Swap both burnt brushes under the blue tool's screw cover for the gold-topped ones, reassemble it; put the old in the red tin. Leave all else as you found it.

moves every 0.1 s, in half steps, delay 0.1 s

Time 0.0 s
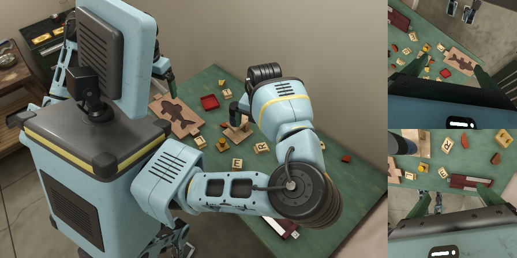C551 R528656370500600499586499449110e531600292 L453631400500600499414501551110e391593443

hold
B501501496
B505505486
B510510472
B514514458
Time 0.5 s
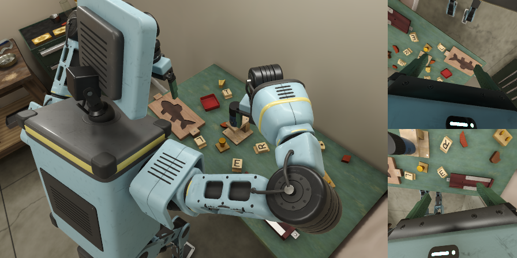C551 R529656367500600500584499446110e530600291 L454631400500600499416501554110e393593444

B518517446
B522520437
B524522432
B525523428
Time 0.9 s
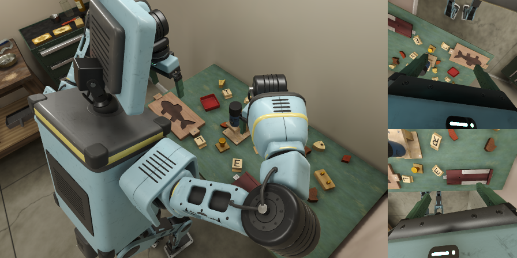C551 R529656358500600500574499433110e519600283 L461631402500600499426501567110e407593455

B526524426
B525523427
B523522431
B521519439
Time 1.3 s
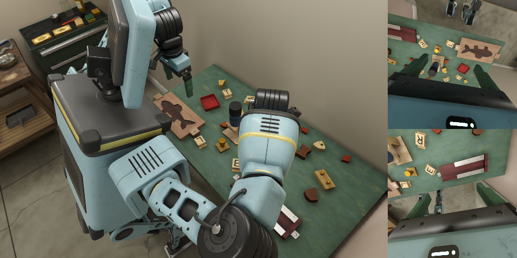C551 R528656345500600499558499418110e501600274 L471631404500600499442501582110e429593467

B518516450
B513512461
B508508474
B504504488
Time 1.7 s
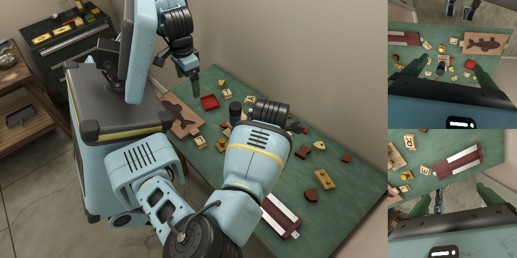C551 R525656337500600499545499411110e486600270 L478631403500600499455501589110e449593472

hold
hold
hold
hold
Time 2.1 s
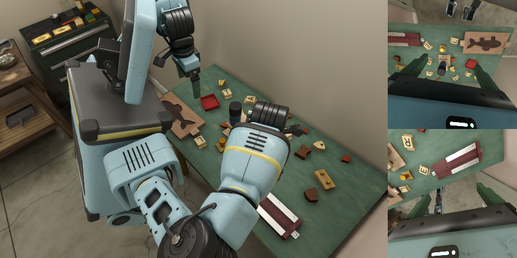C551 R525656337500600499545499410110e486600270 L478631403500600499455501590110e449593473

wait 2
R501500499500502500500
R500500497500506500500
R500498494501510501500
R498496490503514500500
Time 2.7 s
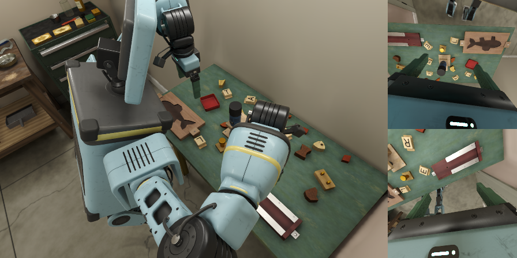C551 R525656336500600499542499409110e486600270 L478631403500600499456501590110e449593473

R499496486503518500500
R500498484503524503500
R499498483503528503500
R499498480503532503500
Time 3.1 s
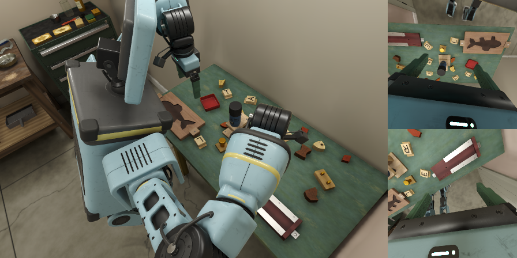C551 R525655334499600502530502405110e484602267 L478631403500600499456501590110e449593473

R497498479504536504500
R497496479506538505500
R497498479506542505500e490528478
R494500479505544507500e492534476
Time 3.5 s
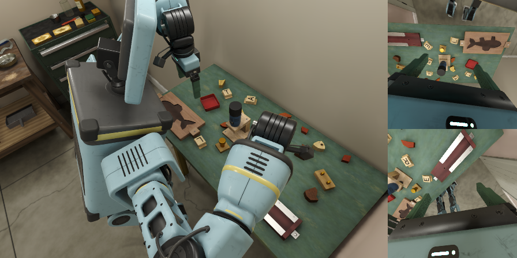C551 R525655329498600506504506400110e481606263 L478631403500600499456501590110e449593473

R494502479506546508500e490534478
R494502479506548511500e489532479
R495502482506550511500e493536481
R492504485506552514500e496542480
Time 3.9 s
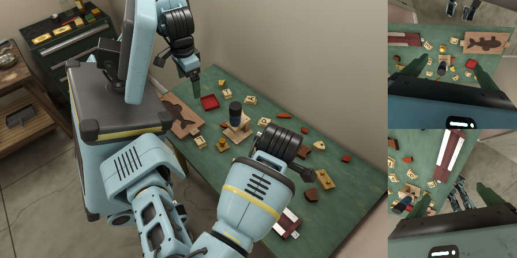C551 R524655325495599512469510405110e479613259 L478631403500600499456501590110e449593473

R492506488505552515500e498538485
R492508491505552518500e501540487
R493508493504552520500e505544488
R493508496503552521500e509544492
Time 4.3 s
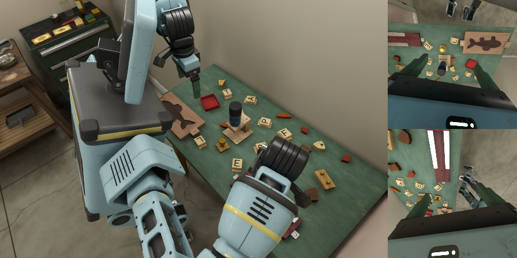C551 R522656322490598519434508425110e478622255 L478631403500600499456501590110e449593473

R493508499501550520500e514546496
R493506505500548521500e517544499
R493506507499548523500e523542504
R494506510494548524500e524540506
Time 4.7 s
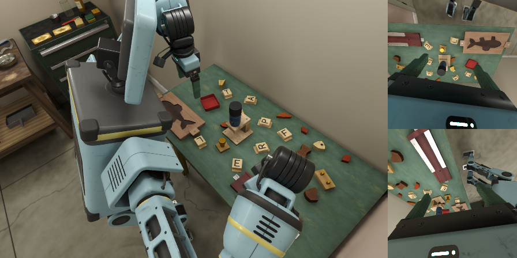C551 R520657322484595526410497456110e481632254 L478631403500600499456501590110e449593473

R495502514493546523500e529534510
R495502517492546525500e532530512
R497500519489544522500
R496500520486542522500
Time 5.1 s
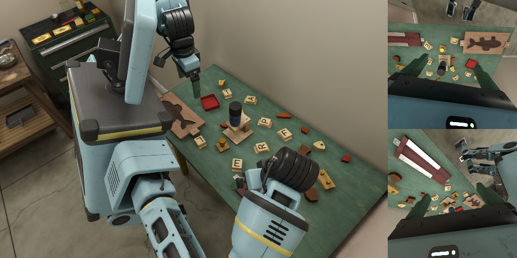C551 R519658325477593529403479490110e487639256 L478631403500600499456501590110e449593473

R496496520484540521500e537518522
R499492523483536519500e537510525 Le497494500
R508492531485528514500e544506529
R521494548492512506500e555506541
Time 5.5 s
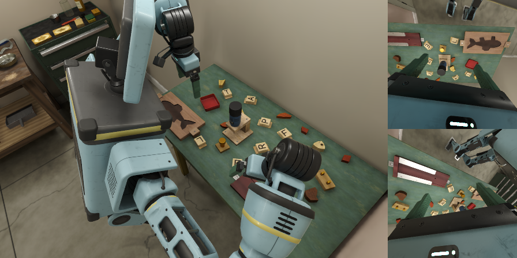C551 R519657330470592526410464524110e497644262 L478631403500600499455501590110e449593473

R533492562500494497500e560500550
R538492569502484494500e557488553
R535492569502482491500e555480559
R532488566499482489500e549472559
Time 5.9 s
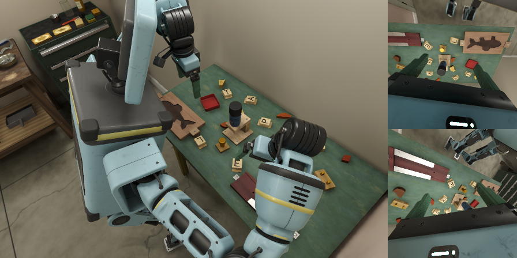C551 R525656341470592524409465522110e507643271 L478631403500600499456501590110e449593473

R529486563497484489500e540466554
R526484561495486488500e536462556
R523482555495486485500e529458552
R520482550492488485500e524456548
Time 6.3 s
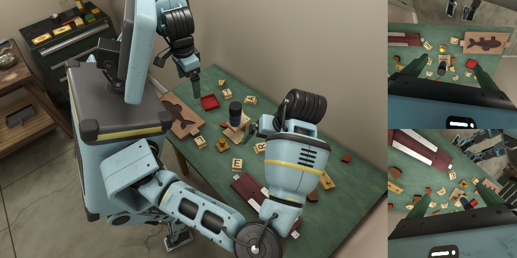C551 R532653355475595519404473511110e516636283 L478631403500600499456501590110e449593473

R520482544492490485500e515456546 Le499500501
R518482540492492485500e511456542
R518480534492492485500e508458539
R514480529491494486500e504458535
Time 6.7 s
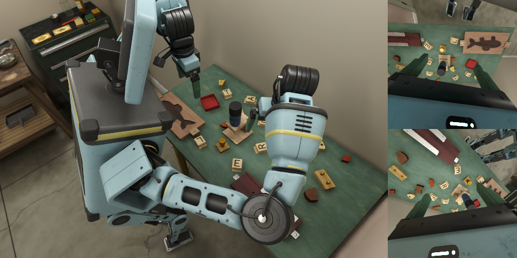C551 R536649365484598511401484504110e520626293 L478631403500600499456501590110e449593473

R514482526491496486500e501458533
R513484522492498488500e499464528
R509484516494496489500e499472523
R508488512495498490500e498480517
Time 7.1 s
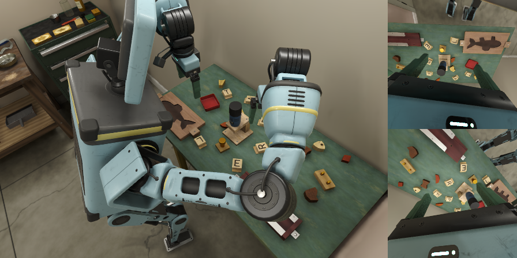C551 R540645371495600503400495501110e520616302 L478631403500600499456501590110e449593473

R506490511495498493500e497478516
R506492508497498495500
R503494505
R501498501
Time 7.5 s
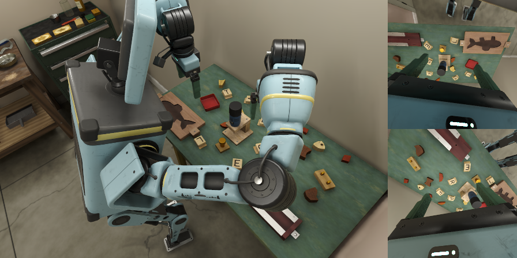C551 R541643373499600500400499500110e520613304 L478631403500600499456501590110e449593473

hold
hold
hold
R500500500499500499500 L505504515500490500500
L512508532503478500495
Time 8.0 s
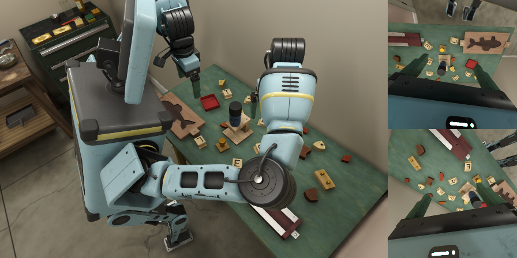C551 R541643373500600500400500500110e520613304 L478631403500600499456501590110e449593473

L520514553503464500500
R500500503500504500500 L525518568500452500496
R495504509500516500500 L530522578499446499500
R487508521500532500492 L532522579500444500497
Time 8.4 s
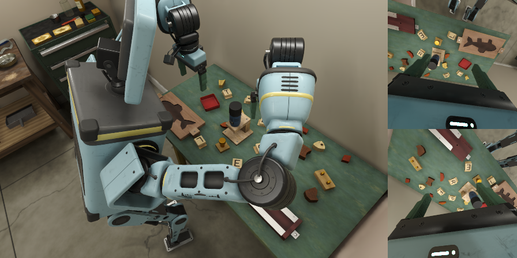C551 R541643373500600500400500501110e520613304 L482634413500600500434500575101e446594480

R477512538501560499500 L530520578500446500500
R469516553501586499491e498474533 L530520578500446500496
R465520560500598500500e491460540 L529522576501446499500
R464520562500600500494 L527520575501446499497
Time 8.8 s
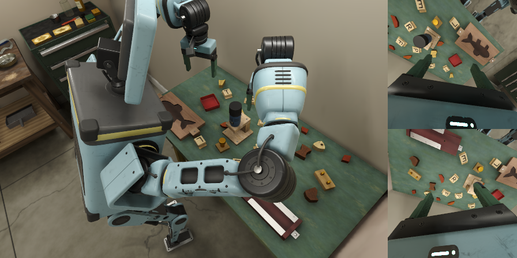C551 R537645381500600500409500542097e520610309 L489639430500600500409500542094e441597489

R463520560501602499500 L528520573500448500500e476506527
R463520563501604499494 L528520573500448500496e479506524
R463520563501604499500 L528520573501448499500
R463522563501606499494 L530520578501446499496
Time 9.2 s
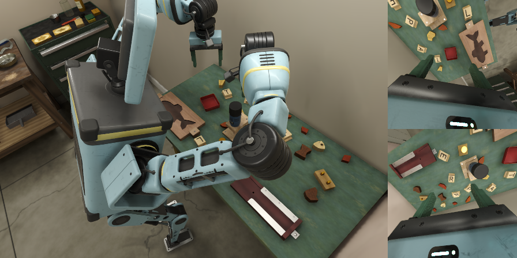C551 R529650394500600500463500593085e518603319 L495643447500600500400500503087e436599495

R461526562501608499500 L530520578500446500500
R463528560501606499495e481472558 L529520576500446500500
R469532553503598500500e480474552 L527520569501452499500
R477534541503584500500 L522516557501460499497
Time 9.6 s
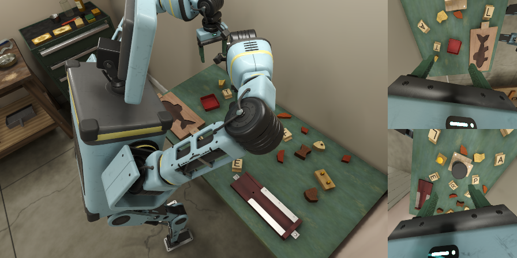C551 R521655408501600499541500591074e516598332 L501648463499600500407499463083e434603500

R486532525501564499500 L518510540500470500500
R492526512500544500500 L511508526500480500500
R496516504501526501500 L506504514501490499500
R499508501501512501500 L503502505501496499500
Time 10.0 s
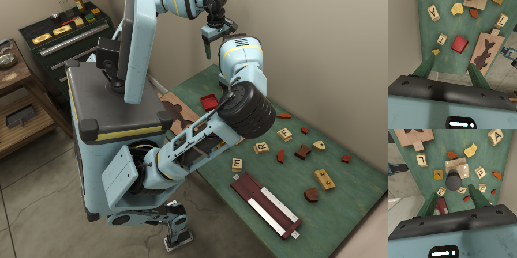C551 R517662414501600499579500561074e513595339 L505651473500600500418499442080e434604501

R500504500500504500500
L500500500
hold
hold
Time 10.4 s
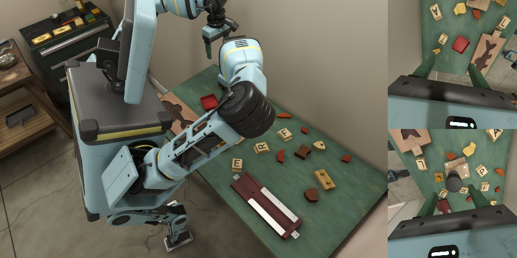C551 R517663414500600500583500556074e513595339 L505651474500600500420500441080e434605501

R503512500500500500497
R506528500500500500493
R507548501
R507560501
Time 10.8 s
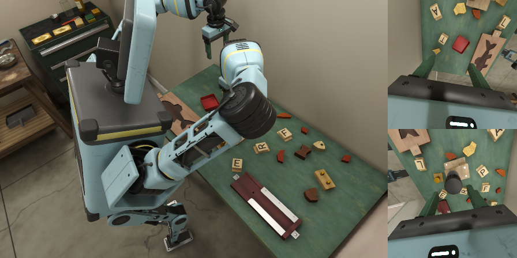C551 R518667414500600500583500556067e514596339 L505651474500600500419500441080e434605501

R504560501
R501546501
R500532500
R500518500500500500497
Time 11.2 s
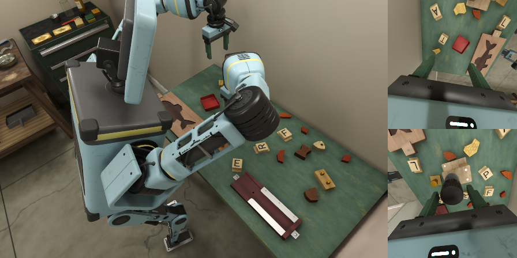C551 R518679414500600500583500556067e517601341 L505651474500600500419500441080e434605501

R500510500
R500504500
R500502500
R500500500500500500460
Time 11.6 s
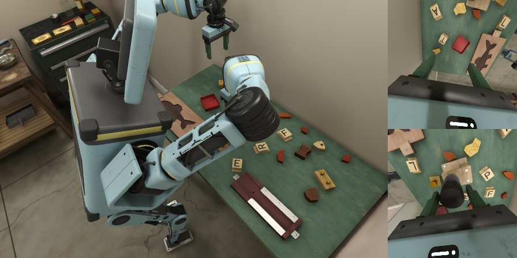C551 R518680414500600499583500556064e517602342 L505651474500600500419500441080e434605501

R500500500500500500460
R500500500500500500460
R501500501500500500490
R501500501501500499490
R501500501503500500490
hold
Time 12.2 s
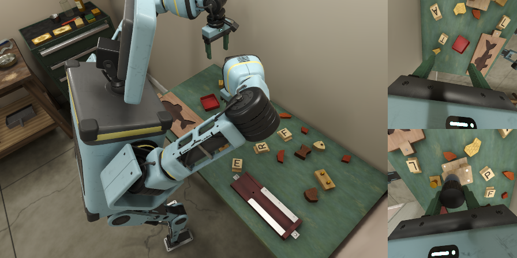C551 R518681414500600499583500556048e518602342 L505651474500600500419500441080e434605501

hold
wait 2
R500500500500476500500
R500500500500452500500
R500500500500428500500
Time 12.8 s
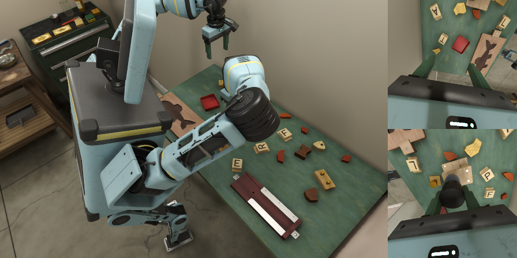C551 R518681414500600500576500565048e518604341 L505651474500600500419500441080e434605501

R500500500500410500500e511518491
R499500499499398501500
R499500499499392501500
R499500499499392501500 L500498500
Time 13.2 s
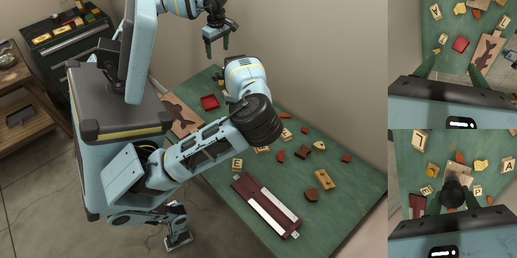C551 R518680414501600500518500598048e521609340 L505651474500600500419500441080e434605501

R499500499499390501500e510520498
R500500497499392501500
R500500497497392500500
R500500497497392500500
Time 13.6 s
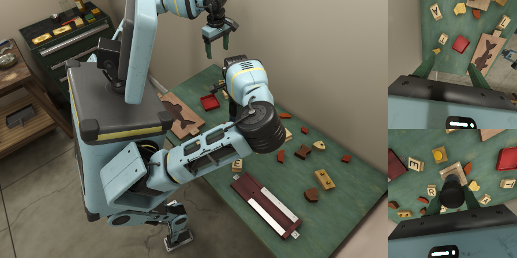C551 R518680415500600501449499586048e523612339 L505651474500600500419500441080e434605501

R500500497496390502500
R500500497496392499500e504512501
R500500497496392499500
R500500497496392499500
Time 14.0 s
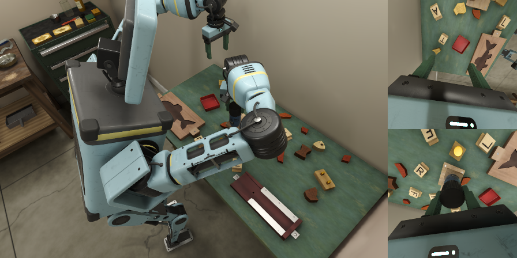C551 R518680415500600502403499523048e525617338 L505651474500600500419500441080e434605502

R501500496496390499500
R501500496496392499500
R501500496497392497500e503510505
R501500496497392497500
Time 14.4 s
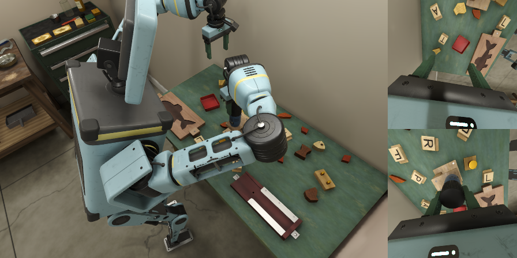C551 R518680415499600501422500437048e527622338 L505651474500600500419500441080e434605501

R501500496497392497500
R503500497497392497500e502508504
R503500497497392497500
R503500497500390497500
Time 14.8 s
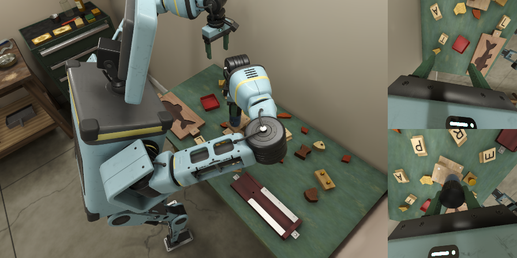C551 R518680415499600501481500402048e527625338 L505651474500600500419500441080e434605502

R503500497500392497500
R501500499500392497500e501508501
R501500499500392497500
R501500499500398497500
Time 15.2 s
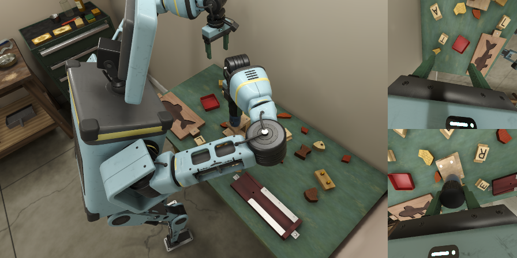C551 R518680414499600500559501419048e528628339 L505651474500600500419500441080e434605501

R501500499500404497500
R501500499501420499500
R501500499501440499500e500500500
R501500499501466499500
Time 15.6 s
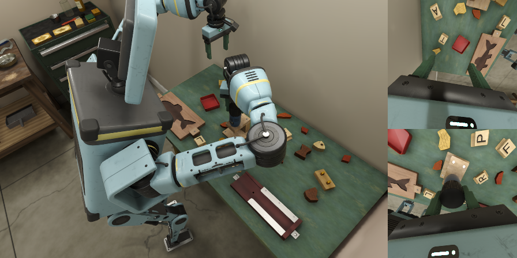C551 R518680414499600500597501476048e528630339 L505651474500600500419500441080e434605502

hold
hold
hold
R500500500500500500500
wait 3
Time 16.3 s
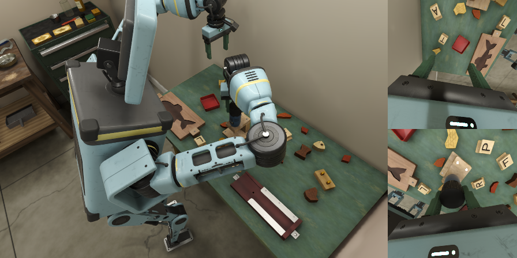C551 R518680414499600500600501491048e528630339 L505651474500600500419500441080e434605501

R501500499500500500510
hold
R500500500501502499500
hold
R500500500500508500500
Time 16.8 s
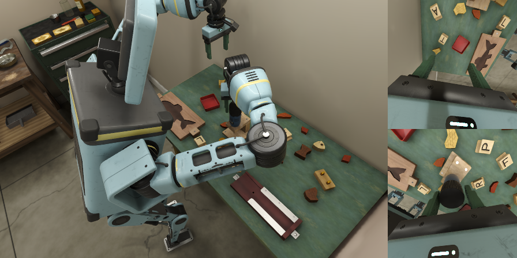C551 R518680414500600500600500490058e528630339 L505651474500600500419500441080e434605501

R500500500500528500500
R500500500500554500500
R499500499500576500500
R500500500500592500500
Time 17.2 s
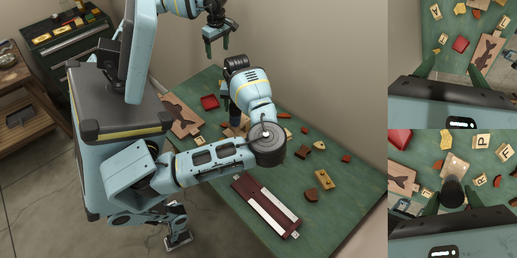C551 R518680414500600500595500470058e528630339 L505651474500600500419500441080e434605502

R500500500500600500500e497486500
R500500500501606499500
R500498500501608499500
R500500500500608500500e496480499
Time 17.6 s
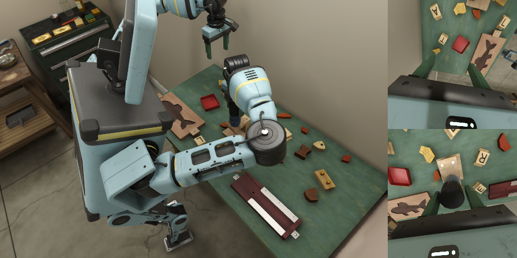C551 R518680414500600500551500414058e528627338 L505651474500600500419500441080e434605502

R500500500500608500500
R500500500500608500500
R500498500501606499500
R500500500501606499500
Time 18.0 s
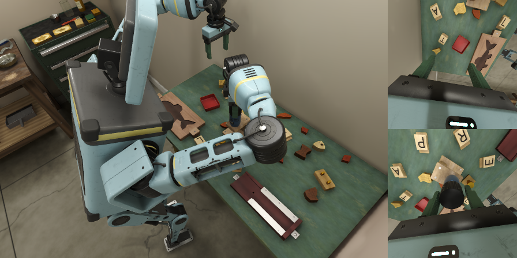C551 R518680414500600500474500404058e527624338 L505651474500600500419500441080e434605502

R500500500501606499500e494482500
R500500500500608500500
R500500500500608500500
R500502500500608500500e493480502
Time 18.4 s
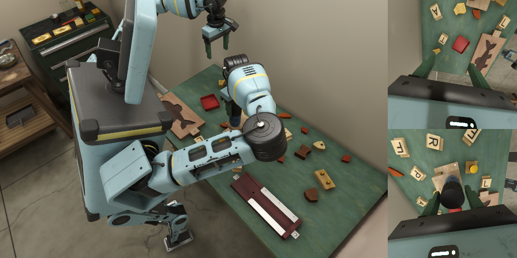C551 R518680414500600500408500460058e526620339 L505651474500600500419500441080e434605501

R500500500501608499500
R499500501501606499500
R500500500501606499500
R500500500501608499500
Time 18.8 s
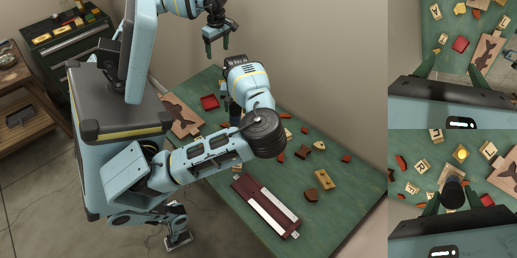C551 R518680414500600500404500528058e525617339 L505651474500600500419500441080e434605502

R500498500501608499500e490476502
R500500500500606500500
R500500500500608500500
R500500500501608499500e488474505
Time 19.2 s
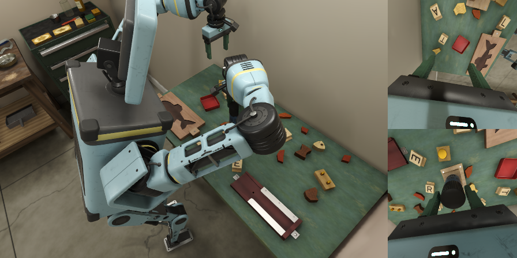C551 R518680414500600500463500593058e523611339 L505651474500600500419500441080e434605501

R500500500501608499500
R500500500501606499500
R500500500500606500500
R500500500500604500500e482470508
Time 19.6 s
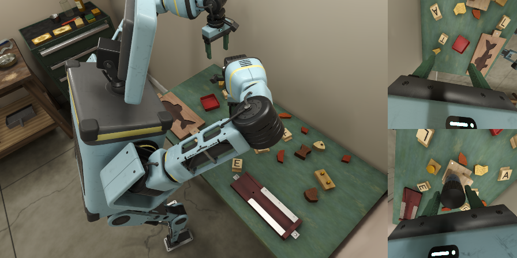C551 R518680414500600500532500595058e520607340 L505651474500600500419500441080e434605501

R500500500501602499500
R500498500501592499500
R500500500503574500500
R500502500500552500500
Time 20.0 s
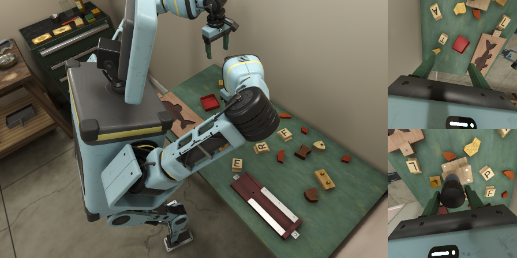C551 R518680414500600500587500549058e517601341 L505651474500600500419500441080e434605502

R500500500500524500500
hold
R500500500500500500500
R500500500500500500460
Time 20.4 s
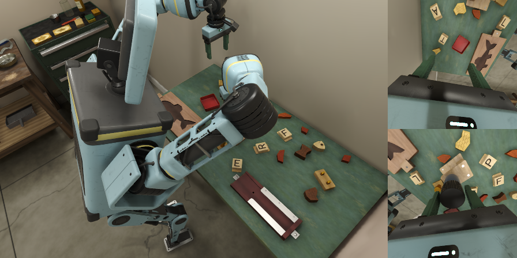C551 R518680414500600500596500527058e516600342 L505651474500600500419500441080e434605502

R500500500500500500460
R500500500500500500460
R500500500500500500490
R500500500500492500490
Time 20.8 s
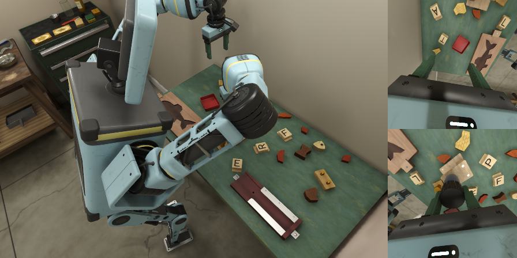C551 R518680414500600500596500527048e516600342 L505651474500600500419500441080e434605502

R500500500500470500490
R500500500499446501500
R500500500499424501500
R499500499499410501500
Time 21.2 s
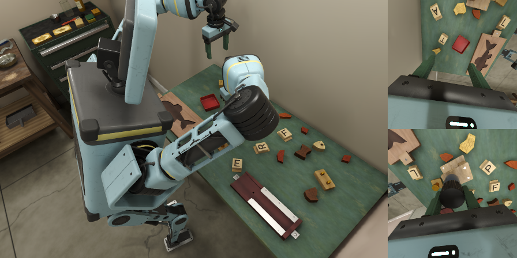C551 R518680414500600500588500547048e517602341 L505651474500600500419500441080e434605502

R499500499499400501500
R499500499497394500500e513522498
R499500499497392500500
R499500499497394500500
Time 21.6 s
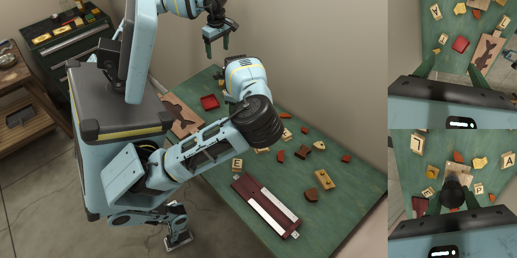C551 R518680414500600501535499594048e520607339 L505651474500600500419500441080e434605502

R499500499497394500500
R498500496497392500500e508520499
R498500496496392499500
R498500496496392499500
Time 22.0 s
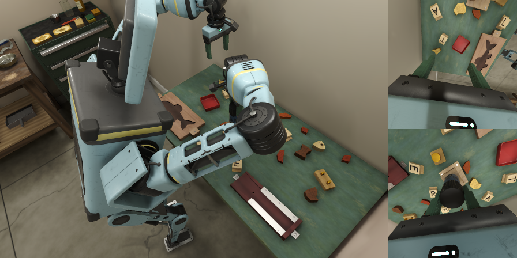C551 R518680415500600502449498586048e524614338 L505651474500600500419500441080e434605502

R498500496496392499500
R498500496496392499500e506516502
R500500494497392497500
R500500494497394497500
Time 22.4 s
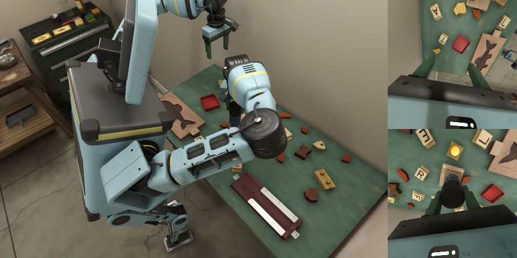C551 R518680415499600501405499533048e525617338 L505651474500600500419500441080e434605502

R501500496497394497500e503510503
R501500496497392497500
R501500496497392497500
R501500496498394496500
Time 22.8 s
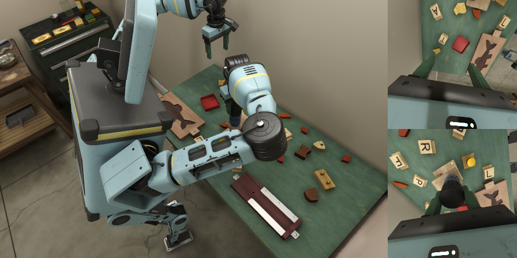C551 R518680415499600501411499455048e526621338 L505651474500600500419500441080e434605501

R501500496500394497500e503510500
R501500496500394497500
R503500497500392497500
R503500497500392497500
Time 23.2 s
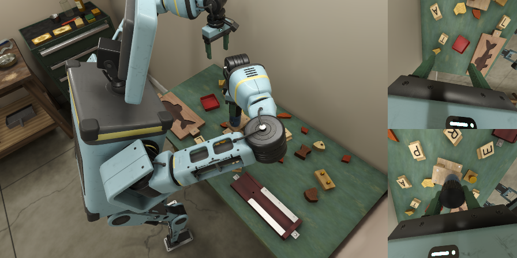C551 R518680415499600500480500402048e527625339 L505651474500600500419500441080e434605502

R503500497500394497500e501508501
R503500497501392499500
R501498499501392499500
R501496499500394500500
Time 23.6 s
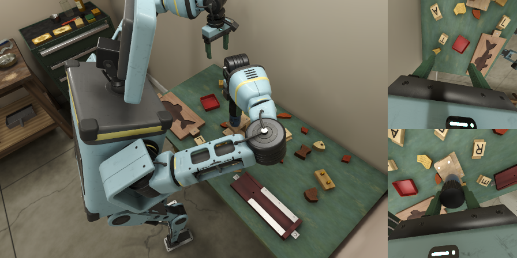C551 R518680414499600500547500412048e528627339 L505650474500600500419500441080e434604501

R501494499500398500500e501504499
R501494499500408500500
R501492499500426500500
R501492499500450500500
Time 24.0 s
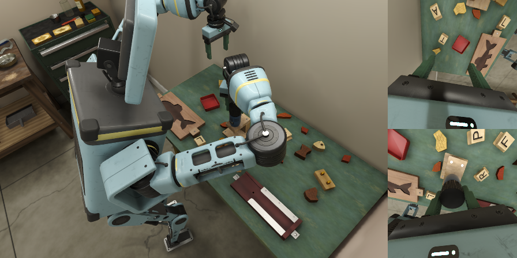C551 R518680414500600500595500468048e528629339 L505651474500600500419500441080e434605502

R500492500500476500500
hold
hold
R500496500500500500510
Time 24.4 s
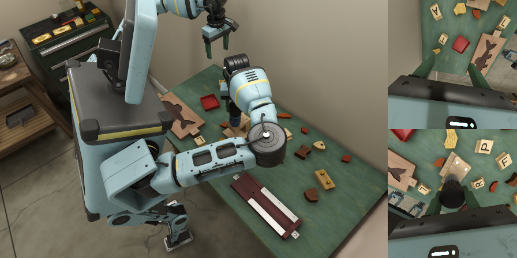C551 R518680414500600500600500490048e528630339 L505651474500600500419500441080e434605501

R500498500500504500500
R499500499500522500500
R499504499500544500500
R500502500500570500500e499490499
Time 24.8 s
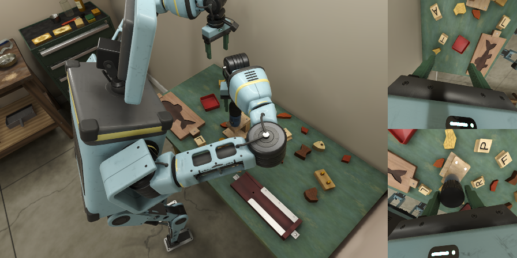C551 R518679414500600500599500484058e528630339 L505651474500600500419500441080e434605501

R500502500500588500500
R500500500500598500500
R500500500500604500500
R500500500501606499500e497486497
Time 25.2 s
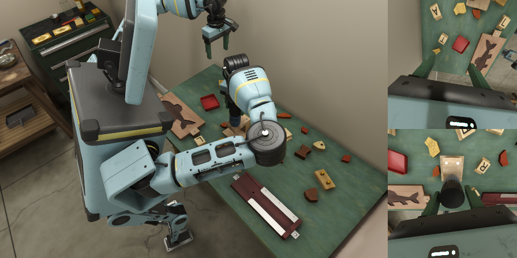C551 R518680414500600500564500423058e528628339 L505651474500600500419500441080e434605502

R500500500501606499500
R500500500500606500500e496480499
R500502500501606501500
R500498500501606499500
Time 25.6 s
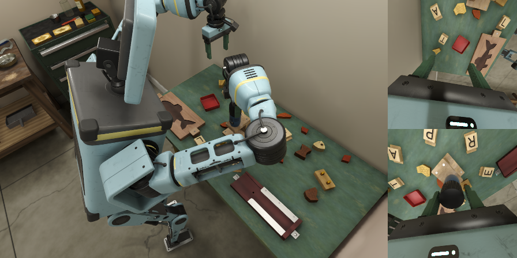C551 R518680414500600500491500400058e527624339 L505651474500600500419500441080e434605502

R500498500501608499500
R500502500500608500500e497484500
R500500500500606500500
R500498500501606499500
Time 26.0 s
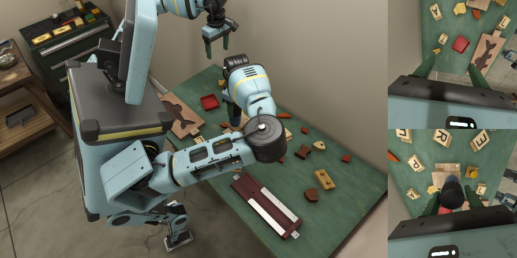C551 R518680414500600500422500437058e526621338 L505650474500600500419500441080e434605501

R500502500501606499500e493480502
R500500500501606499500
R500500500501608499500
R500498500500606500500
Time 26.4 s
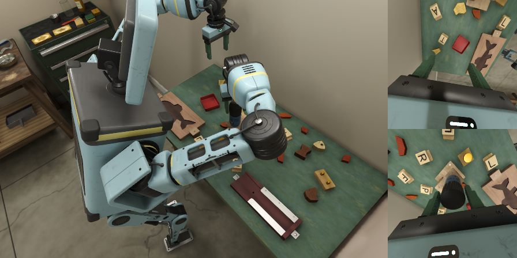C551 R518680414500600500400500502058e525618338 L505651474500600500419500441080e434605502

R500500500500606500500
R500500500501602499500e491476498
R500500500501596499500
R500498500501580499500
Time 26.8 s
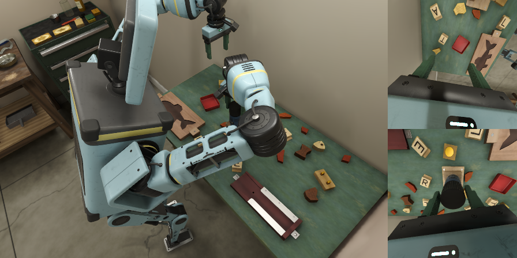C551 R518680414500600500430500571058e524614339 L505651474500600500419500441080e434605502

R500502500500558500500
R500500500500532500500
hold
hold
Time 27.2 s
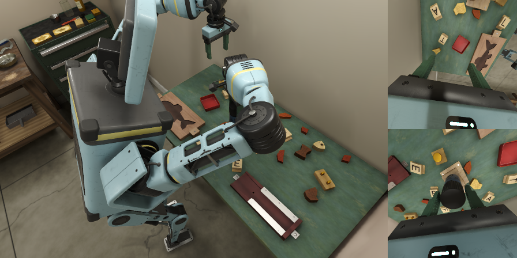C551 R518680414500600500468500595058e523612339 L505651474500600500419500441080e434605502

R500500500500498500460
R500500500500500500460
R500500500500500500460
R501500499500500500490
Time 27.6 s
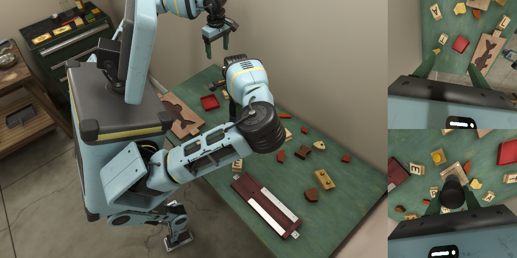C551 R518680414500600500469500595049e523612339 L505651474500600500419500441080e434605502

R501500499500496500490
R501500499500478500490
R501500499500454500500
R501500499499430501500e504508496
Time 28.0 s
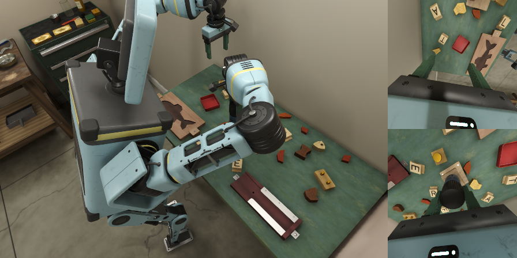C551 R518680414500600500462500593048e523612339 L505651474500600500419500441080e434605502

R501500499499412501500
R501500499499402501500
R501500499497396500500
R500500497497394500500
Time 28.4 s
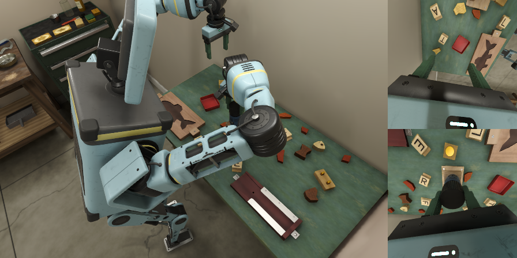C551 R518680414500600501411500545048e525617338 L505651474500600500419500441080e434605501

R500500497497394500500e506516500
R500500497497392500500
R500500500497394500500
R501500499499394501500e504514501
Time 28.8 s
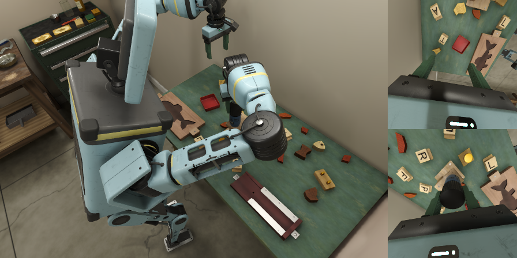C551 R518680414500600500402500478048e526620338 L505651474500600500419500441080e434605501

R500500497499394501500
R500500497500392500500
R500500497499392499500
R500500497497394500500e502508504
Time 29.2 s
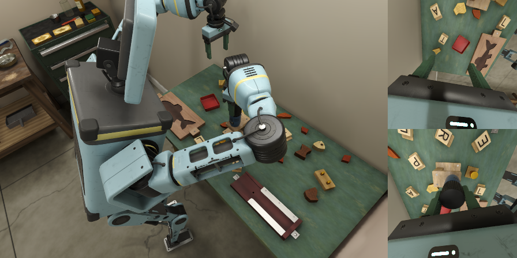C551 R518680414500600501448501415048e527623338 L505651474500600500419500441080e434605502

R500500497497396500500
R500500497497394500500
R500498497499394501500
R500498497499392501500
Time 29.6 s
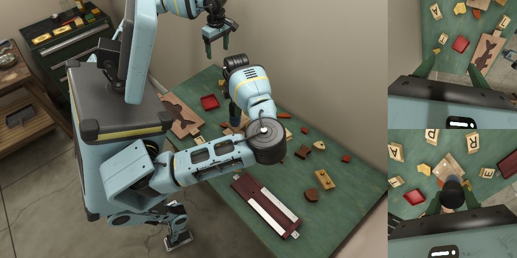C551 R518680415500600500523500403048e528626338 L505651474500600500419500441080e434605502

R500496497497394500500e501508501
R500496497499398499500
R500496497500406500500
R500496497499422501500e500500500
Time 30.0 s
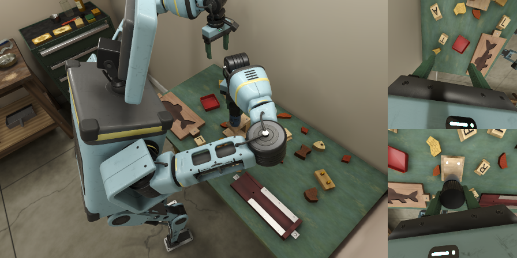C551 R518679414500600500586500448048e528629339 L505651474500600500419500441080e434605501

R500496500499442501500
R500498503500468500500
R499502501500488500500
hold
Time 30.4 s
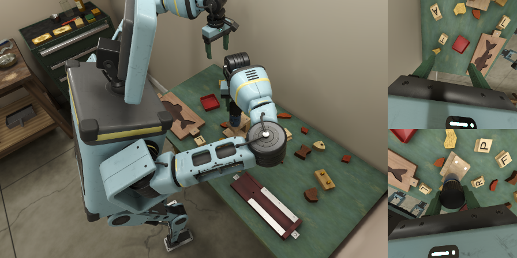C551 R518678414500600500599500489048e528629339 L505651474500600500419500441080e434605501

hold
R500486500
R500472500
R500458500
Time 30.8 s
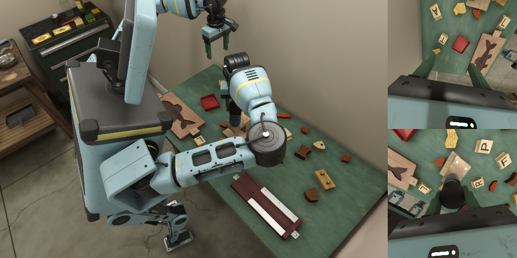C551 R518676414500600500600500491048e528628339 L505651474500600500419500441080e434605501

R501452499 L500500497
R509454487500504500500 L502502486
R519464469500512500500 L507506471500500500494
R538480445500522500500 L512512444
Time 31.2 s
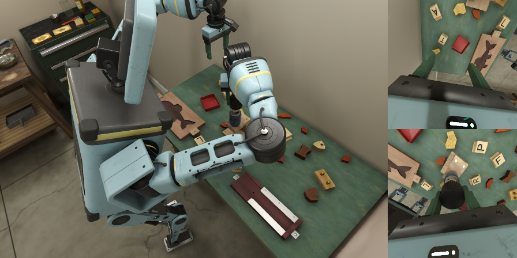C551 R519667412500600500599500488048e527624336 L505651472500600500420500441080e435604500

R552496426500530500500 L517516421500498500493
R560506414500534500500e500506412 L521518407
R561512410500536500500 L522518399499498501495
R557526414499536499500 L521520398e548494443
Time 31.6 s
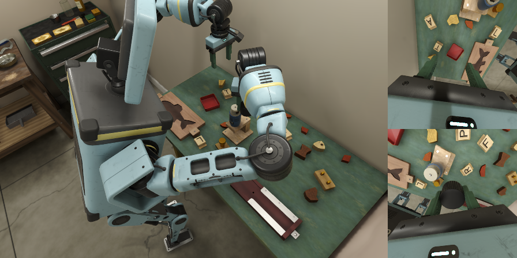C551 R529666399500600500595500470048e528625323 L509654458500600500420500440069e441604495

R553546422499536499500 L521520401499498499494
R548566433500538500500 L522520399
R540578442500538500500 L521520401500500500496
R535588451500536500500 L520522408500500500500
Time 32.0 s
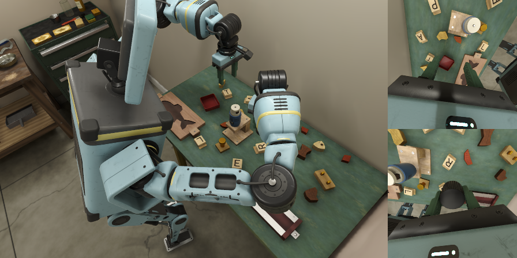C551 R540675382500600500583500444048e526631307 L513658435500600500421500439058e452604482

R530594457500536500500e490534459 L518526417
R525598466500530500500 L513528437
R520598475499524499500 L509528457500498500496
R512596484499514499500 L506526476
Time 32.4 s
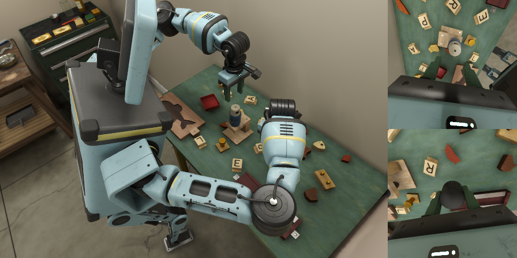C551 R547695372499600500566500425048e525639299 L517663418500600500421500439054e460606469

R505584494501504499500 L504518490
R501570499 L501510499
R500554500 L500506500
R500534500
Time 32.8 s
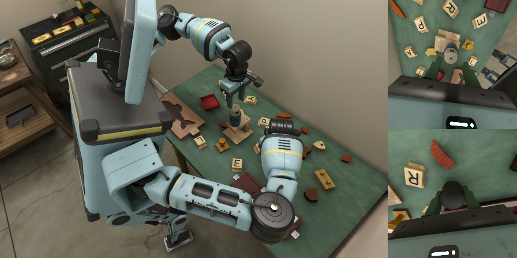C551 R548714370500600500561500421048e524648298 L518668414500600500421500438050e462608467

R500522500
R499516501
R499512501
R500506500
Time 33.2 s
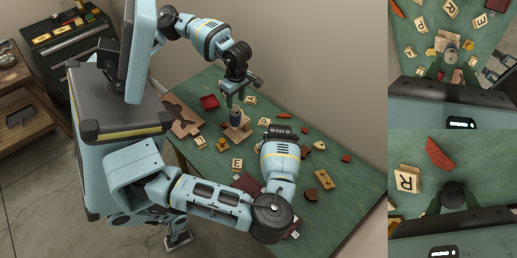C551 R548720370500600500562500421048e524650299 L518668414500600500421500438050e462608467

hold
hold
L502512504500500500497
L503522505
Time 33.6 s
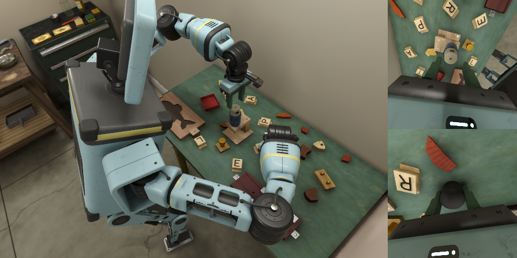C551 R548720370500600500562500421048e524650299 L518669415500600500421500438047e462608467

L503528505e500504503
L502528504e500504503
L500522500
L500516500
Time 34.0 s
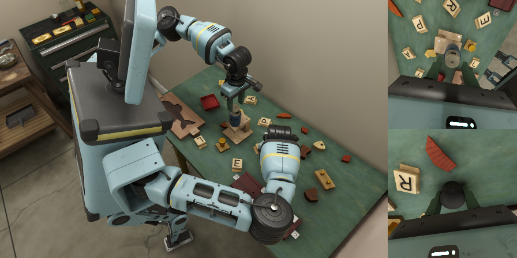C551 R548720370500600500562500421048e524651299 L518675415500600500421500438047e463610468

L500508500500500500497
L500504500
hold
L503500500500500500485
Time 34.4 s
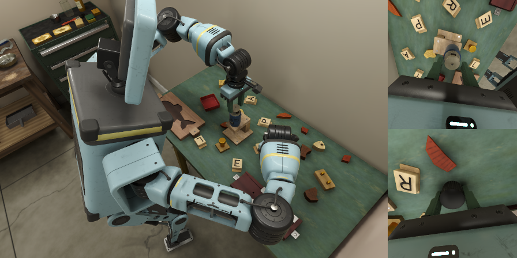C551 R548720370500600500562500421048e524651299 L518676415500600500421500438044e463610468

hold
L500500500
hold
L500500500500500500495
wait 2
L500490500
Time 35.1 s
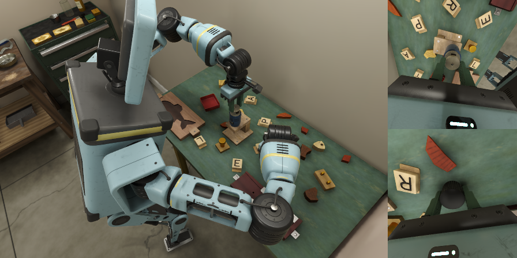C551 R548720370500600500562500421048e524651299 L518676415500600500421500438032e463611468

L500478500
L500468503
L502462510
L502470534500496500500
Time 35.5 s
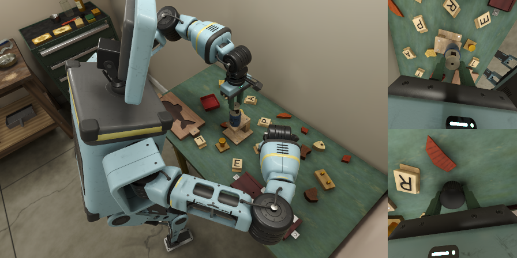C551 R548720370500600500562500421048e524651299 L518670416500600500421500438032e462608468

L501484559500490500500
L501494586500486500500
L502500600500484500500
L501514605500484500500
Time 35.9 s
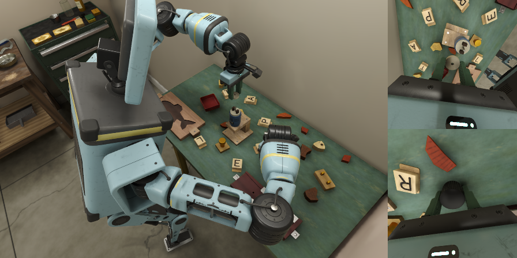C551 R548720370500600500562500421048e524651299 L519667430500600500426500432032e456608479

L500532602500484500500e471512557
L499558585500482500500
L503578566500482500500
L501596547501482501500
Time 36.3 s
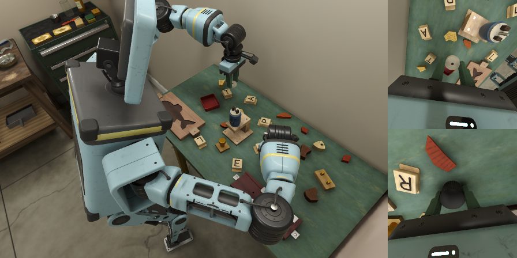C551 R548720370500600500562500421048e524650299 L518676450500600499436500423032e452613489

L502602531500484500500
L501606520501486499500
L501606517501488499500
L502596510500492500500e513542501
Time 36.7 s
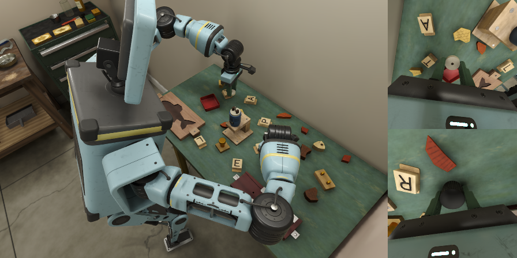C551 R548720370500600500562500421048e524650299 L519696456500600500444500417032e453621492

L500588506
L500570500
L500556500
L501536499
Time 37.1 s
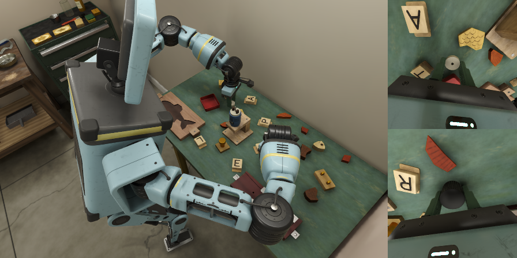C551 R548720370500600500562500421048e524650299 L519715458500600500447500415032e456630492

L501522499
L500514500
L500512500
L501508501
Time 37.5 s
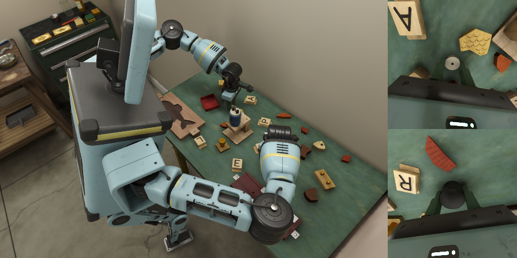C551 R548720370500600500562500421048e524650299 L519721458500600500447500415032e457634492

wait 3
L500506500
L500508500
L500510500
hold
hold
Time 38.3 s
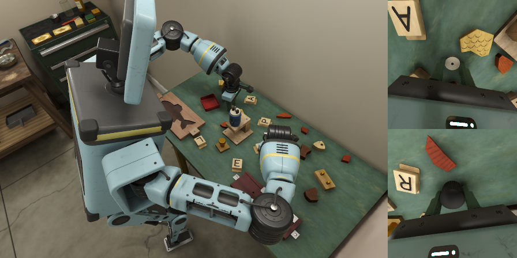C551 R548720370500600500562500421048e524650299 L519722458500600500447500415032e458635492

R501502501 L500506500
R501500501500500500513 L500502500500500500513
hold
L500500500
hold
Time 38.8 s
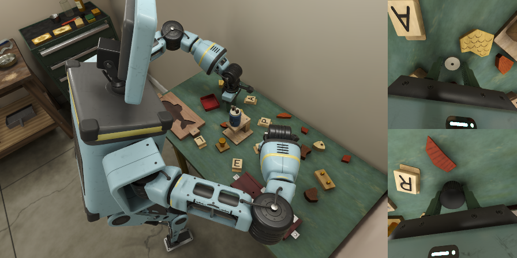C551 R548720370500600500562500421048e524650299 L519722458500600500447500415045e458635492

hold
hold
R500498500 L500498500
R500484500 L500486500
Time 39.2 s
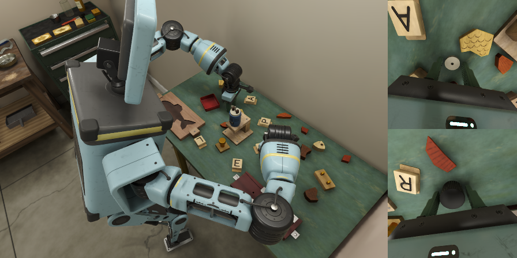C551 R548720370500600500562500421061e524650299 L519722458500600500447500415045e457634492

R500466500 L500468500
R501440499e500470494 L500438500
R505422497500502500497e500462497 L499414499
R518428492500514500500 L497400492500504500500
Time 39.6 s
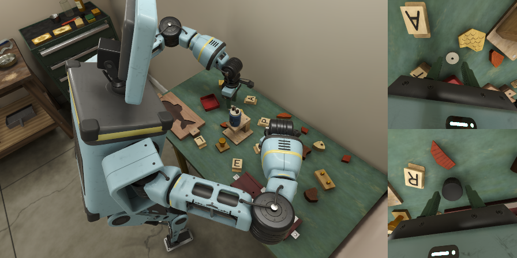C551 R549711370500600500561500421061e524647298 L519712458500600500447500415045e456631492

R533446487500528500496 L498394485500508500494e486442495
R544470483499550501500 L497396476500514500500e488446489
R550482483500568500495 L497394468500518500496e492446482
R550494483500576500500 L493402459501518501500
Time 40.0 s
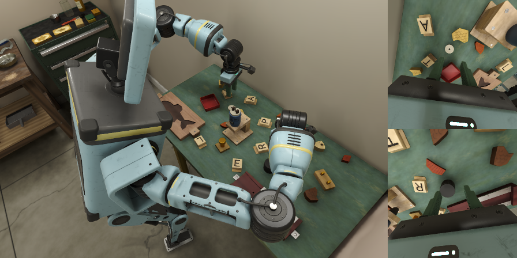C551 R556701367500600500537500407049e524642297 L518689454501600500441500419035e453619492

R553498480500578500495 L493404451500520500496
R554498481500576500500 L493418435500520500500
R553502483500576500494 L491438420499518501497
R553502483500578500500 L489460407499518501500
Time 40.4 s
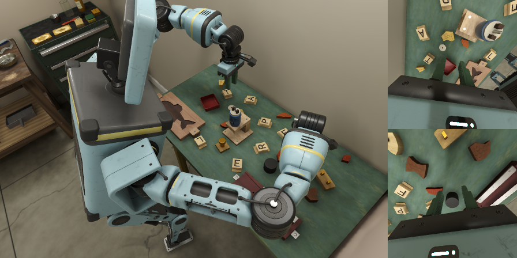C551 R568700363499600500480500402039e525642299 L517670442501600500430500429028e452609486

R553502480500576497495e505494515 L489480410500518500500
R553500480500576497500 L491498425500514500500
R553498483500576500495 L494508447500510500500
R553504483500576500500 L495516469
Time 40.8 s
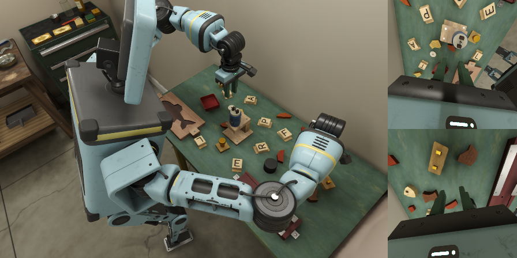C551 R579700358500600500430500429028e526642303 L514666424500600500422500437028e457606476

R551506484500574500500 L498516485500502500497
R546514485500560500500 L500512497
R539522486499542499500 L500508500
R525526490500520497500
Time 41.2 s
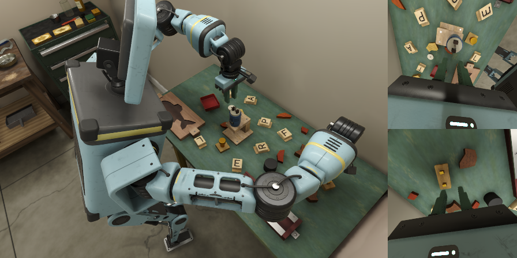C551 R590702355499600500404499471028e528643309 L514669421500600500421500439025e458607474

R512522495501506499497
R504512498500500500497
R501506501
R499504501 L500500500
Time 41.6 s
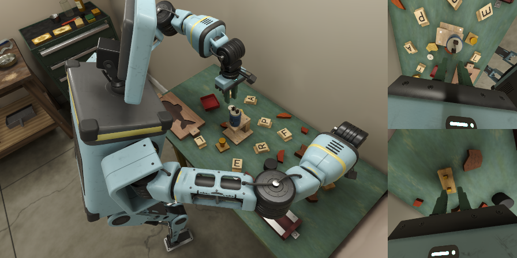C551 R592706354500600500403500477025e528645312 L514669421500600500421500439025e458607474

hold
hold
hold
R506510508500498500500 L507504493
R509522516500498500497 L514510481500498500497e513504477
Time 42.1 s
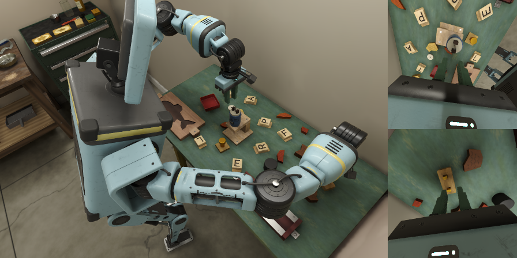C551 R592707354500600500403500476025e528645312 L514669421500600500421500439025e458607474

R510534519500498500500 L525520469e520508462
R509538514 L530526463
R506532508501498499500 L524530470
R502522504 L512532487
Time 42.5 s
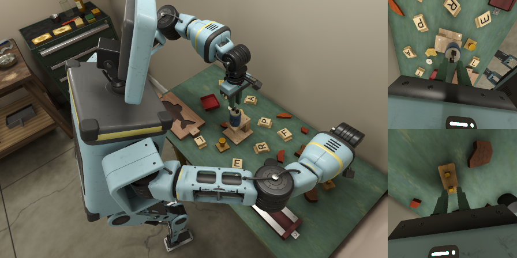C551 R594713357500600500403500475022e529649317 L519673415500600500421500438022e462609467

R500510500 L504524496
R499506499 L500518500
L500510500
hold
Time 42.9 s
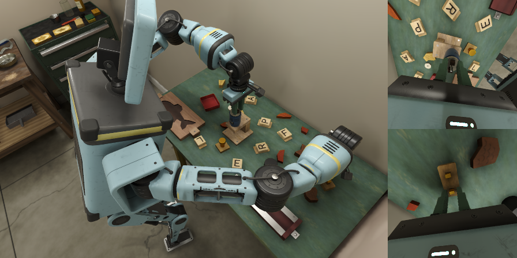C551 R594716357500600500403500474022e529650318 L520678413500600500421500438022e464612465

hold
R501500501500500500478 L500500500500500500478
hold
R500500500
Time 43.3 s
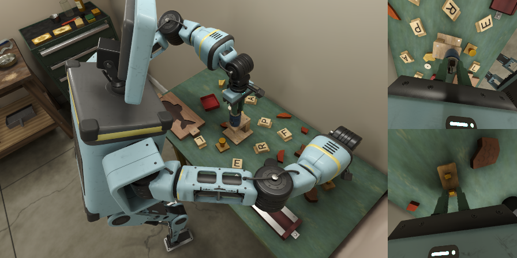C551 R595716357500600500403500474011e529650318 L520679413500600500422500438014e465613465

hold
hold
hold
R500488500 L500490500
R500474500 L500480500
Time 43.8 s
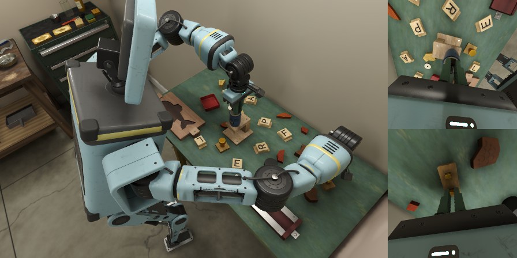C551 R594715357500600500403500474010e529650318 L520679413500600500421500438010e465613465

R500458500 L500468500
R496446502 L500460500
R489424506 L500452500
R480410514 L497442503
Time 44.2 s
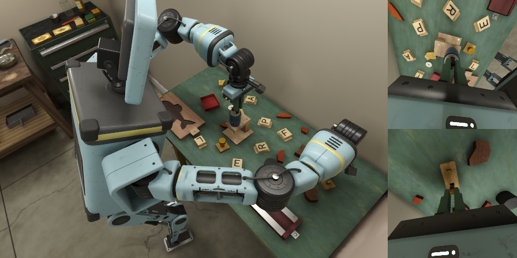C551 R594703358500600501403501474010e529644316 L520671413500600500422500438010e463609465

R459414528499494501500e496452486 L491452513
R442426542499488501500 L486466528
R431436551500486500500 L472484556
R425444554500488500500 L459496579
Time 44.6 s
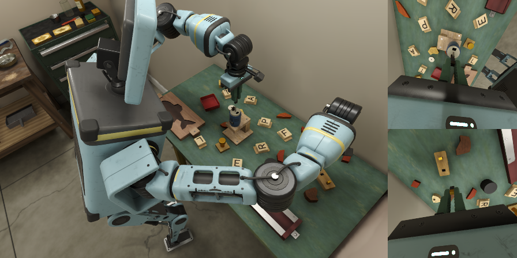C551 R582687366501600500405501468010e528636312 L517663419500600500421500438010e459605471

R421446556499488501500 L453504592e448490585
R420446557499486501500 L449510597e443492583
R423444557500486500500 L450524595
R424448556501488501500 L454540588
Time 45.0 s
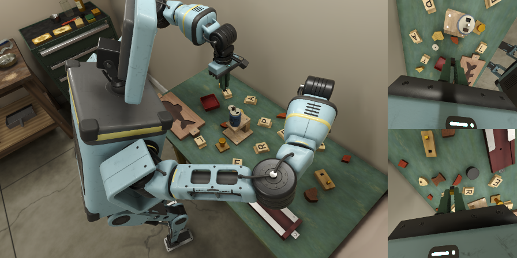C551 R566675378501600500409500459010e527630313 L507665440501600500422501438010e447605489

R423450557501488501500 L459556579
R419456559499486501500 L463572572
R417464560499486501500 L467580564e466536550
R416472562500486500500 L469584558e471536541
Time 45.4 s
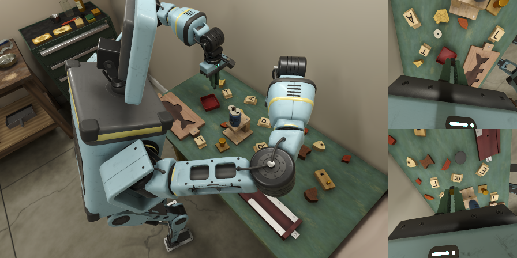C551 R550666390500600500413500451010e527626317 L499678454500600500422500438010e440610500

R413482562500486500500 L473586551e475540537
R413492562500488500500e497480548 L478584542e481540531
R416498562501488501500e496482550 L485574529e490534520
R423502557501488501500 L493560517500500500500e498526511
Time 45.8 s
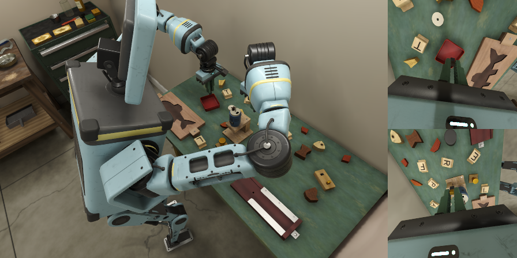C551 R532662403501600500418501443010e527622327 L494696464500600500421500438010e435618508

R440516543499490501500 L496542507
R461526529500494500500 L500526503
R478540515 L500514500
R493548505 L501508499
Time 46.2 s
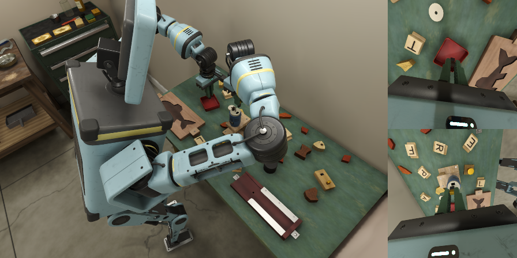C551 R520667412500600500422500438010e526621336 L493705466500600500422500438010e435623510

R500538500
R503526500
R501512501
R500506500
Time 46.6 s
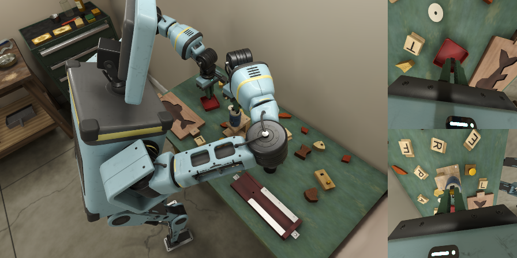C551 R520674412500600500422500438010e528625336 L493705466500600500422500438010e435624510

hold
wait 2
R499506501 L503510500
R499512501 L506522500
R499514501 L504536501
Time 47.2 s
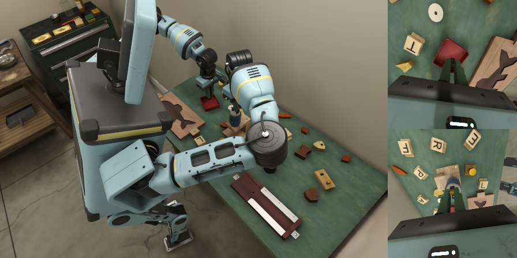C551 R520675412500600500422500438010e528626336 L493706466500600500422500438010e436624510

R499512501 L504542501
R500514500 L501538501
R501514499 L501526501
L500516500
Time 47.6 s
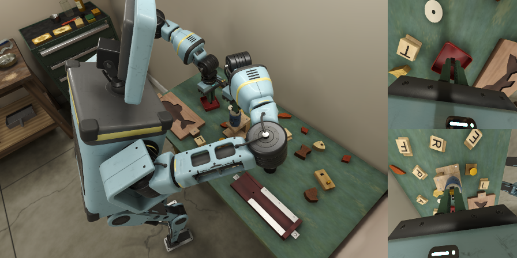C551 R520677413500600500422500438010e528627337 L494714466500600500422500438010e438628509

L501510499
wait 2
L500504500
hold
R501506499
R501512499
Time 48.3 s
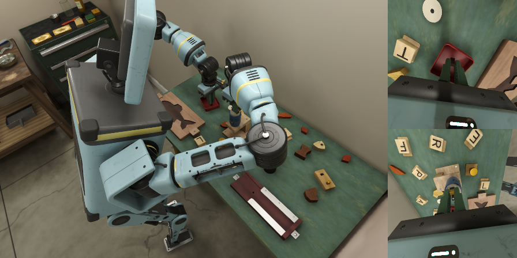C551 R520678413500600501422501438010e528627337 L494716466500600500421500438010e438630509

R501518499
R501522499
R501520499
R501516499
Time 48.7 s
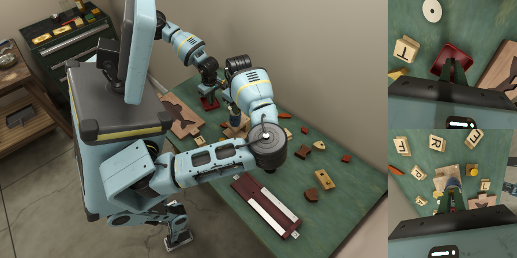C551 R519680413500600500422501438010e528629337 L494716466500600500421500438010e438630509

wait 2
R501508499 L500502500
R501502499499500501513 L500500500499500501513
R501500499
hold
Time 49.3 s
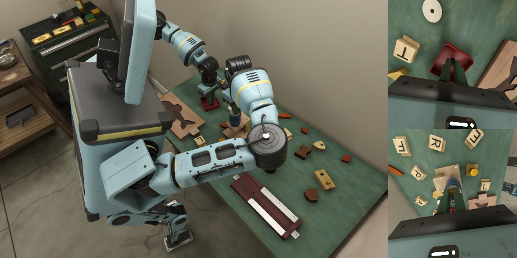C551 R520680412500600500422500438019e528629337 L494716466500600500421500438014e438630509

hold
R500496500 L500498500
R500484500 L500486500
R500470500 L501466499
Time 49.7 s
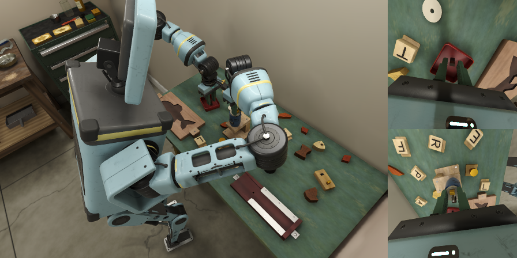C551 R520679412500600500422500438023e528629337 L494716466500600500421500438023e438630509

R503452497 L504438493e494464495
R508444491 L507416483e495452490
R528458474500504500500 L516410461e510454477
R550484456500508500500 L526418440e528456463
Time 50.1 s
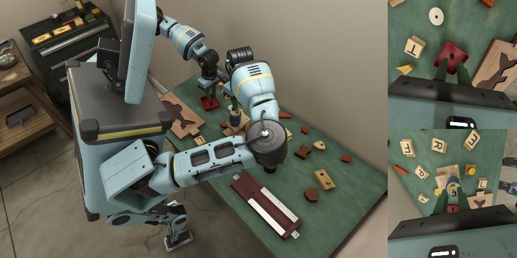C551 R521670412500600500422500438023e527624336 L495703464500600500421500438023e437623508

R572498440500512500500 L534428429
R582498431500512500500e500502436 L538428424
R583506427500512500500 L535432421
R582514428500512500500 L535432421500500500503
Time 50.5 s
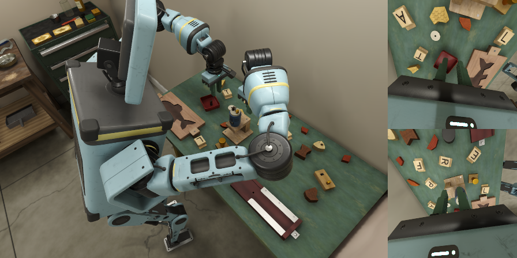C551 R535668400500600500417500444023e528624324 L502686450500600500421500438023e444614499

R582522428500514500500 L538434418
R581530430500514500500 L539440420
R579538431500512500500 L538450421e537476426
R580544434499512499503 L535462424
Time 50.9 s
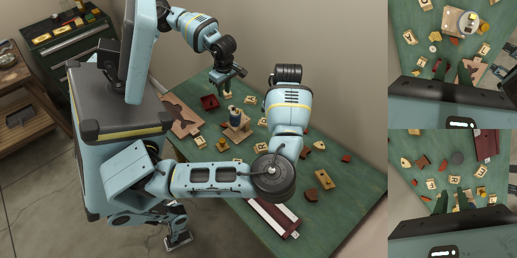C551 R552672384500600501412500452023e527629313 L510672432500600500421500438026e453609484

R578546436499512499500 L529482440
R576550436500514500500 L520500456
R576548436500514500500 L513510477
R576548436500512500500 L506516490
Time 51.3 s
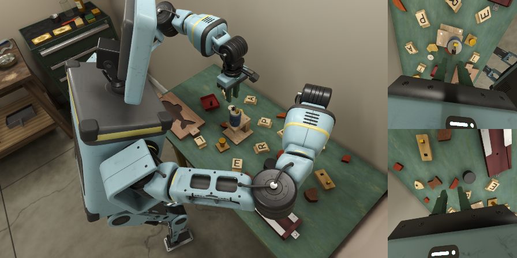C551 R569682370499600500408499461026e527634307 L516667419499600500421499438026e460607471

R576548436500512500500 L501514499
R576548436500514497500 L500508500
R573548439500512497500e505514512
R568550445500510500500
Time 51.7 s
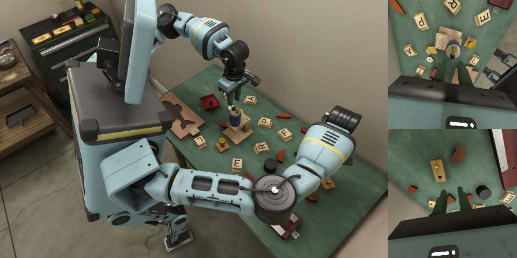C551 R585693355499600500405500470026e527640306 L517669418500600500421500438026e461608470

R551546460500508500500
R532544473
R518534486500502497500
R507524495
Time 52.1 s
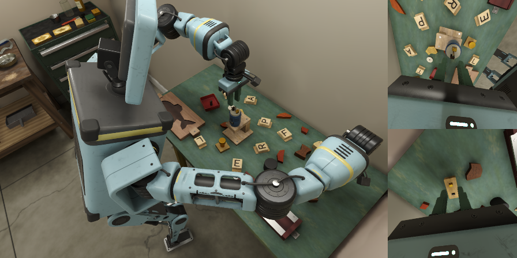C551 R597704345499600500403499476026e528645311 L517669418500600500421500438026e461609470

R501514501
R501508501
hold
hold
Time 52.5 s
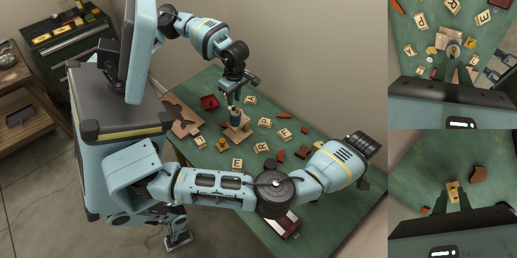C551 R598707345500600500403500476026e529646312 L517669418500600500421500438026e461609470

hold
R498510509500498500497 L500512500500500500497
R497522516 L500526500
R498534517 L500534500
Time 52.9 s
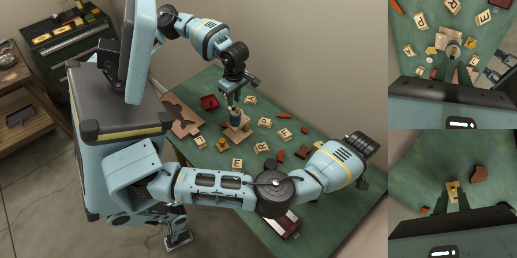C551 R597708346500600500403500475023e529646312 L517671417500600500421500438023e461609471

R499538513500498500500 L501534501
R498532506 L500530500
R499522501 L500520500
R500510500 L500508500
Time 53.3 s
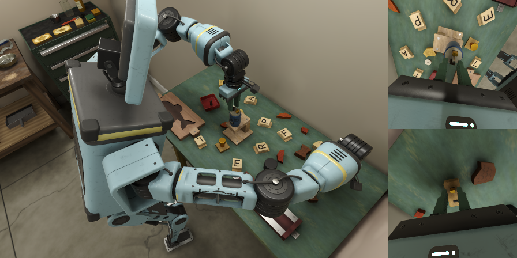C551 R597716348500600500403500474023e529650314 L517678418500600500421500438023e462613471

R500504500 L500504500
R500502500
hold
R500500500500500500477 L500500500500500500477
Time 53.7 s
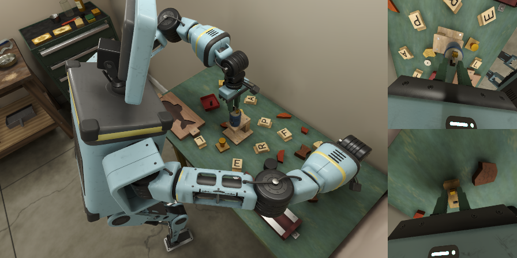C551 R597716348500600500403500474023e529650314 L517679418500600500421500438023e462613471

R500500500
hold
hold
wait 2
R500488500 L500490500
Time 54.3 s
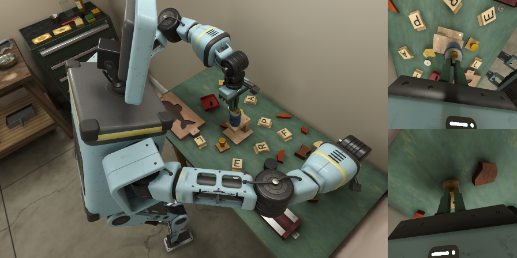C551 R597716348500600500403500474010e529650314 L517679418500600500421500438010e462613471

R500474500 L500480500
R500458500 L500468500
R497444500 L500460500
R489424506 L500450500501498499500e491474492
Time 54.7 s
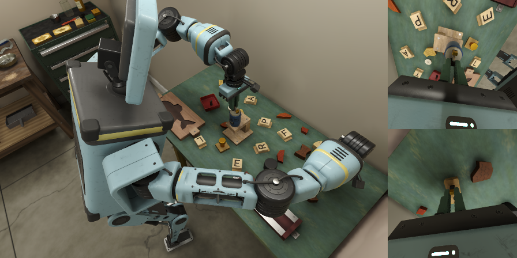C551 R597710348500600500403500474010e529648314 L517675418500600500421499438010e462612471

R478410515 L499440501e488470492
R460418534500496500500 L493450507e487478502
R439436550499490501500 L489466522e481480515
R428448560499488501500 L477486547
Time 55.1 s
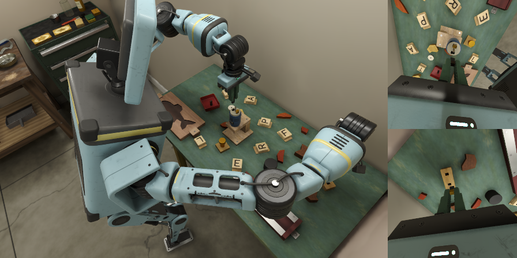C551 R589691355501600500404500471010e528638309 L516663420500600500422500438010e459605472

R423456566501488501500 L465504570
R423458566501488501500 L458522583
R423460566500488500500 L457534588
R422460567499488501500e500472516 L457548585
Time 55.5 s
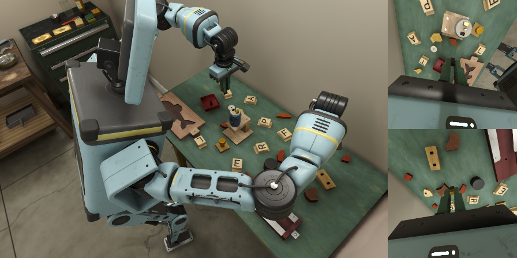C551 R574683367501600500407501464010e527635307 L508666434500600500422500438010e452605483

R420460566499488501500 L460556582
R422458564500488500500 L461562577
R423460566501488501500 L462564576e455528557
R422460567501488501500 L462566576e452530554
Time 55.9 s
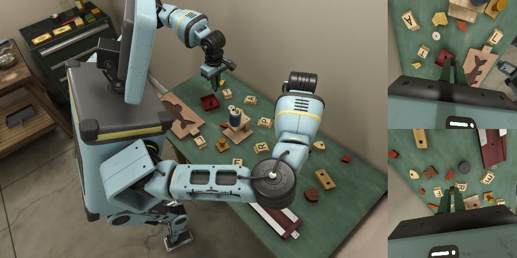C551 R557674381501600500410500455010e527630311 L500678451500600500422500438010e442611499

R420460566500488500500 L463566574e452534551
R420464566499488501500 L467568567e460536542
R422468567500488500500 L472566556e467536535
R422478567500488500500 L480562538e479532524
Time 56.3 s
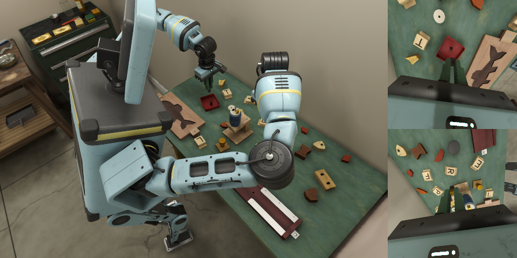C551 R540666396500600500415500447010e527625321 L492693467500600500422500437010e433618509

R418482569501488501500 L489554522e491524513
R420490566501490501500 L496540510
R428498560500490500500 L500526503
R443512549500492500500 L501512501
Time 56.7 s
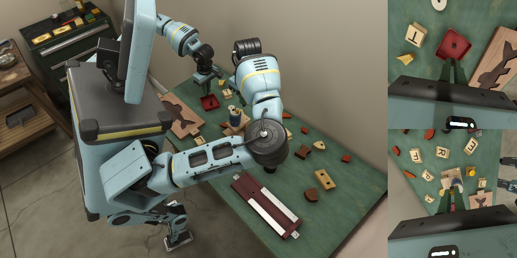C551 R521663412500600500420500440010e526620337 L490704471500600500422500438010e430624513

R461526532500494500500 L500506500
R481542515
R495548506
R500538500
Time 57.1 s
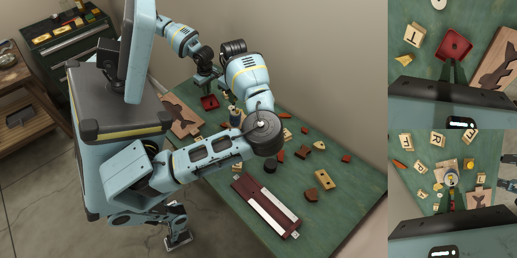C551 R516669417500600500422500438010e526622342 L490705471500600500422500437010e430625513

R501524499
R500512500
R500506500
hold
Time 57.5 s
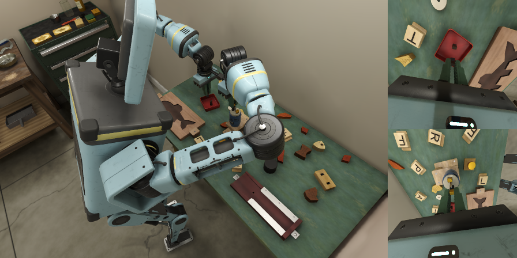C551 R516674417500600500422500438010e527625342 L490705471500600500422500437010e430625513

R500502500
hold
hold
hold
R501504501 L501512499
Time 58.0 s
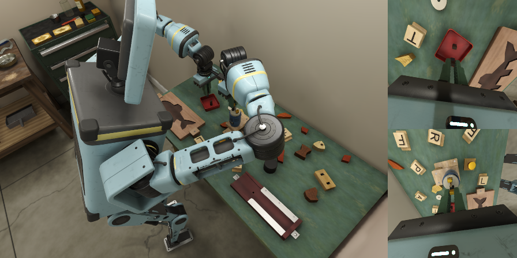C551 R516674417500600500422500438010e527625342 L490705471500600500422500437010e430625513

R500510503 L503524500499502501500
R500514503 L501536501
R499514501 L500540500
R500512500 L500534500
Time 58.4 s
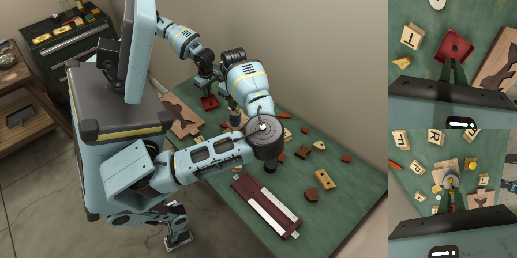C551 R516676417500600500422500438010e527626342 L490709471499600500421499438010e432627513

R500512500 L500524500
L500518500
L500512500
L501506501
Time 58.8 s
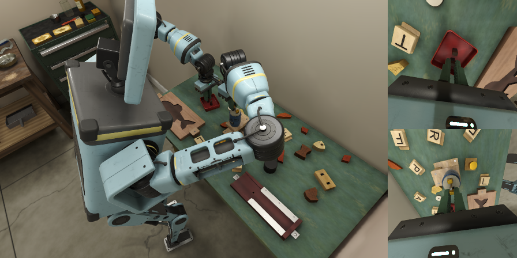C551 R516678417500600500422500438010e527627342 L490716471499600500421499438010e433631513

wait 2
L500502500
hold
R500510500
R500518500
R500520500
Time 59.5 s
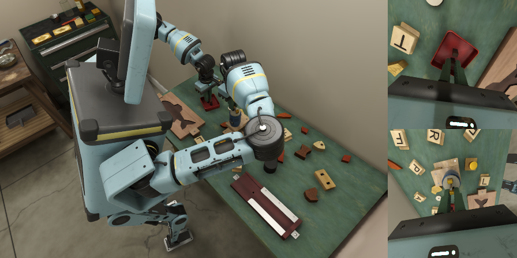C551 R516678417500600500422500438010e527628342 L490716471500600500421500438010e433631513

R500520500
hold
hold
R500506500
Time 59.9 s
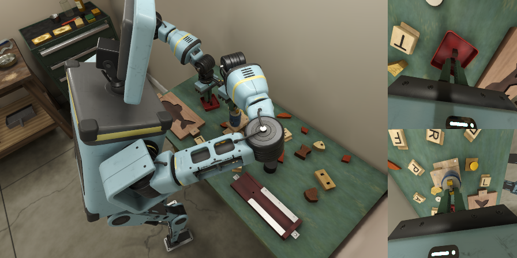C551 R516680417501600500422501438010e528628342 L490716471500600500421500438010e433631513

R500500500499500501513 L500502500500500500513
hold
hold
hold
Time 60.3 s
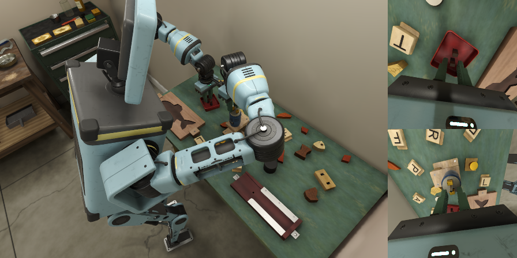C551 R516680417500600500422500438023e528628342 L490716471500600500421500438023e433631513

R500496500e498488496 L500496500
R500484500e497484497 L500486500e499490499
R500468500 L501472501e497480497
R501450496 L507450498e496472496
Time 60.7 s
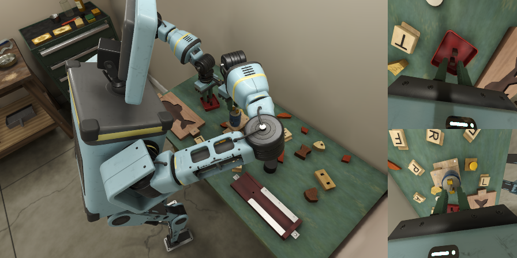C551 R516677417500600500422500438023e527627342 L490714471500600500421500438023e433630513

R505446488500498500506 L512436492500498500507e497468495
R521458470501480501500 L533438484500488500500
R538482445500460500508 L550460477500478500515
R554498425500444500500 L564480474500472500500
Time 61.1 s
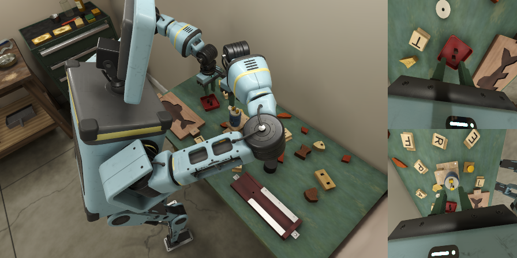C551 R519668413500600500429500430036e527622339 L495702469500600500425500434037e434624511

R561502413500432500508 L568496472500468500509
R563514411499428501500 L562514472500468500500
R560526411499428501508e498528415 L557526475500470500500
R556546419500428500500e494530420 L540538482500482500500
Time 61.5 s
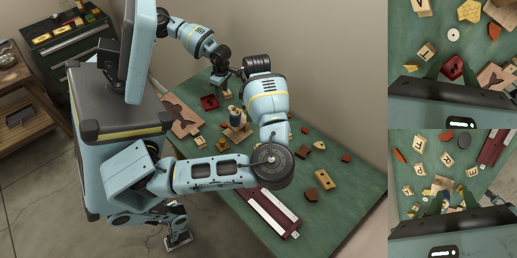C551 R533671392500600500477500403053e528629317 L510703462500600500445500417048e447626501

R551564428500426500508 L523542489
R544578438499426499500 L511534497
R539586444499428499507 L503524500
R533588451500430500500 L501512501
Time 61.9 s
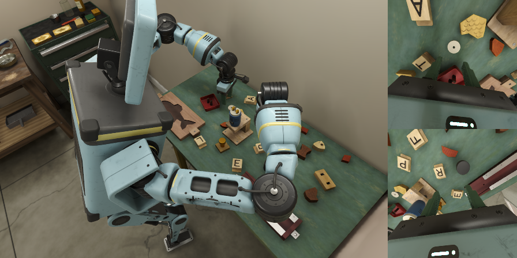C551 R543687378500600500531500405068e526639303 L514710461500600500447500415048e451630498

R530584457500436500500 L500506500
R524572467500456500500
R514558481500476500500
R508542491
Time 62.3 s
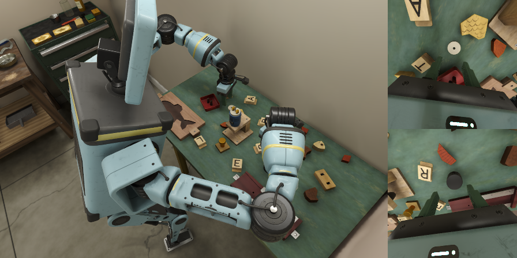C551 R548702370499600501561501421068e524646297 L514711461500600500447500415048e451630498

R503526497499498499503
R501514499
R500506500
R500502500
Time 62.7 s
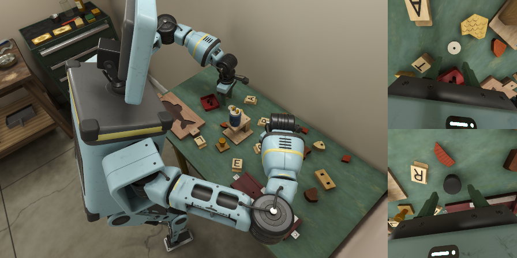C551 R548706370500600500562500421071e524648297 L514711461500600500447500415048e451630498

hold
hold
R500512500500500500497 L511510494
R500524500500500500494 L522522487500498500497
R500540500e500508503 L525534484
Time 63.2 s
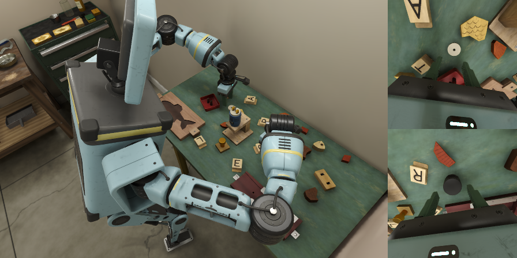C551 R548709370500600500562500421065e524649297 L516713460500600500447500415048e453632496

R500550500 L523540486
R501546501 L515536492
R500536500500500500497 L505526497
R499522501 L500512500
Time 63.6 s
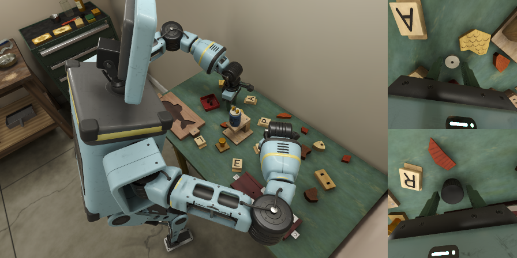C551 R548718370500600500562500421062e524652298 L519721458499600500447500415045e457637493

R500516500 L500506500
R500508500 L500502500
R500504500 L500502500
hold
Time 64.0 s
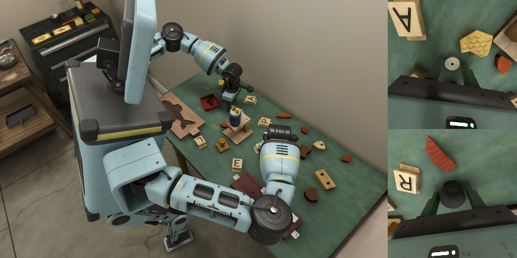C551 R548720370500600500562500421062e524653298 L519721458500600500447500415045e457637493

R500500500500500500460 L500500500500500500483
R500500500500500500460 L500500500
R500500500500500500460
R500500500500500500460
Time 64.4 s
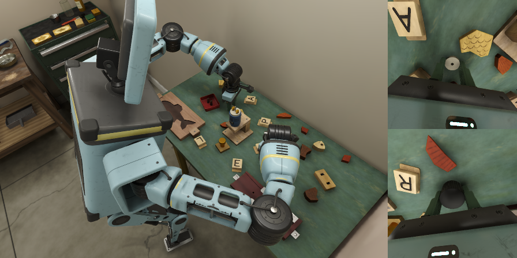C551 R548720370500600500562500421049e524653298 L519721458500600500447500415032e457637493

R500500500500500500490
R500500500500500500490 L500500500500500500496
R500500500500500500490
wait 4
L500486500
L500466500e497476500
L500434500e493460502
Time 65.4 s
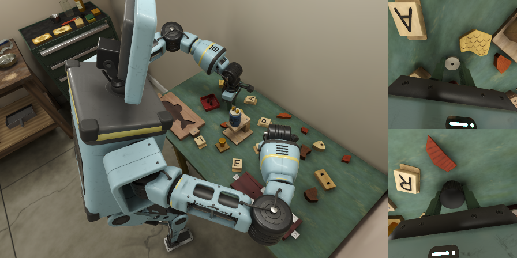C551 R548720370500600500562500421048e524653298 L519719458500600500447500415032e457637493

L500412497500502500500e485450505
L499396489500504500500e487446499
L497394479500506500500e490446494
L499396465500512500500e498448485
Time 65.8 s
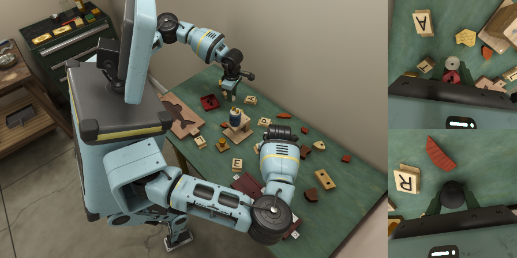C551 R548720370500600500562500421048e524653298 L519697455501600500445500416032e454624493

L499400453501518501500e501452474
L500406446501518501500e505454467
L500412436499518501500e510456458
L500424422499520501500e514466454
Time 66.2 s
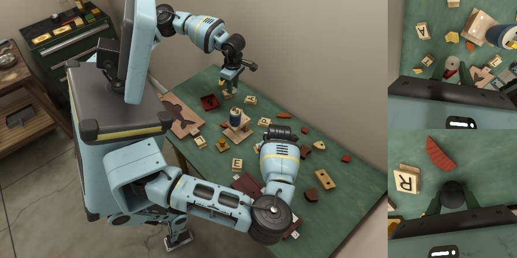C551 R548720370500600500562500421048e524653299 L519679446500600500436500423032e454616488

L499440411500520500500e521474446
L499464405500518500500e525482442
L500482406500516500500e526490440
L501498421500514500500e523500450
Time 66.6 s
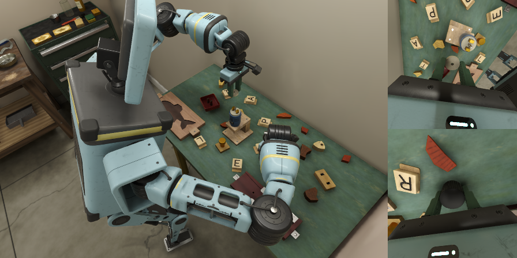C551 R548720370500600500562500421048e524653298 L518667426500600500426500433032e458610477

L498512442500510500500e516504464
L499518467
L501516487
L501510499
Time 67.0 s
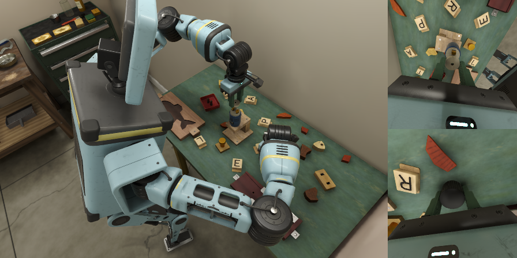C551 R548720370500600500562500421048e524653298 L518670415500600500422500438032e462610468

L500508500
hold
hold
hold
L500506500
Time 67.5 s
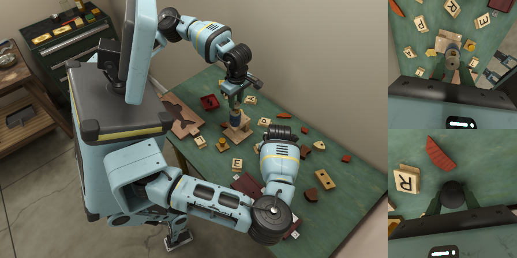C551 R548720370500600500562500421048e524653298 L518671415500600500422500438032e463611468

L500512500
L500514500
L500512500
hold
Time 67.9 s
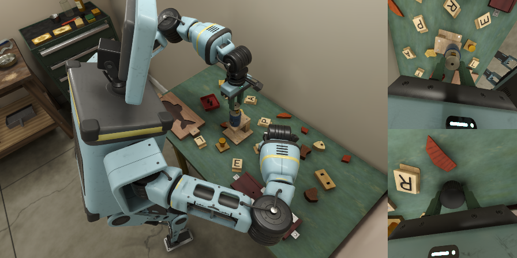C551 R548720370500600500562500421048e524653298 L518673415500600500422500438032e463612468

hold
hold
L500504500
L500510500
L500512500
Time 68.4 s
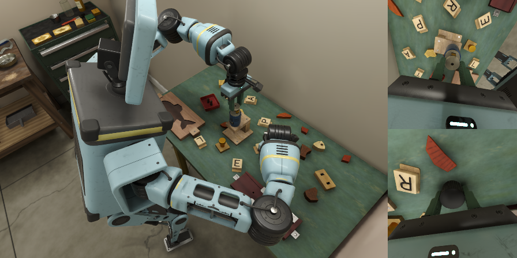C551 R548720370500600500562500421048e524653298 L518674415500600500422500438032e463612469

L500510500
L500506500
hold
hold
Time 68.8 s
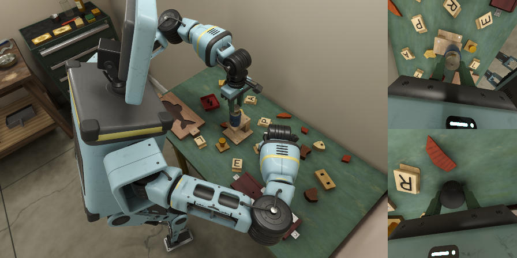C551 R548720370500600500562500421048e524653298 L518676415500600500422500438032e464613469

L500502500
L500500500500500500514
hold
hold
hold
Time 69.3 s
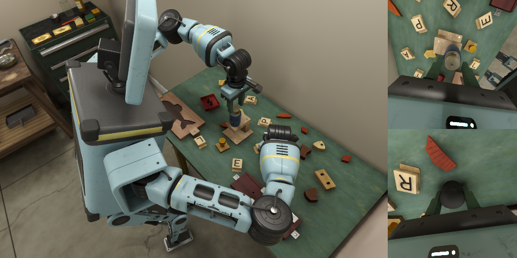C551 R548720370500600500562500421048e524653298 L518676415500600500422500438046e464613469

R500498500 L500496500
R500486500 L500484500
R500466500 L500468503
R500436500 L498452511
R497410503e500460494 L494444524
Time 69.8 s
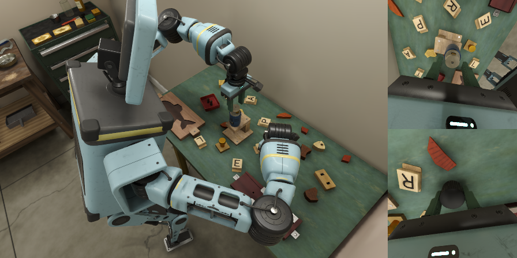C551 R548717370500600500562500421048e524652298 L518672415500600500422500438046e463612469

R492396509500494500500e501454501 L486456555
R487392518500488500500e503454511 L481476585
R479398530499478501500 L476492602
R474400541499468501500 L477494608
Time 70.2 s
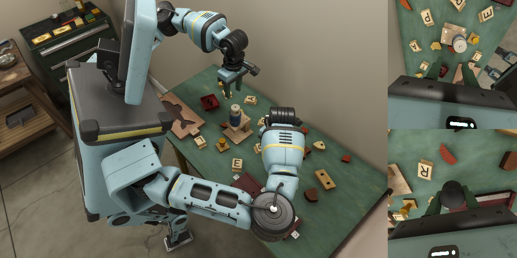C551 R547696372500600500565500424048e524643298 L516663426500600500422500438046e457607477

R467408546500462500500 L475494609
R465410552500460500500 L475492609
R457424561500462500500 L475492606e447506560
R450438571500464500500e508462569 L476494602e446502551
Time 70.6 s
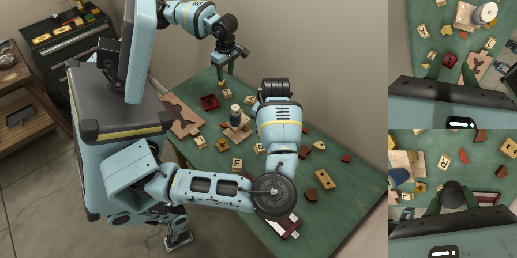C551 R540675381500600500583500444048e527635307 L511662450500600500422500438046e447609493

R445460580500464500500e506466578 L480494589
R441474587500462500500 L483494573
R441490587500464500500 L487498550
R444500581500466500500 L495500530
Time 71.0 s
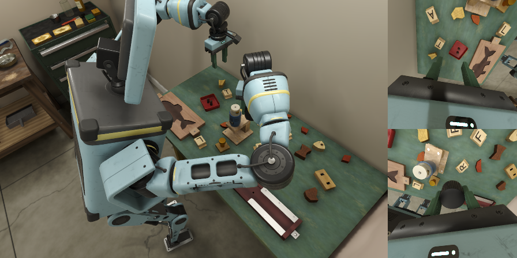C551 R529665398500600500595500469048e528628324 L506660470500600500422500438046e437610502

R454508566501472501500 L498498514
R469514547501482501500
R483516525500490500500
R494518510
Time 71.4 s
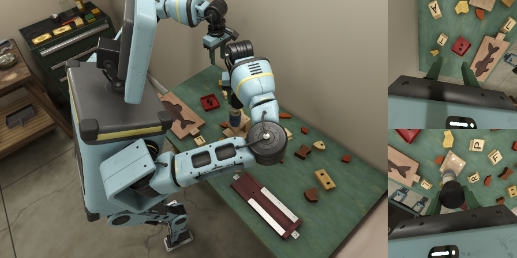C551 R519667414500600500599500490048e528628340 L505660474500600500422500438046e435610504

R497514503
hold
R500502500
hold
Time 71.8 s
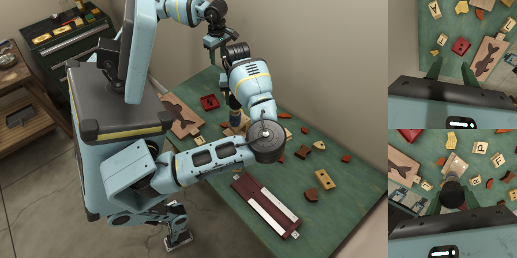C551 R518669414500600500600500491048e528629340 L505660474500600500422500438046e435610504

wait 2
R500508500
R500518500
R501526499
R501528499e502508494
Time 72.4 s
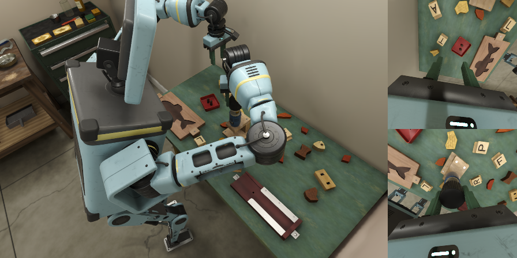C551 R518672414500600500600500490048e528630340 L505660474500600500422500438046e435610504

R500526500
R500522500
R500518500
R500516500
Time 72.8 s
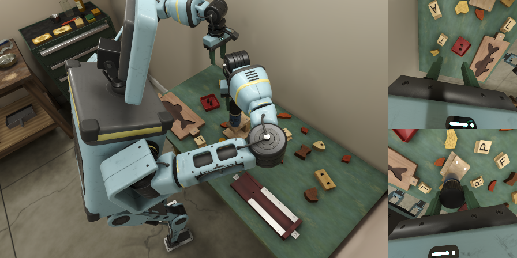C551 R518677414500600500600500491048e529632339 L505660474500600500422500438046e435610504

R500512500
R500510500
hold
hold
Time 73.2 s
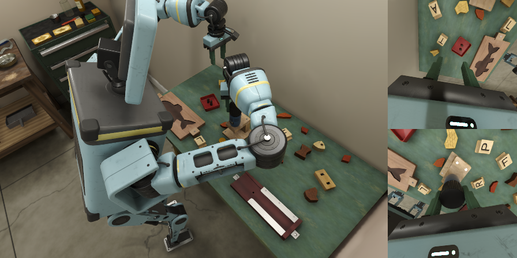C551 R518680414500600500600500491048e529634340 L505660474500600500422500438046e435610504

R500504500500524500500
R500504500500550500500
R500504500500574500500
R500504500501594499500
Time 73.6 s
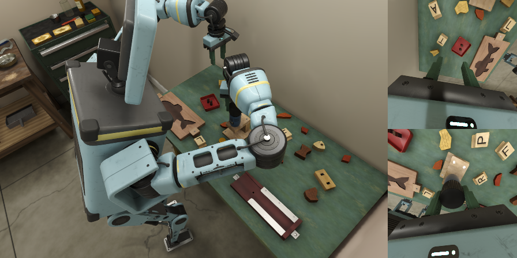C551 R518680414500600500591500459048e529634340 L505660474500600500422500438046e435610504

R500504500501604499500e498488496
R500504500501608499500
R500504500501608499500
R500504500501606499500
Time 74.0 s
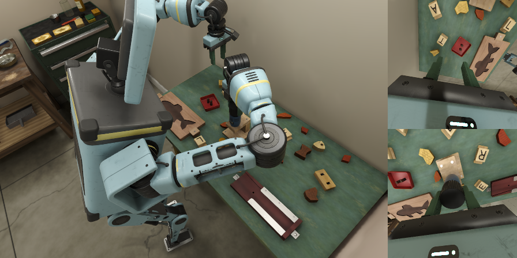C551 R518680415499600500536500407048e528631339 L505660474500600500422500438046e435610504

R500504500501608499500e498486496
R500504500500606497500
R500504500500606497500
R500504500500606497500
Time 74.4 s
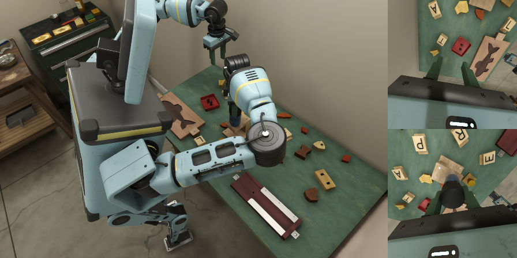C551 R518680415499600500468500405048e528629339 L505660474500600500422500438046e435610504

R500504500500606497500
R500504500500606497500e496482502
R500504500500606497500
R500504500499608499500
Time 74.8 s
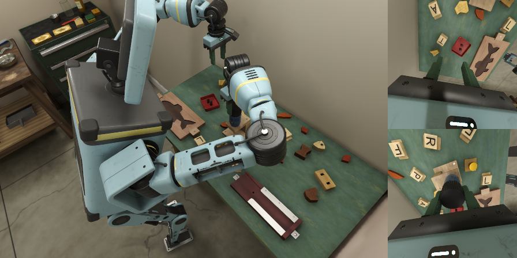C551 R518680415499600501406499465048e528626338 L505660474500600500422500438046e435610504

R500504500499606499500
R500504500499606499500e496482502
R501504499499606499500 L500500500
R501504499499606499500
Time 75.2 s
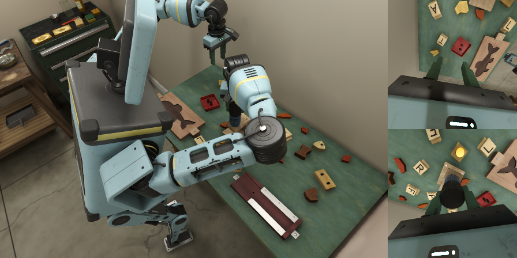C551 R518680415499600501409499542048e527623338 L505661474500600500422500438046e435611504

R501504499499606499500
R501504499499606499500
R501504499499606499500e493480505
R501504499500606500500
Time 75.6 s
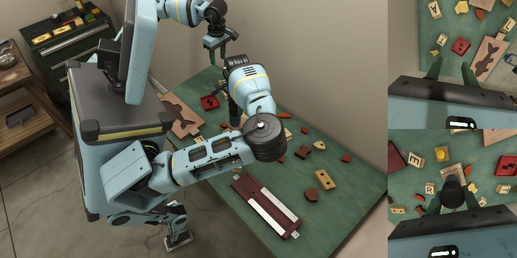C551 R518680415500600501457499590048e526621338 L505660474500600500422500438046e435611504

R500504500500606500500
R500504500500606500500e493482505
R500504500500606500500
R500504500500606500500
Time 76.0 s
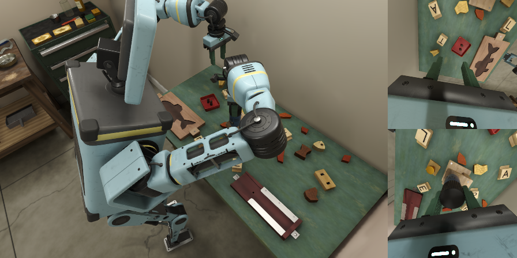C551 R518680415500600501534499594048e525617338 L505660474500600500422500438046e435610504

R500504500500606500500e490476502
R500504500500602500500
R500504500500580500500
R500504500500554500500
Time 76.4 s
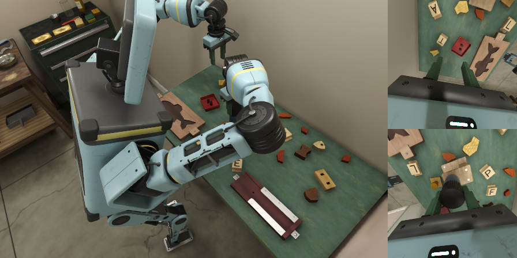C551 R518680414500600500592500540048e523611339 L505660474500600500422500438046e435610504

R500504500500528500500
hold
hold
R500502500500500500510
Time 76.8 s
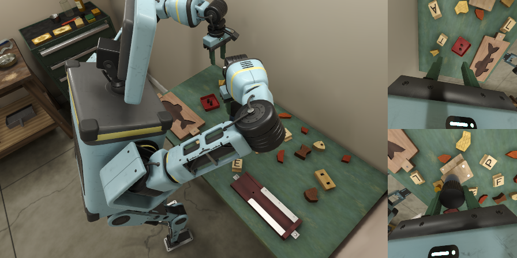C551 R518680414500600500596500528048e522611339 L505660474500600500422500438046e435610504

R500500500500496500500
R500500500500478500500
R500498500500454500500
R500498500500430500500
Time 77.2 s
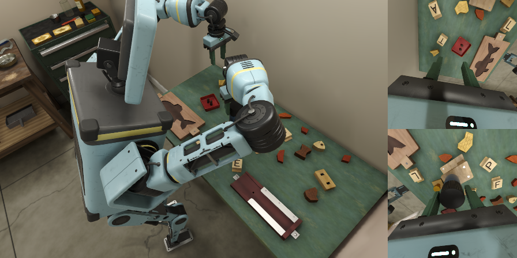C551 R518680414500600500590500543058e523612339 L505660474500600500422500438046e435610504

R500500500500412500500
R500500500500400500500
R501500499500396500500e507518498
R500500500500394500500
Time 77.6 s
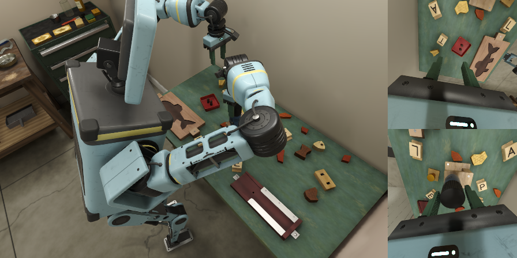C551 R518680414500600500548500588058e524615339 L505660474500600500422500438046e435610504

R500500500500394500500
R500500500500394500500
R500502500499394501500e504514501
R500500500500392500500
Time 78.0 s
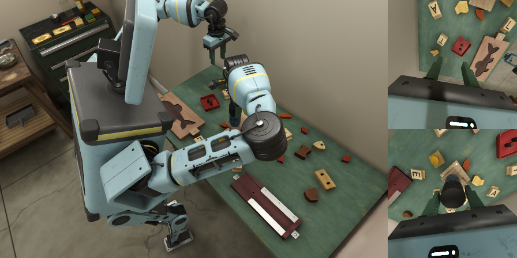C551 R518680414500600500471499596058e526620338 L505660474500600500422500438046e435610504

R500500500500392500500
R500500500500394500500
R500500500500394500500
R500500500500392500500e503510500
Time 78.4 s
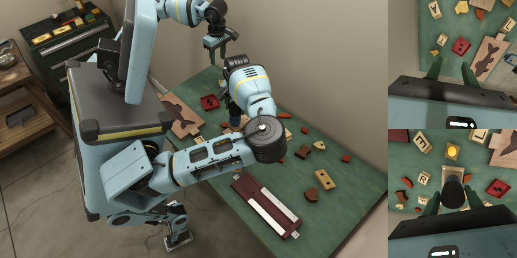C551 R518680414500600501412499547058e527623338 L505660474500600500422500438046e435610504

R500502500500392500500
R500500500500394500500
R500500500499394499500
R500500500499394499500
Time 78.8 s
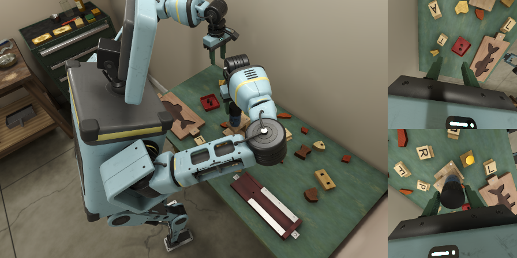C551 R518680414500600501405500469058e528626338 L505660474500600500422500438046e435610504

R500500500499394501500e501508501
R500500500499394501500
R500500500500392500500
R500502500500392500500
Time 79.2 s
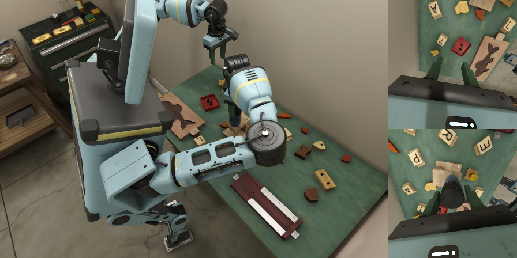C551 R518680414500600500456500410058e528629339 L505660474500600500422500438046e435610504

R500500500499394501500
R500500500499392501500e501506499
R500500500500392500500
R500500500500394500500
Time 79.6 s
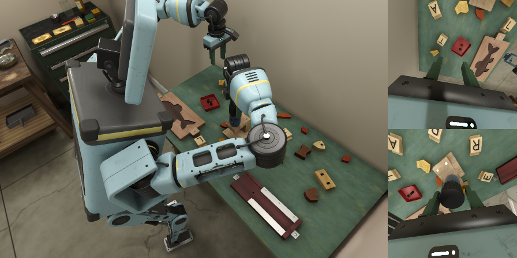C551 R518680414500600500534500406058e529631339 L505660474500600500422500438046e435610504

R500500500500394500500
R500502500500398500500
R500500500500404500500e500502500
R500500500500420500500
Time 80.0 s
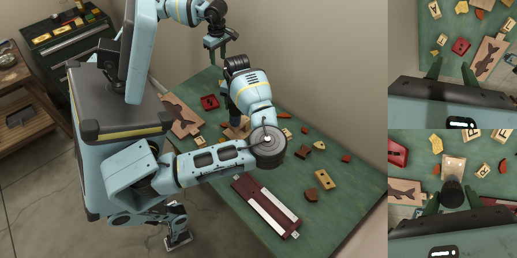C551 R518680414500600500593500464058e529634339 L505660474500600500422500438046e435610504

R500500500500442500500
R500502500500466500500
hold
hold
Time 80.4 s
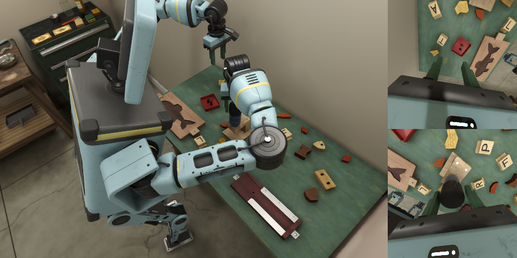C551 R518680414500600501600500492058e529634339 L505660474500600500422500438046e435610504

R500500500499500499460
R500500500500500500460
R500500500500502500460
R500500500500502500490
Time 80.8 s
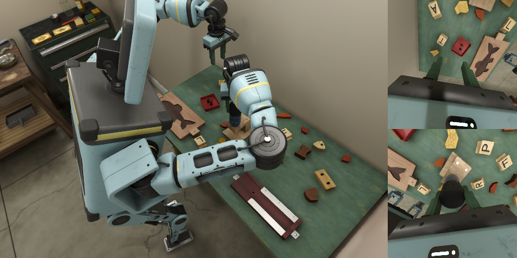C551 R518680414500600500600500492049e529634339 L505660474500600500422500438046e435610504

R500500500500504500490
R500500500500522500490
R500500500500546500500
R500500500500574500500
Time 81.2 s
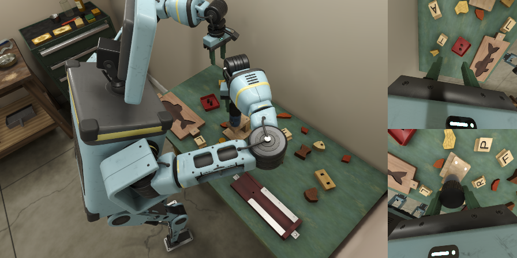C551 R518680414500600500598500480049e529634339 L505660474500600500422500438046e435610504

R500500500500596500500
R501500501500606500500e499486499
R503500500500608500500
R503500500500606500500
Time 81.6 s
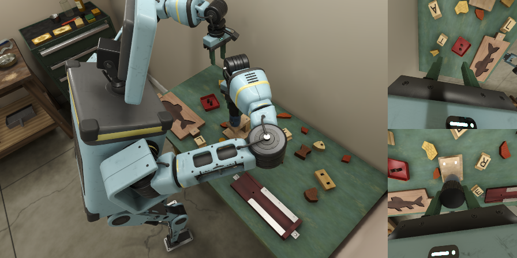C551 R518680414500600500553500415049e529632339 L505660474500600500422500438046e435611504

R503500500500606500500
R503500500501608499500
R503500500501608499500e497482497
R503500500501608499500
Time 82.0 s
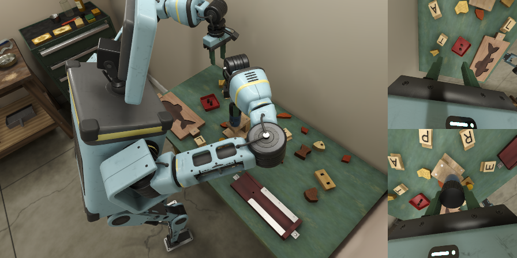C551 R518680415499600500477500403049e528630339 L505660474500600500422500438046e435610504

R503500497501606499500
R503500497501608499500
R503500497500602497500
R503500497500578497500
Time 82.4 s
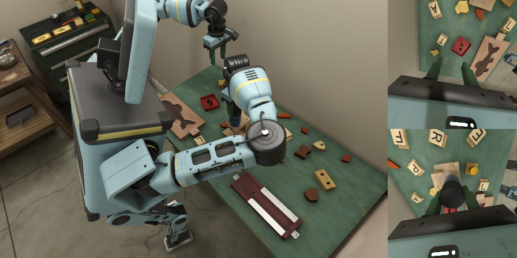C551 R518680415499600500415499447049e528628339 L505660474500600500422500438046e435610504

R503500497500550497500
R503500497500538497500e498490496
R503500497500536497500
R503500497500536497500
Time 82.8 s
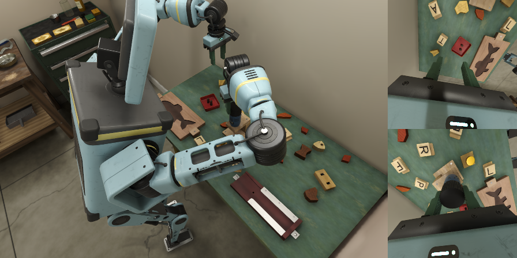C551 R518680415499600500403499475049e528627339 L505660474500600500422500438046e435610504

R503500497500540497500
R501500496500564497500
R501500496500592497500e496482499
R501500496499604499500
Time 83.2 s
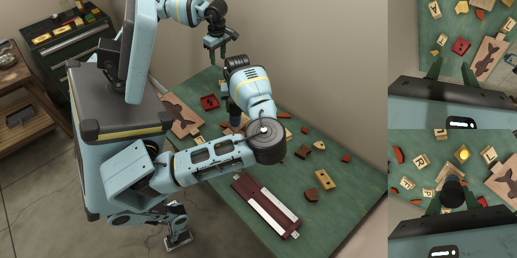C551 R518680415499600501403499525049e527625338 L505660474500600500422500438046e435610504

R501500496499606499500
R500500497499608499500
R500500497499602499500e495480503
R500500497499578499500
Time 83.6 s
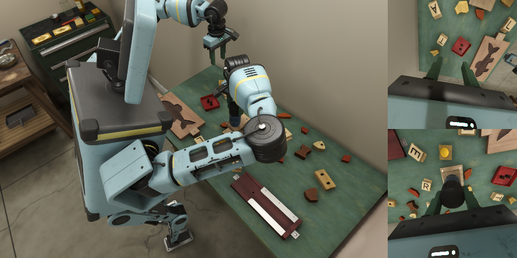C551 R518680415499600501442499581049e527623338 L505660474500600500422500438046e435610504

R500500497499550499500
R500500497499538499500
R500500497499536499500
R500500497499536499500
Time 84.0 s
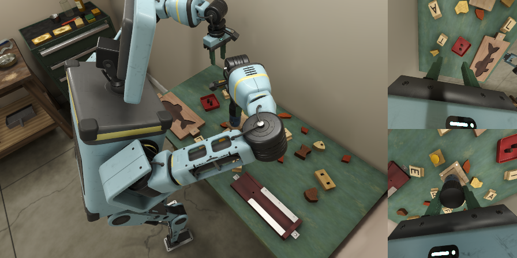C551 R518680415499600501480499598049e526620338 L505660474500600500422500438046e435610504

R500500497499540499500
R499500499499564499500e493482505
R499500499499588499500
R499500499499588499500
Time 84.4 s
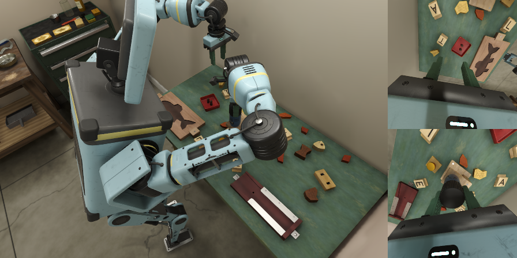C551 R518680415500600501518499598049e525618338 L505660474500600500422500438046e435610504

R499500499499574499500
R499500499499568499500
R500500500499568499500
R500500500499568499500e492480503
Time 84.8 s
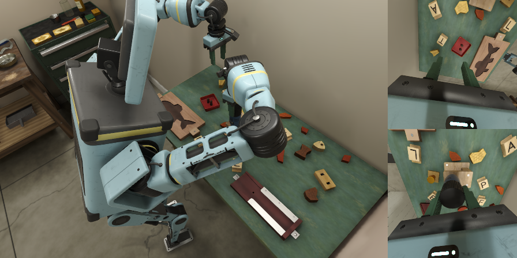C551 R518680414500600501568500573049e524615338 L505660474500600500422500438046e435610504

R500500500500566500500
R500500500500558500500
R500500500500546500500
R500500500500528500500
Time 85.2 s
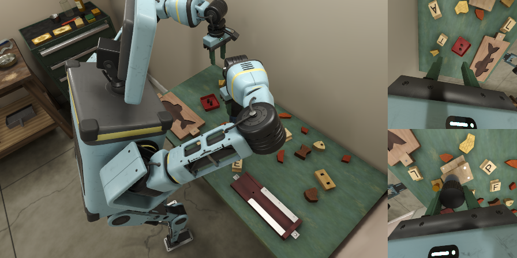C551 R518681414500600501593500535049e523612339 L505660474500600500422500438046e435610504

hold
hold
R500500500500500500510
hold
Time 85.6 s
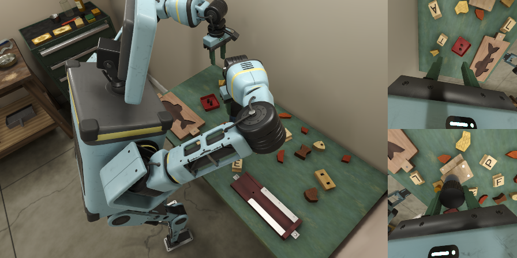C551 R518681414500600501596500528049e523612339 L505660474500600500422500438046e435610504

hold
hold
R500500500500496500500
R500500500500476500500
R500500500500454500500
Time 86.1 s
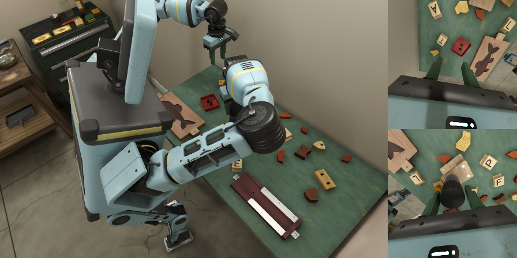C551 R518680414500600501595500531059e523612339 L505660474500600500422500438046e435610504

R500500500497430500500
R500500500497410500500e506514500
R500500500500398500500
R500500500500394500500
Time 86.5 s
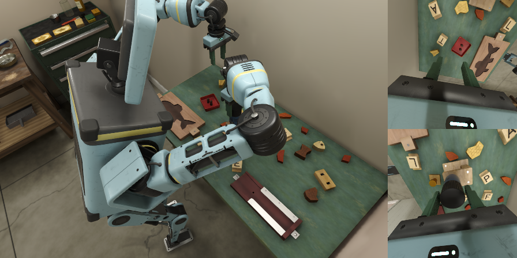C551 R518681414500600500571500571059e524614339 L505660474500600500422500438046e435610504

R500500500500392500500
R500500500500390500500e506516500
R500500500499390501500
R500500500499390501500
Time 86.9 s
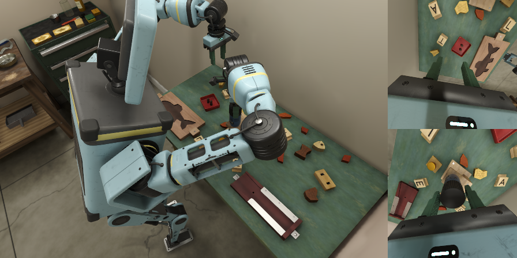C551 R518680414500600500499500600059e525619338 L505660474500600500422500438046e435610504

R500502500500390500500
R500500500500390500500e504512498
R500500500500390500500
R500498500500390500500
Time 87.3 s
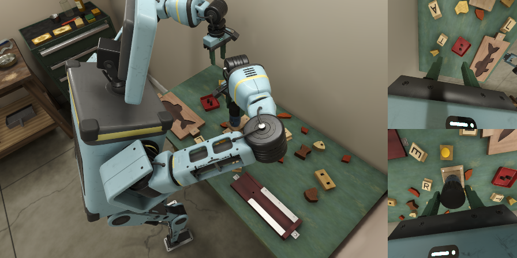C551 R518681414500600500426500567059e527622338 L505660474500600500422500438046e435610504

R500500500500390500500
R500502500500392500500
R500500500500392500500e502510504
R500500500499390501500
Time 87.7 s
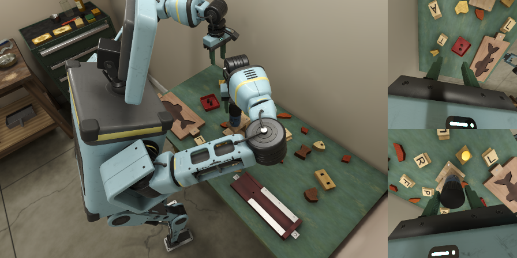C551 R518680414500600501400500492059e528626338 L505660474500600500422500438046e435610504

R500500500500390500500
R500502500500392500500
R500500500500394500500e501508501
R500500500500402500500
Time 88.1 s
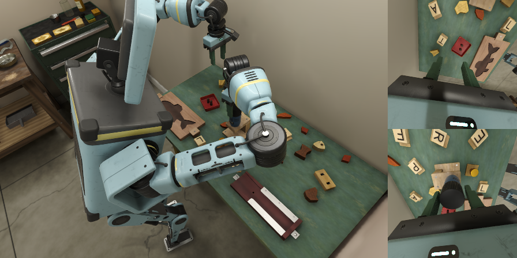C551 R518680414500600501437500422059e528629338 L505660474500600500422500438046e435610504

R500500500500420500500
R500500500500440500500
R500500500499466499500
hold
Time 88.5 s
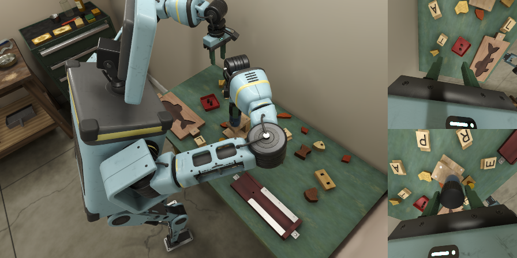C551 R518680414500600501493501400059e529631338 L505660474500600500422500438046e435610504

hold
R500500500500500500460
R500500500500500500460
R500500500500500500460
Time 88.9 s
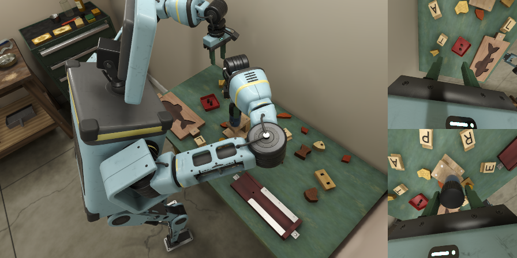C551 R518680414500600500498500400053e528631339 L505660474500600500422500438046e435610504

R501500499500500500490
R501500499499504501490
R501500499500522500490
R501500499500542500500
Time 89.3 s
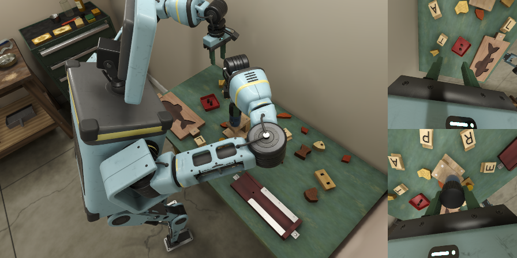C551 R518680415500600500497500400048e528631339 L505660474500600500422500438046e435610504

R501500499500558500500
R501500499500564500500e499490499
R501500499500566500500
R501500499500566500500
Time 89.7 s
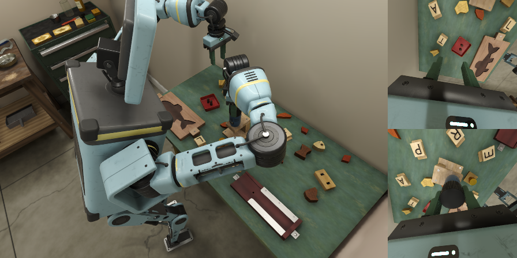C551 R518680415500600500455500411048e528629339 L505660474500600500422500438046e435610504

R501500499500568500500
R500500500500490500500
hold
hold
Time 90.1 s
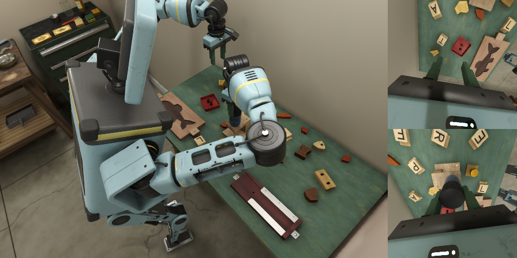C551 R518680415500600500442500418048e528630339 L505660474500600500422500438046e435610504

hold
hold
R500502500500518500500
R500502500500534500500
R500502500500536500500
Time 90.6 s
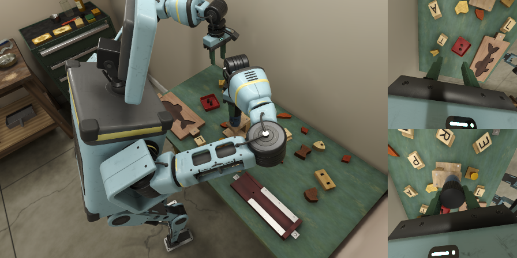C551 R518680415500600500436500423048e528629339 L505660474500600500422500438046e435610504

R500504500500530500500
R500504500500518500500
hold
hold
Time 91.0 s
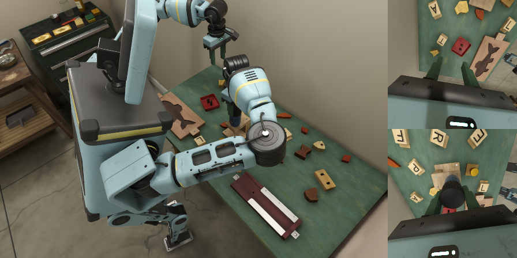C551 R518680415500600500428500430048e528629339 L505660474500600500422500438046e435610504

R501502499500508500500
R501500499500504500518
hold
hold
hold
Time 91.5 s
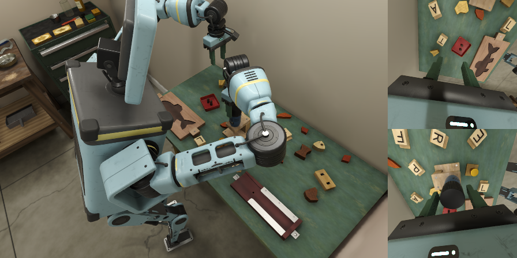C551 R518681414500600500428500431066e528629339 L505660474500600500422500438046e435610504

R499496501500500500500
R499484501
R500466500e494474500
R501436499
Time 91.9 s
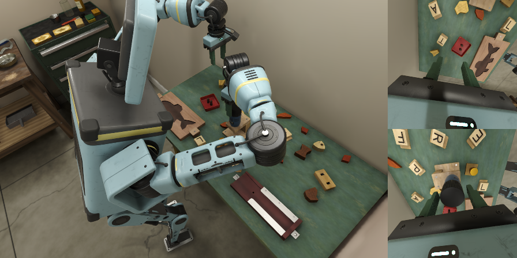C551 R518678414500600500428500431066e528629339 L505660474500600500422500438046e435610504

R504414493
R512416471
R524432449
R530450439
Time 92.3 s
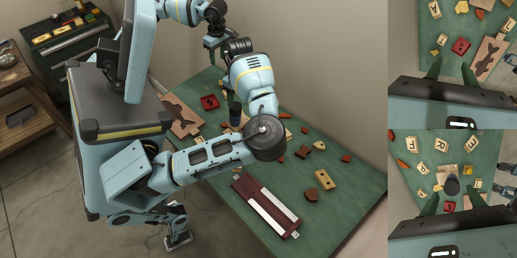C551 R520662410500600500428500431066e526621337 L505660474500600500422500438046e435610504

R531464442
R522478458
R514488475
R506494490
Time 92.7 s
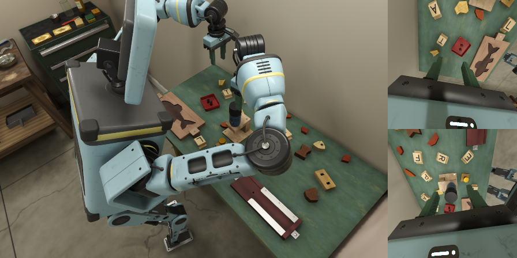C551 R525655399500600500427500431066e526619326 L505660474500600500422500438046e435610504

hold
hold
hold
hold
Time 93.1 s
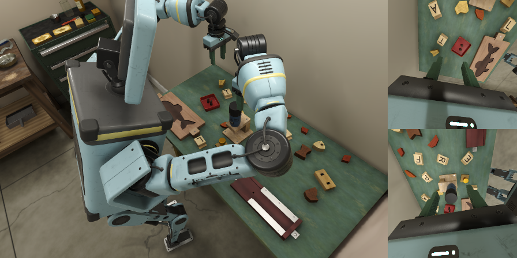C551 R526654399500600500428500431066e526618325 L505660474500600500422500438046e435610504

hold
hold
hold
hold
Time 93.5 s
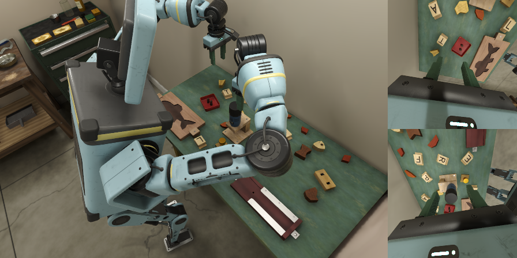C551 R526654399500600500427500431066e526618325 L505660474500600500422500438046e435610504

done
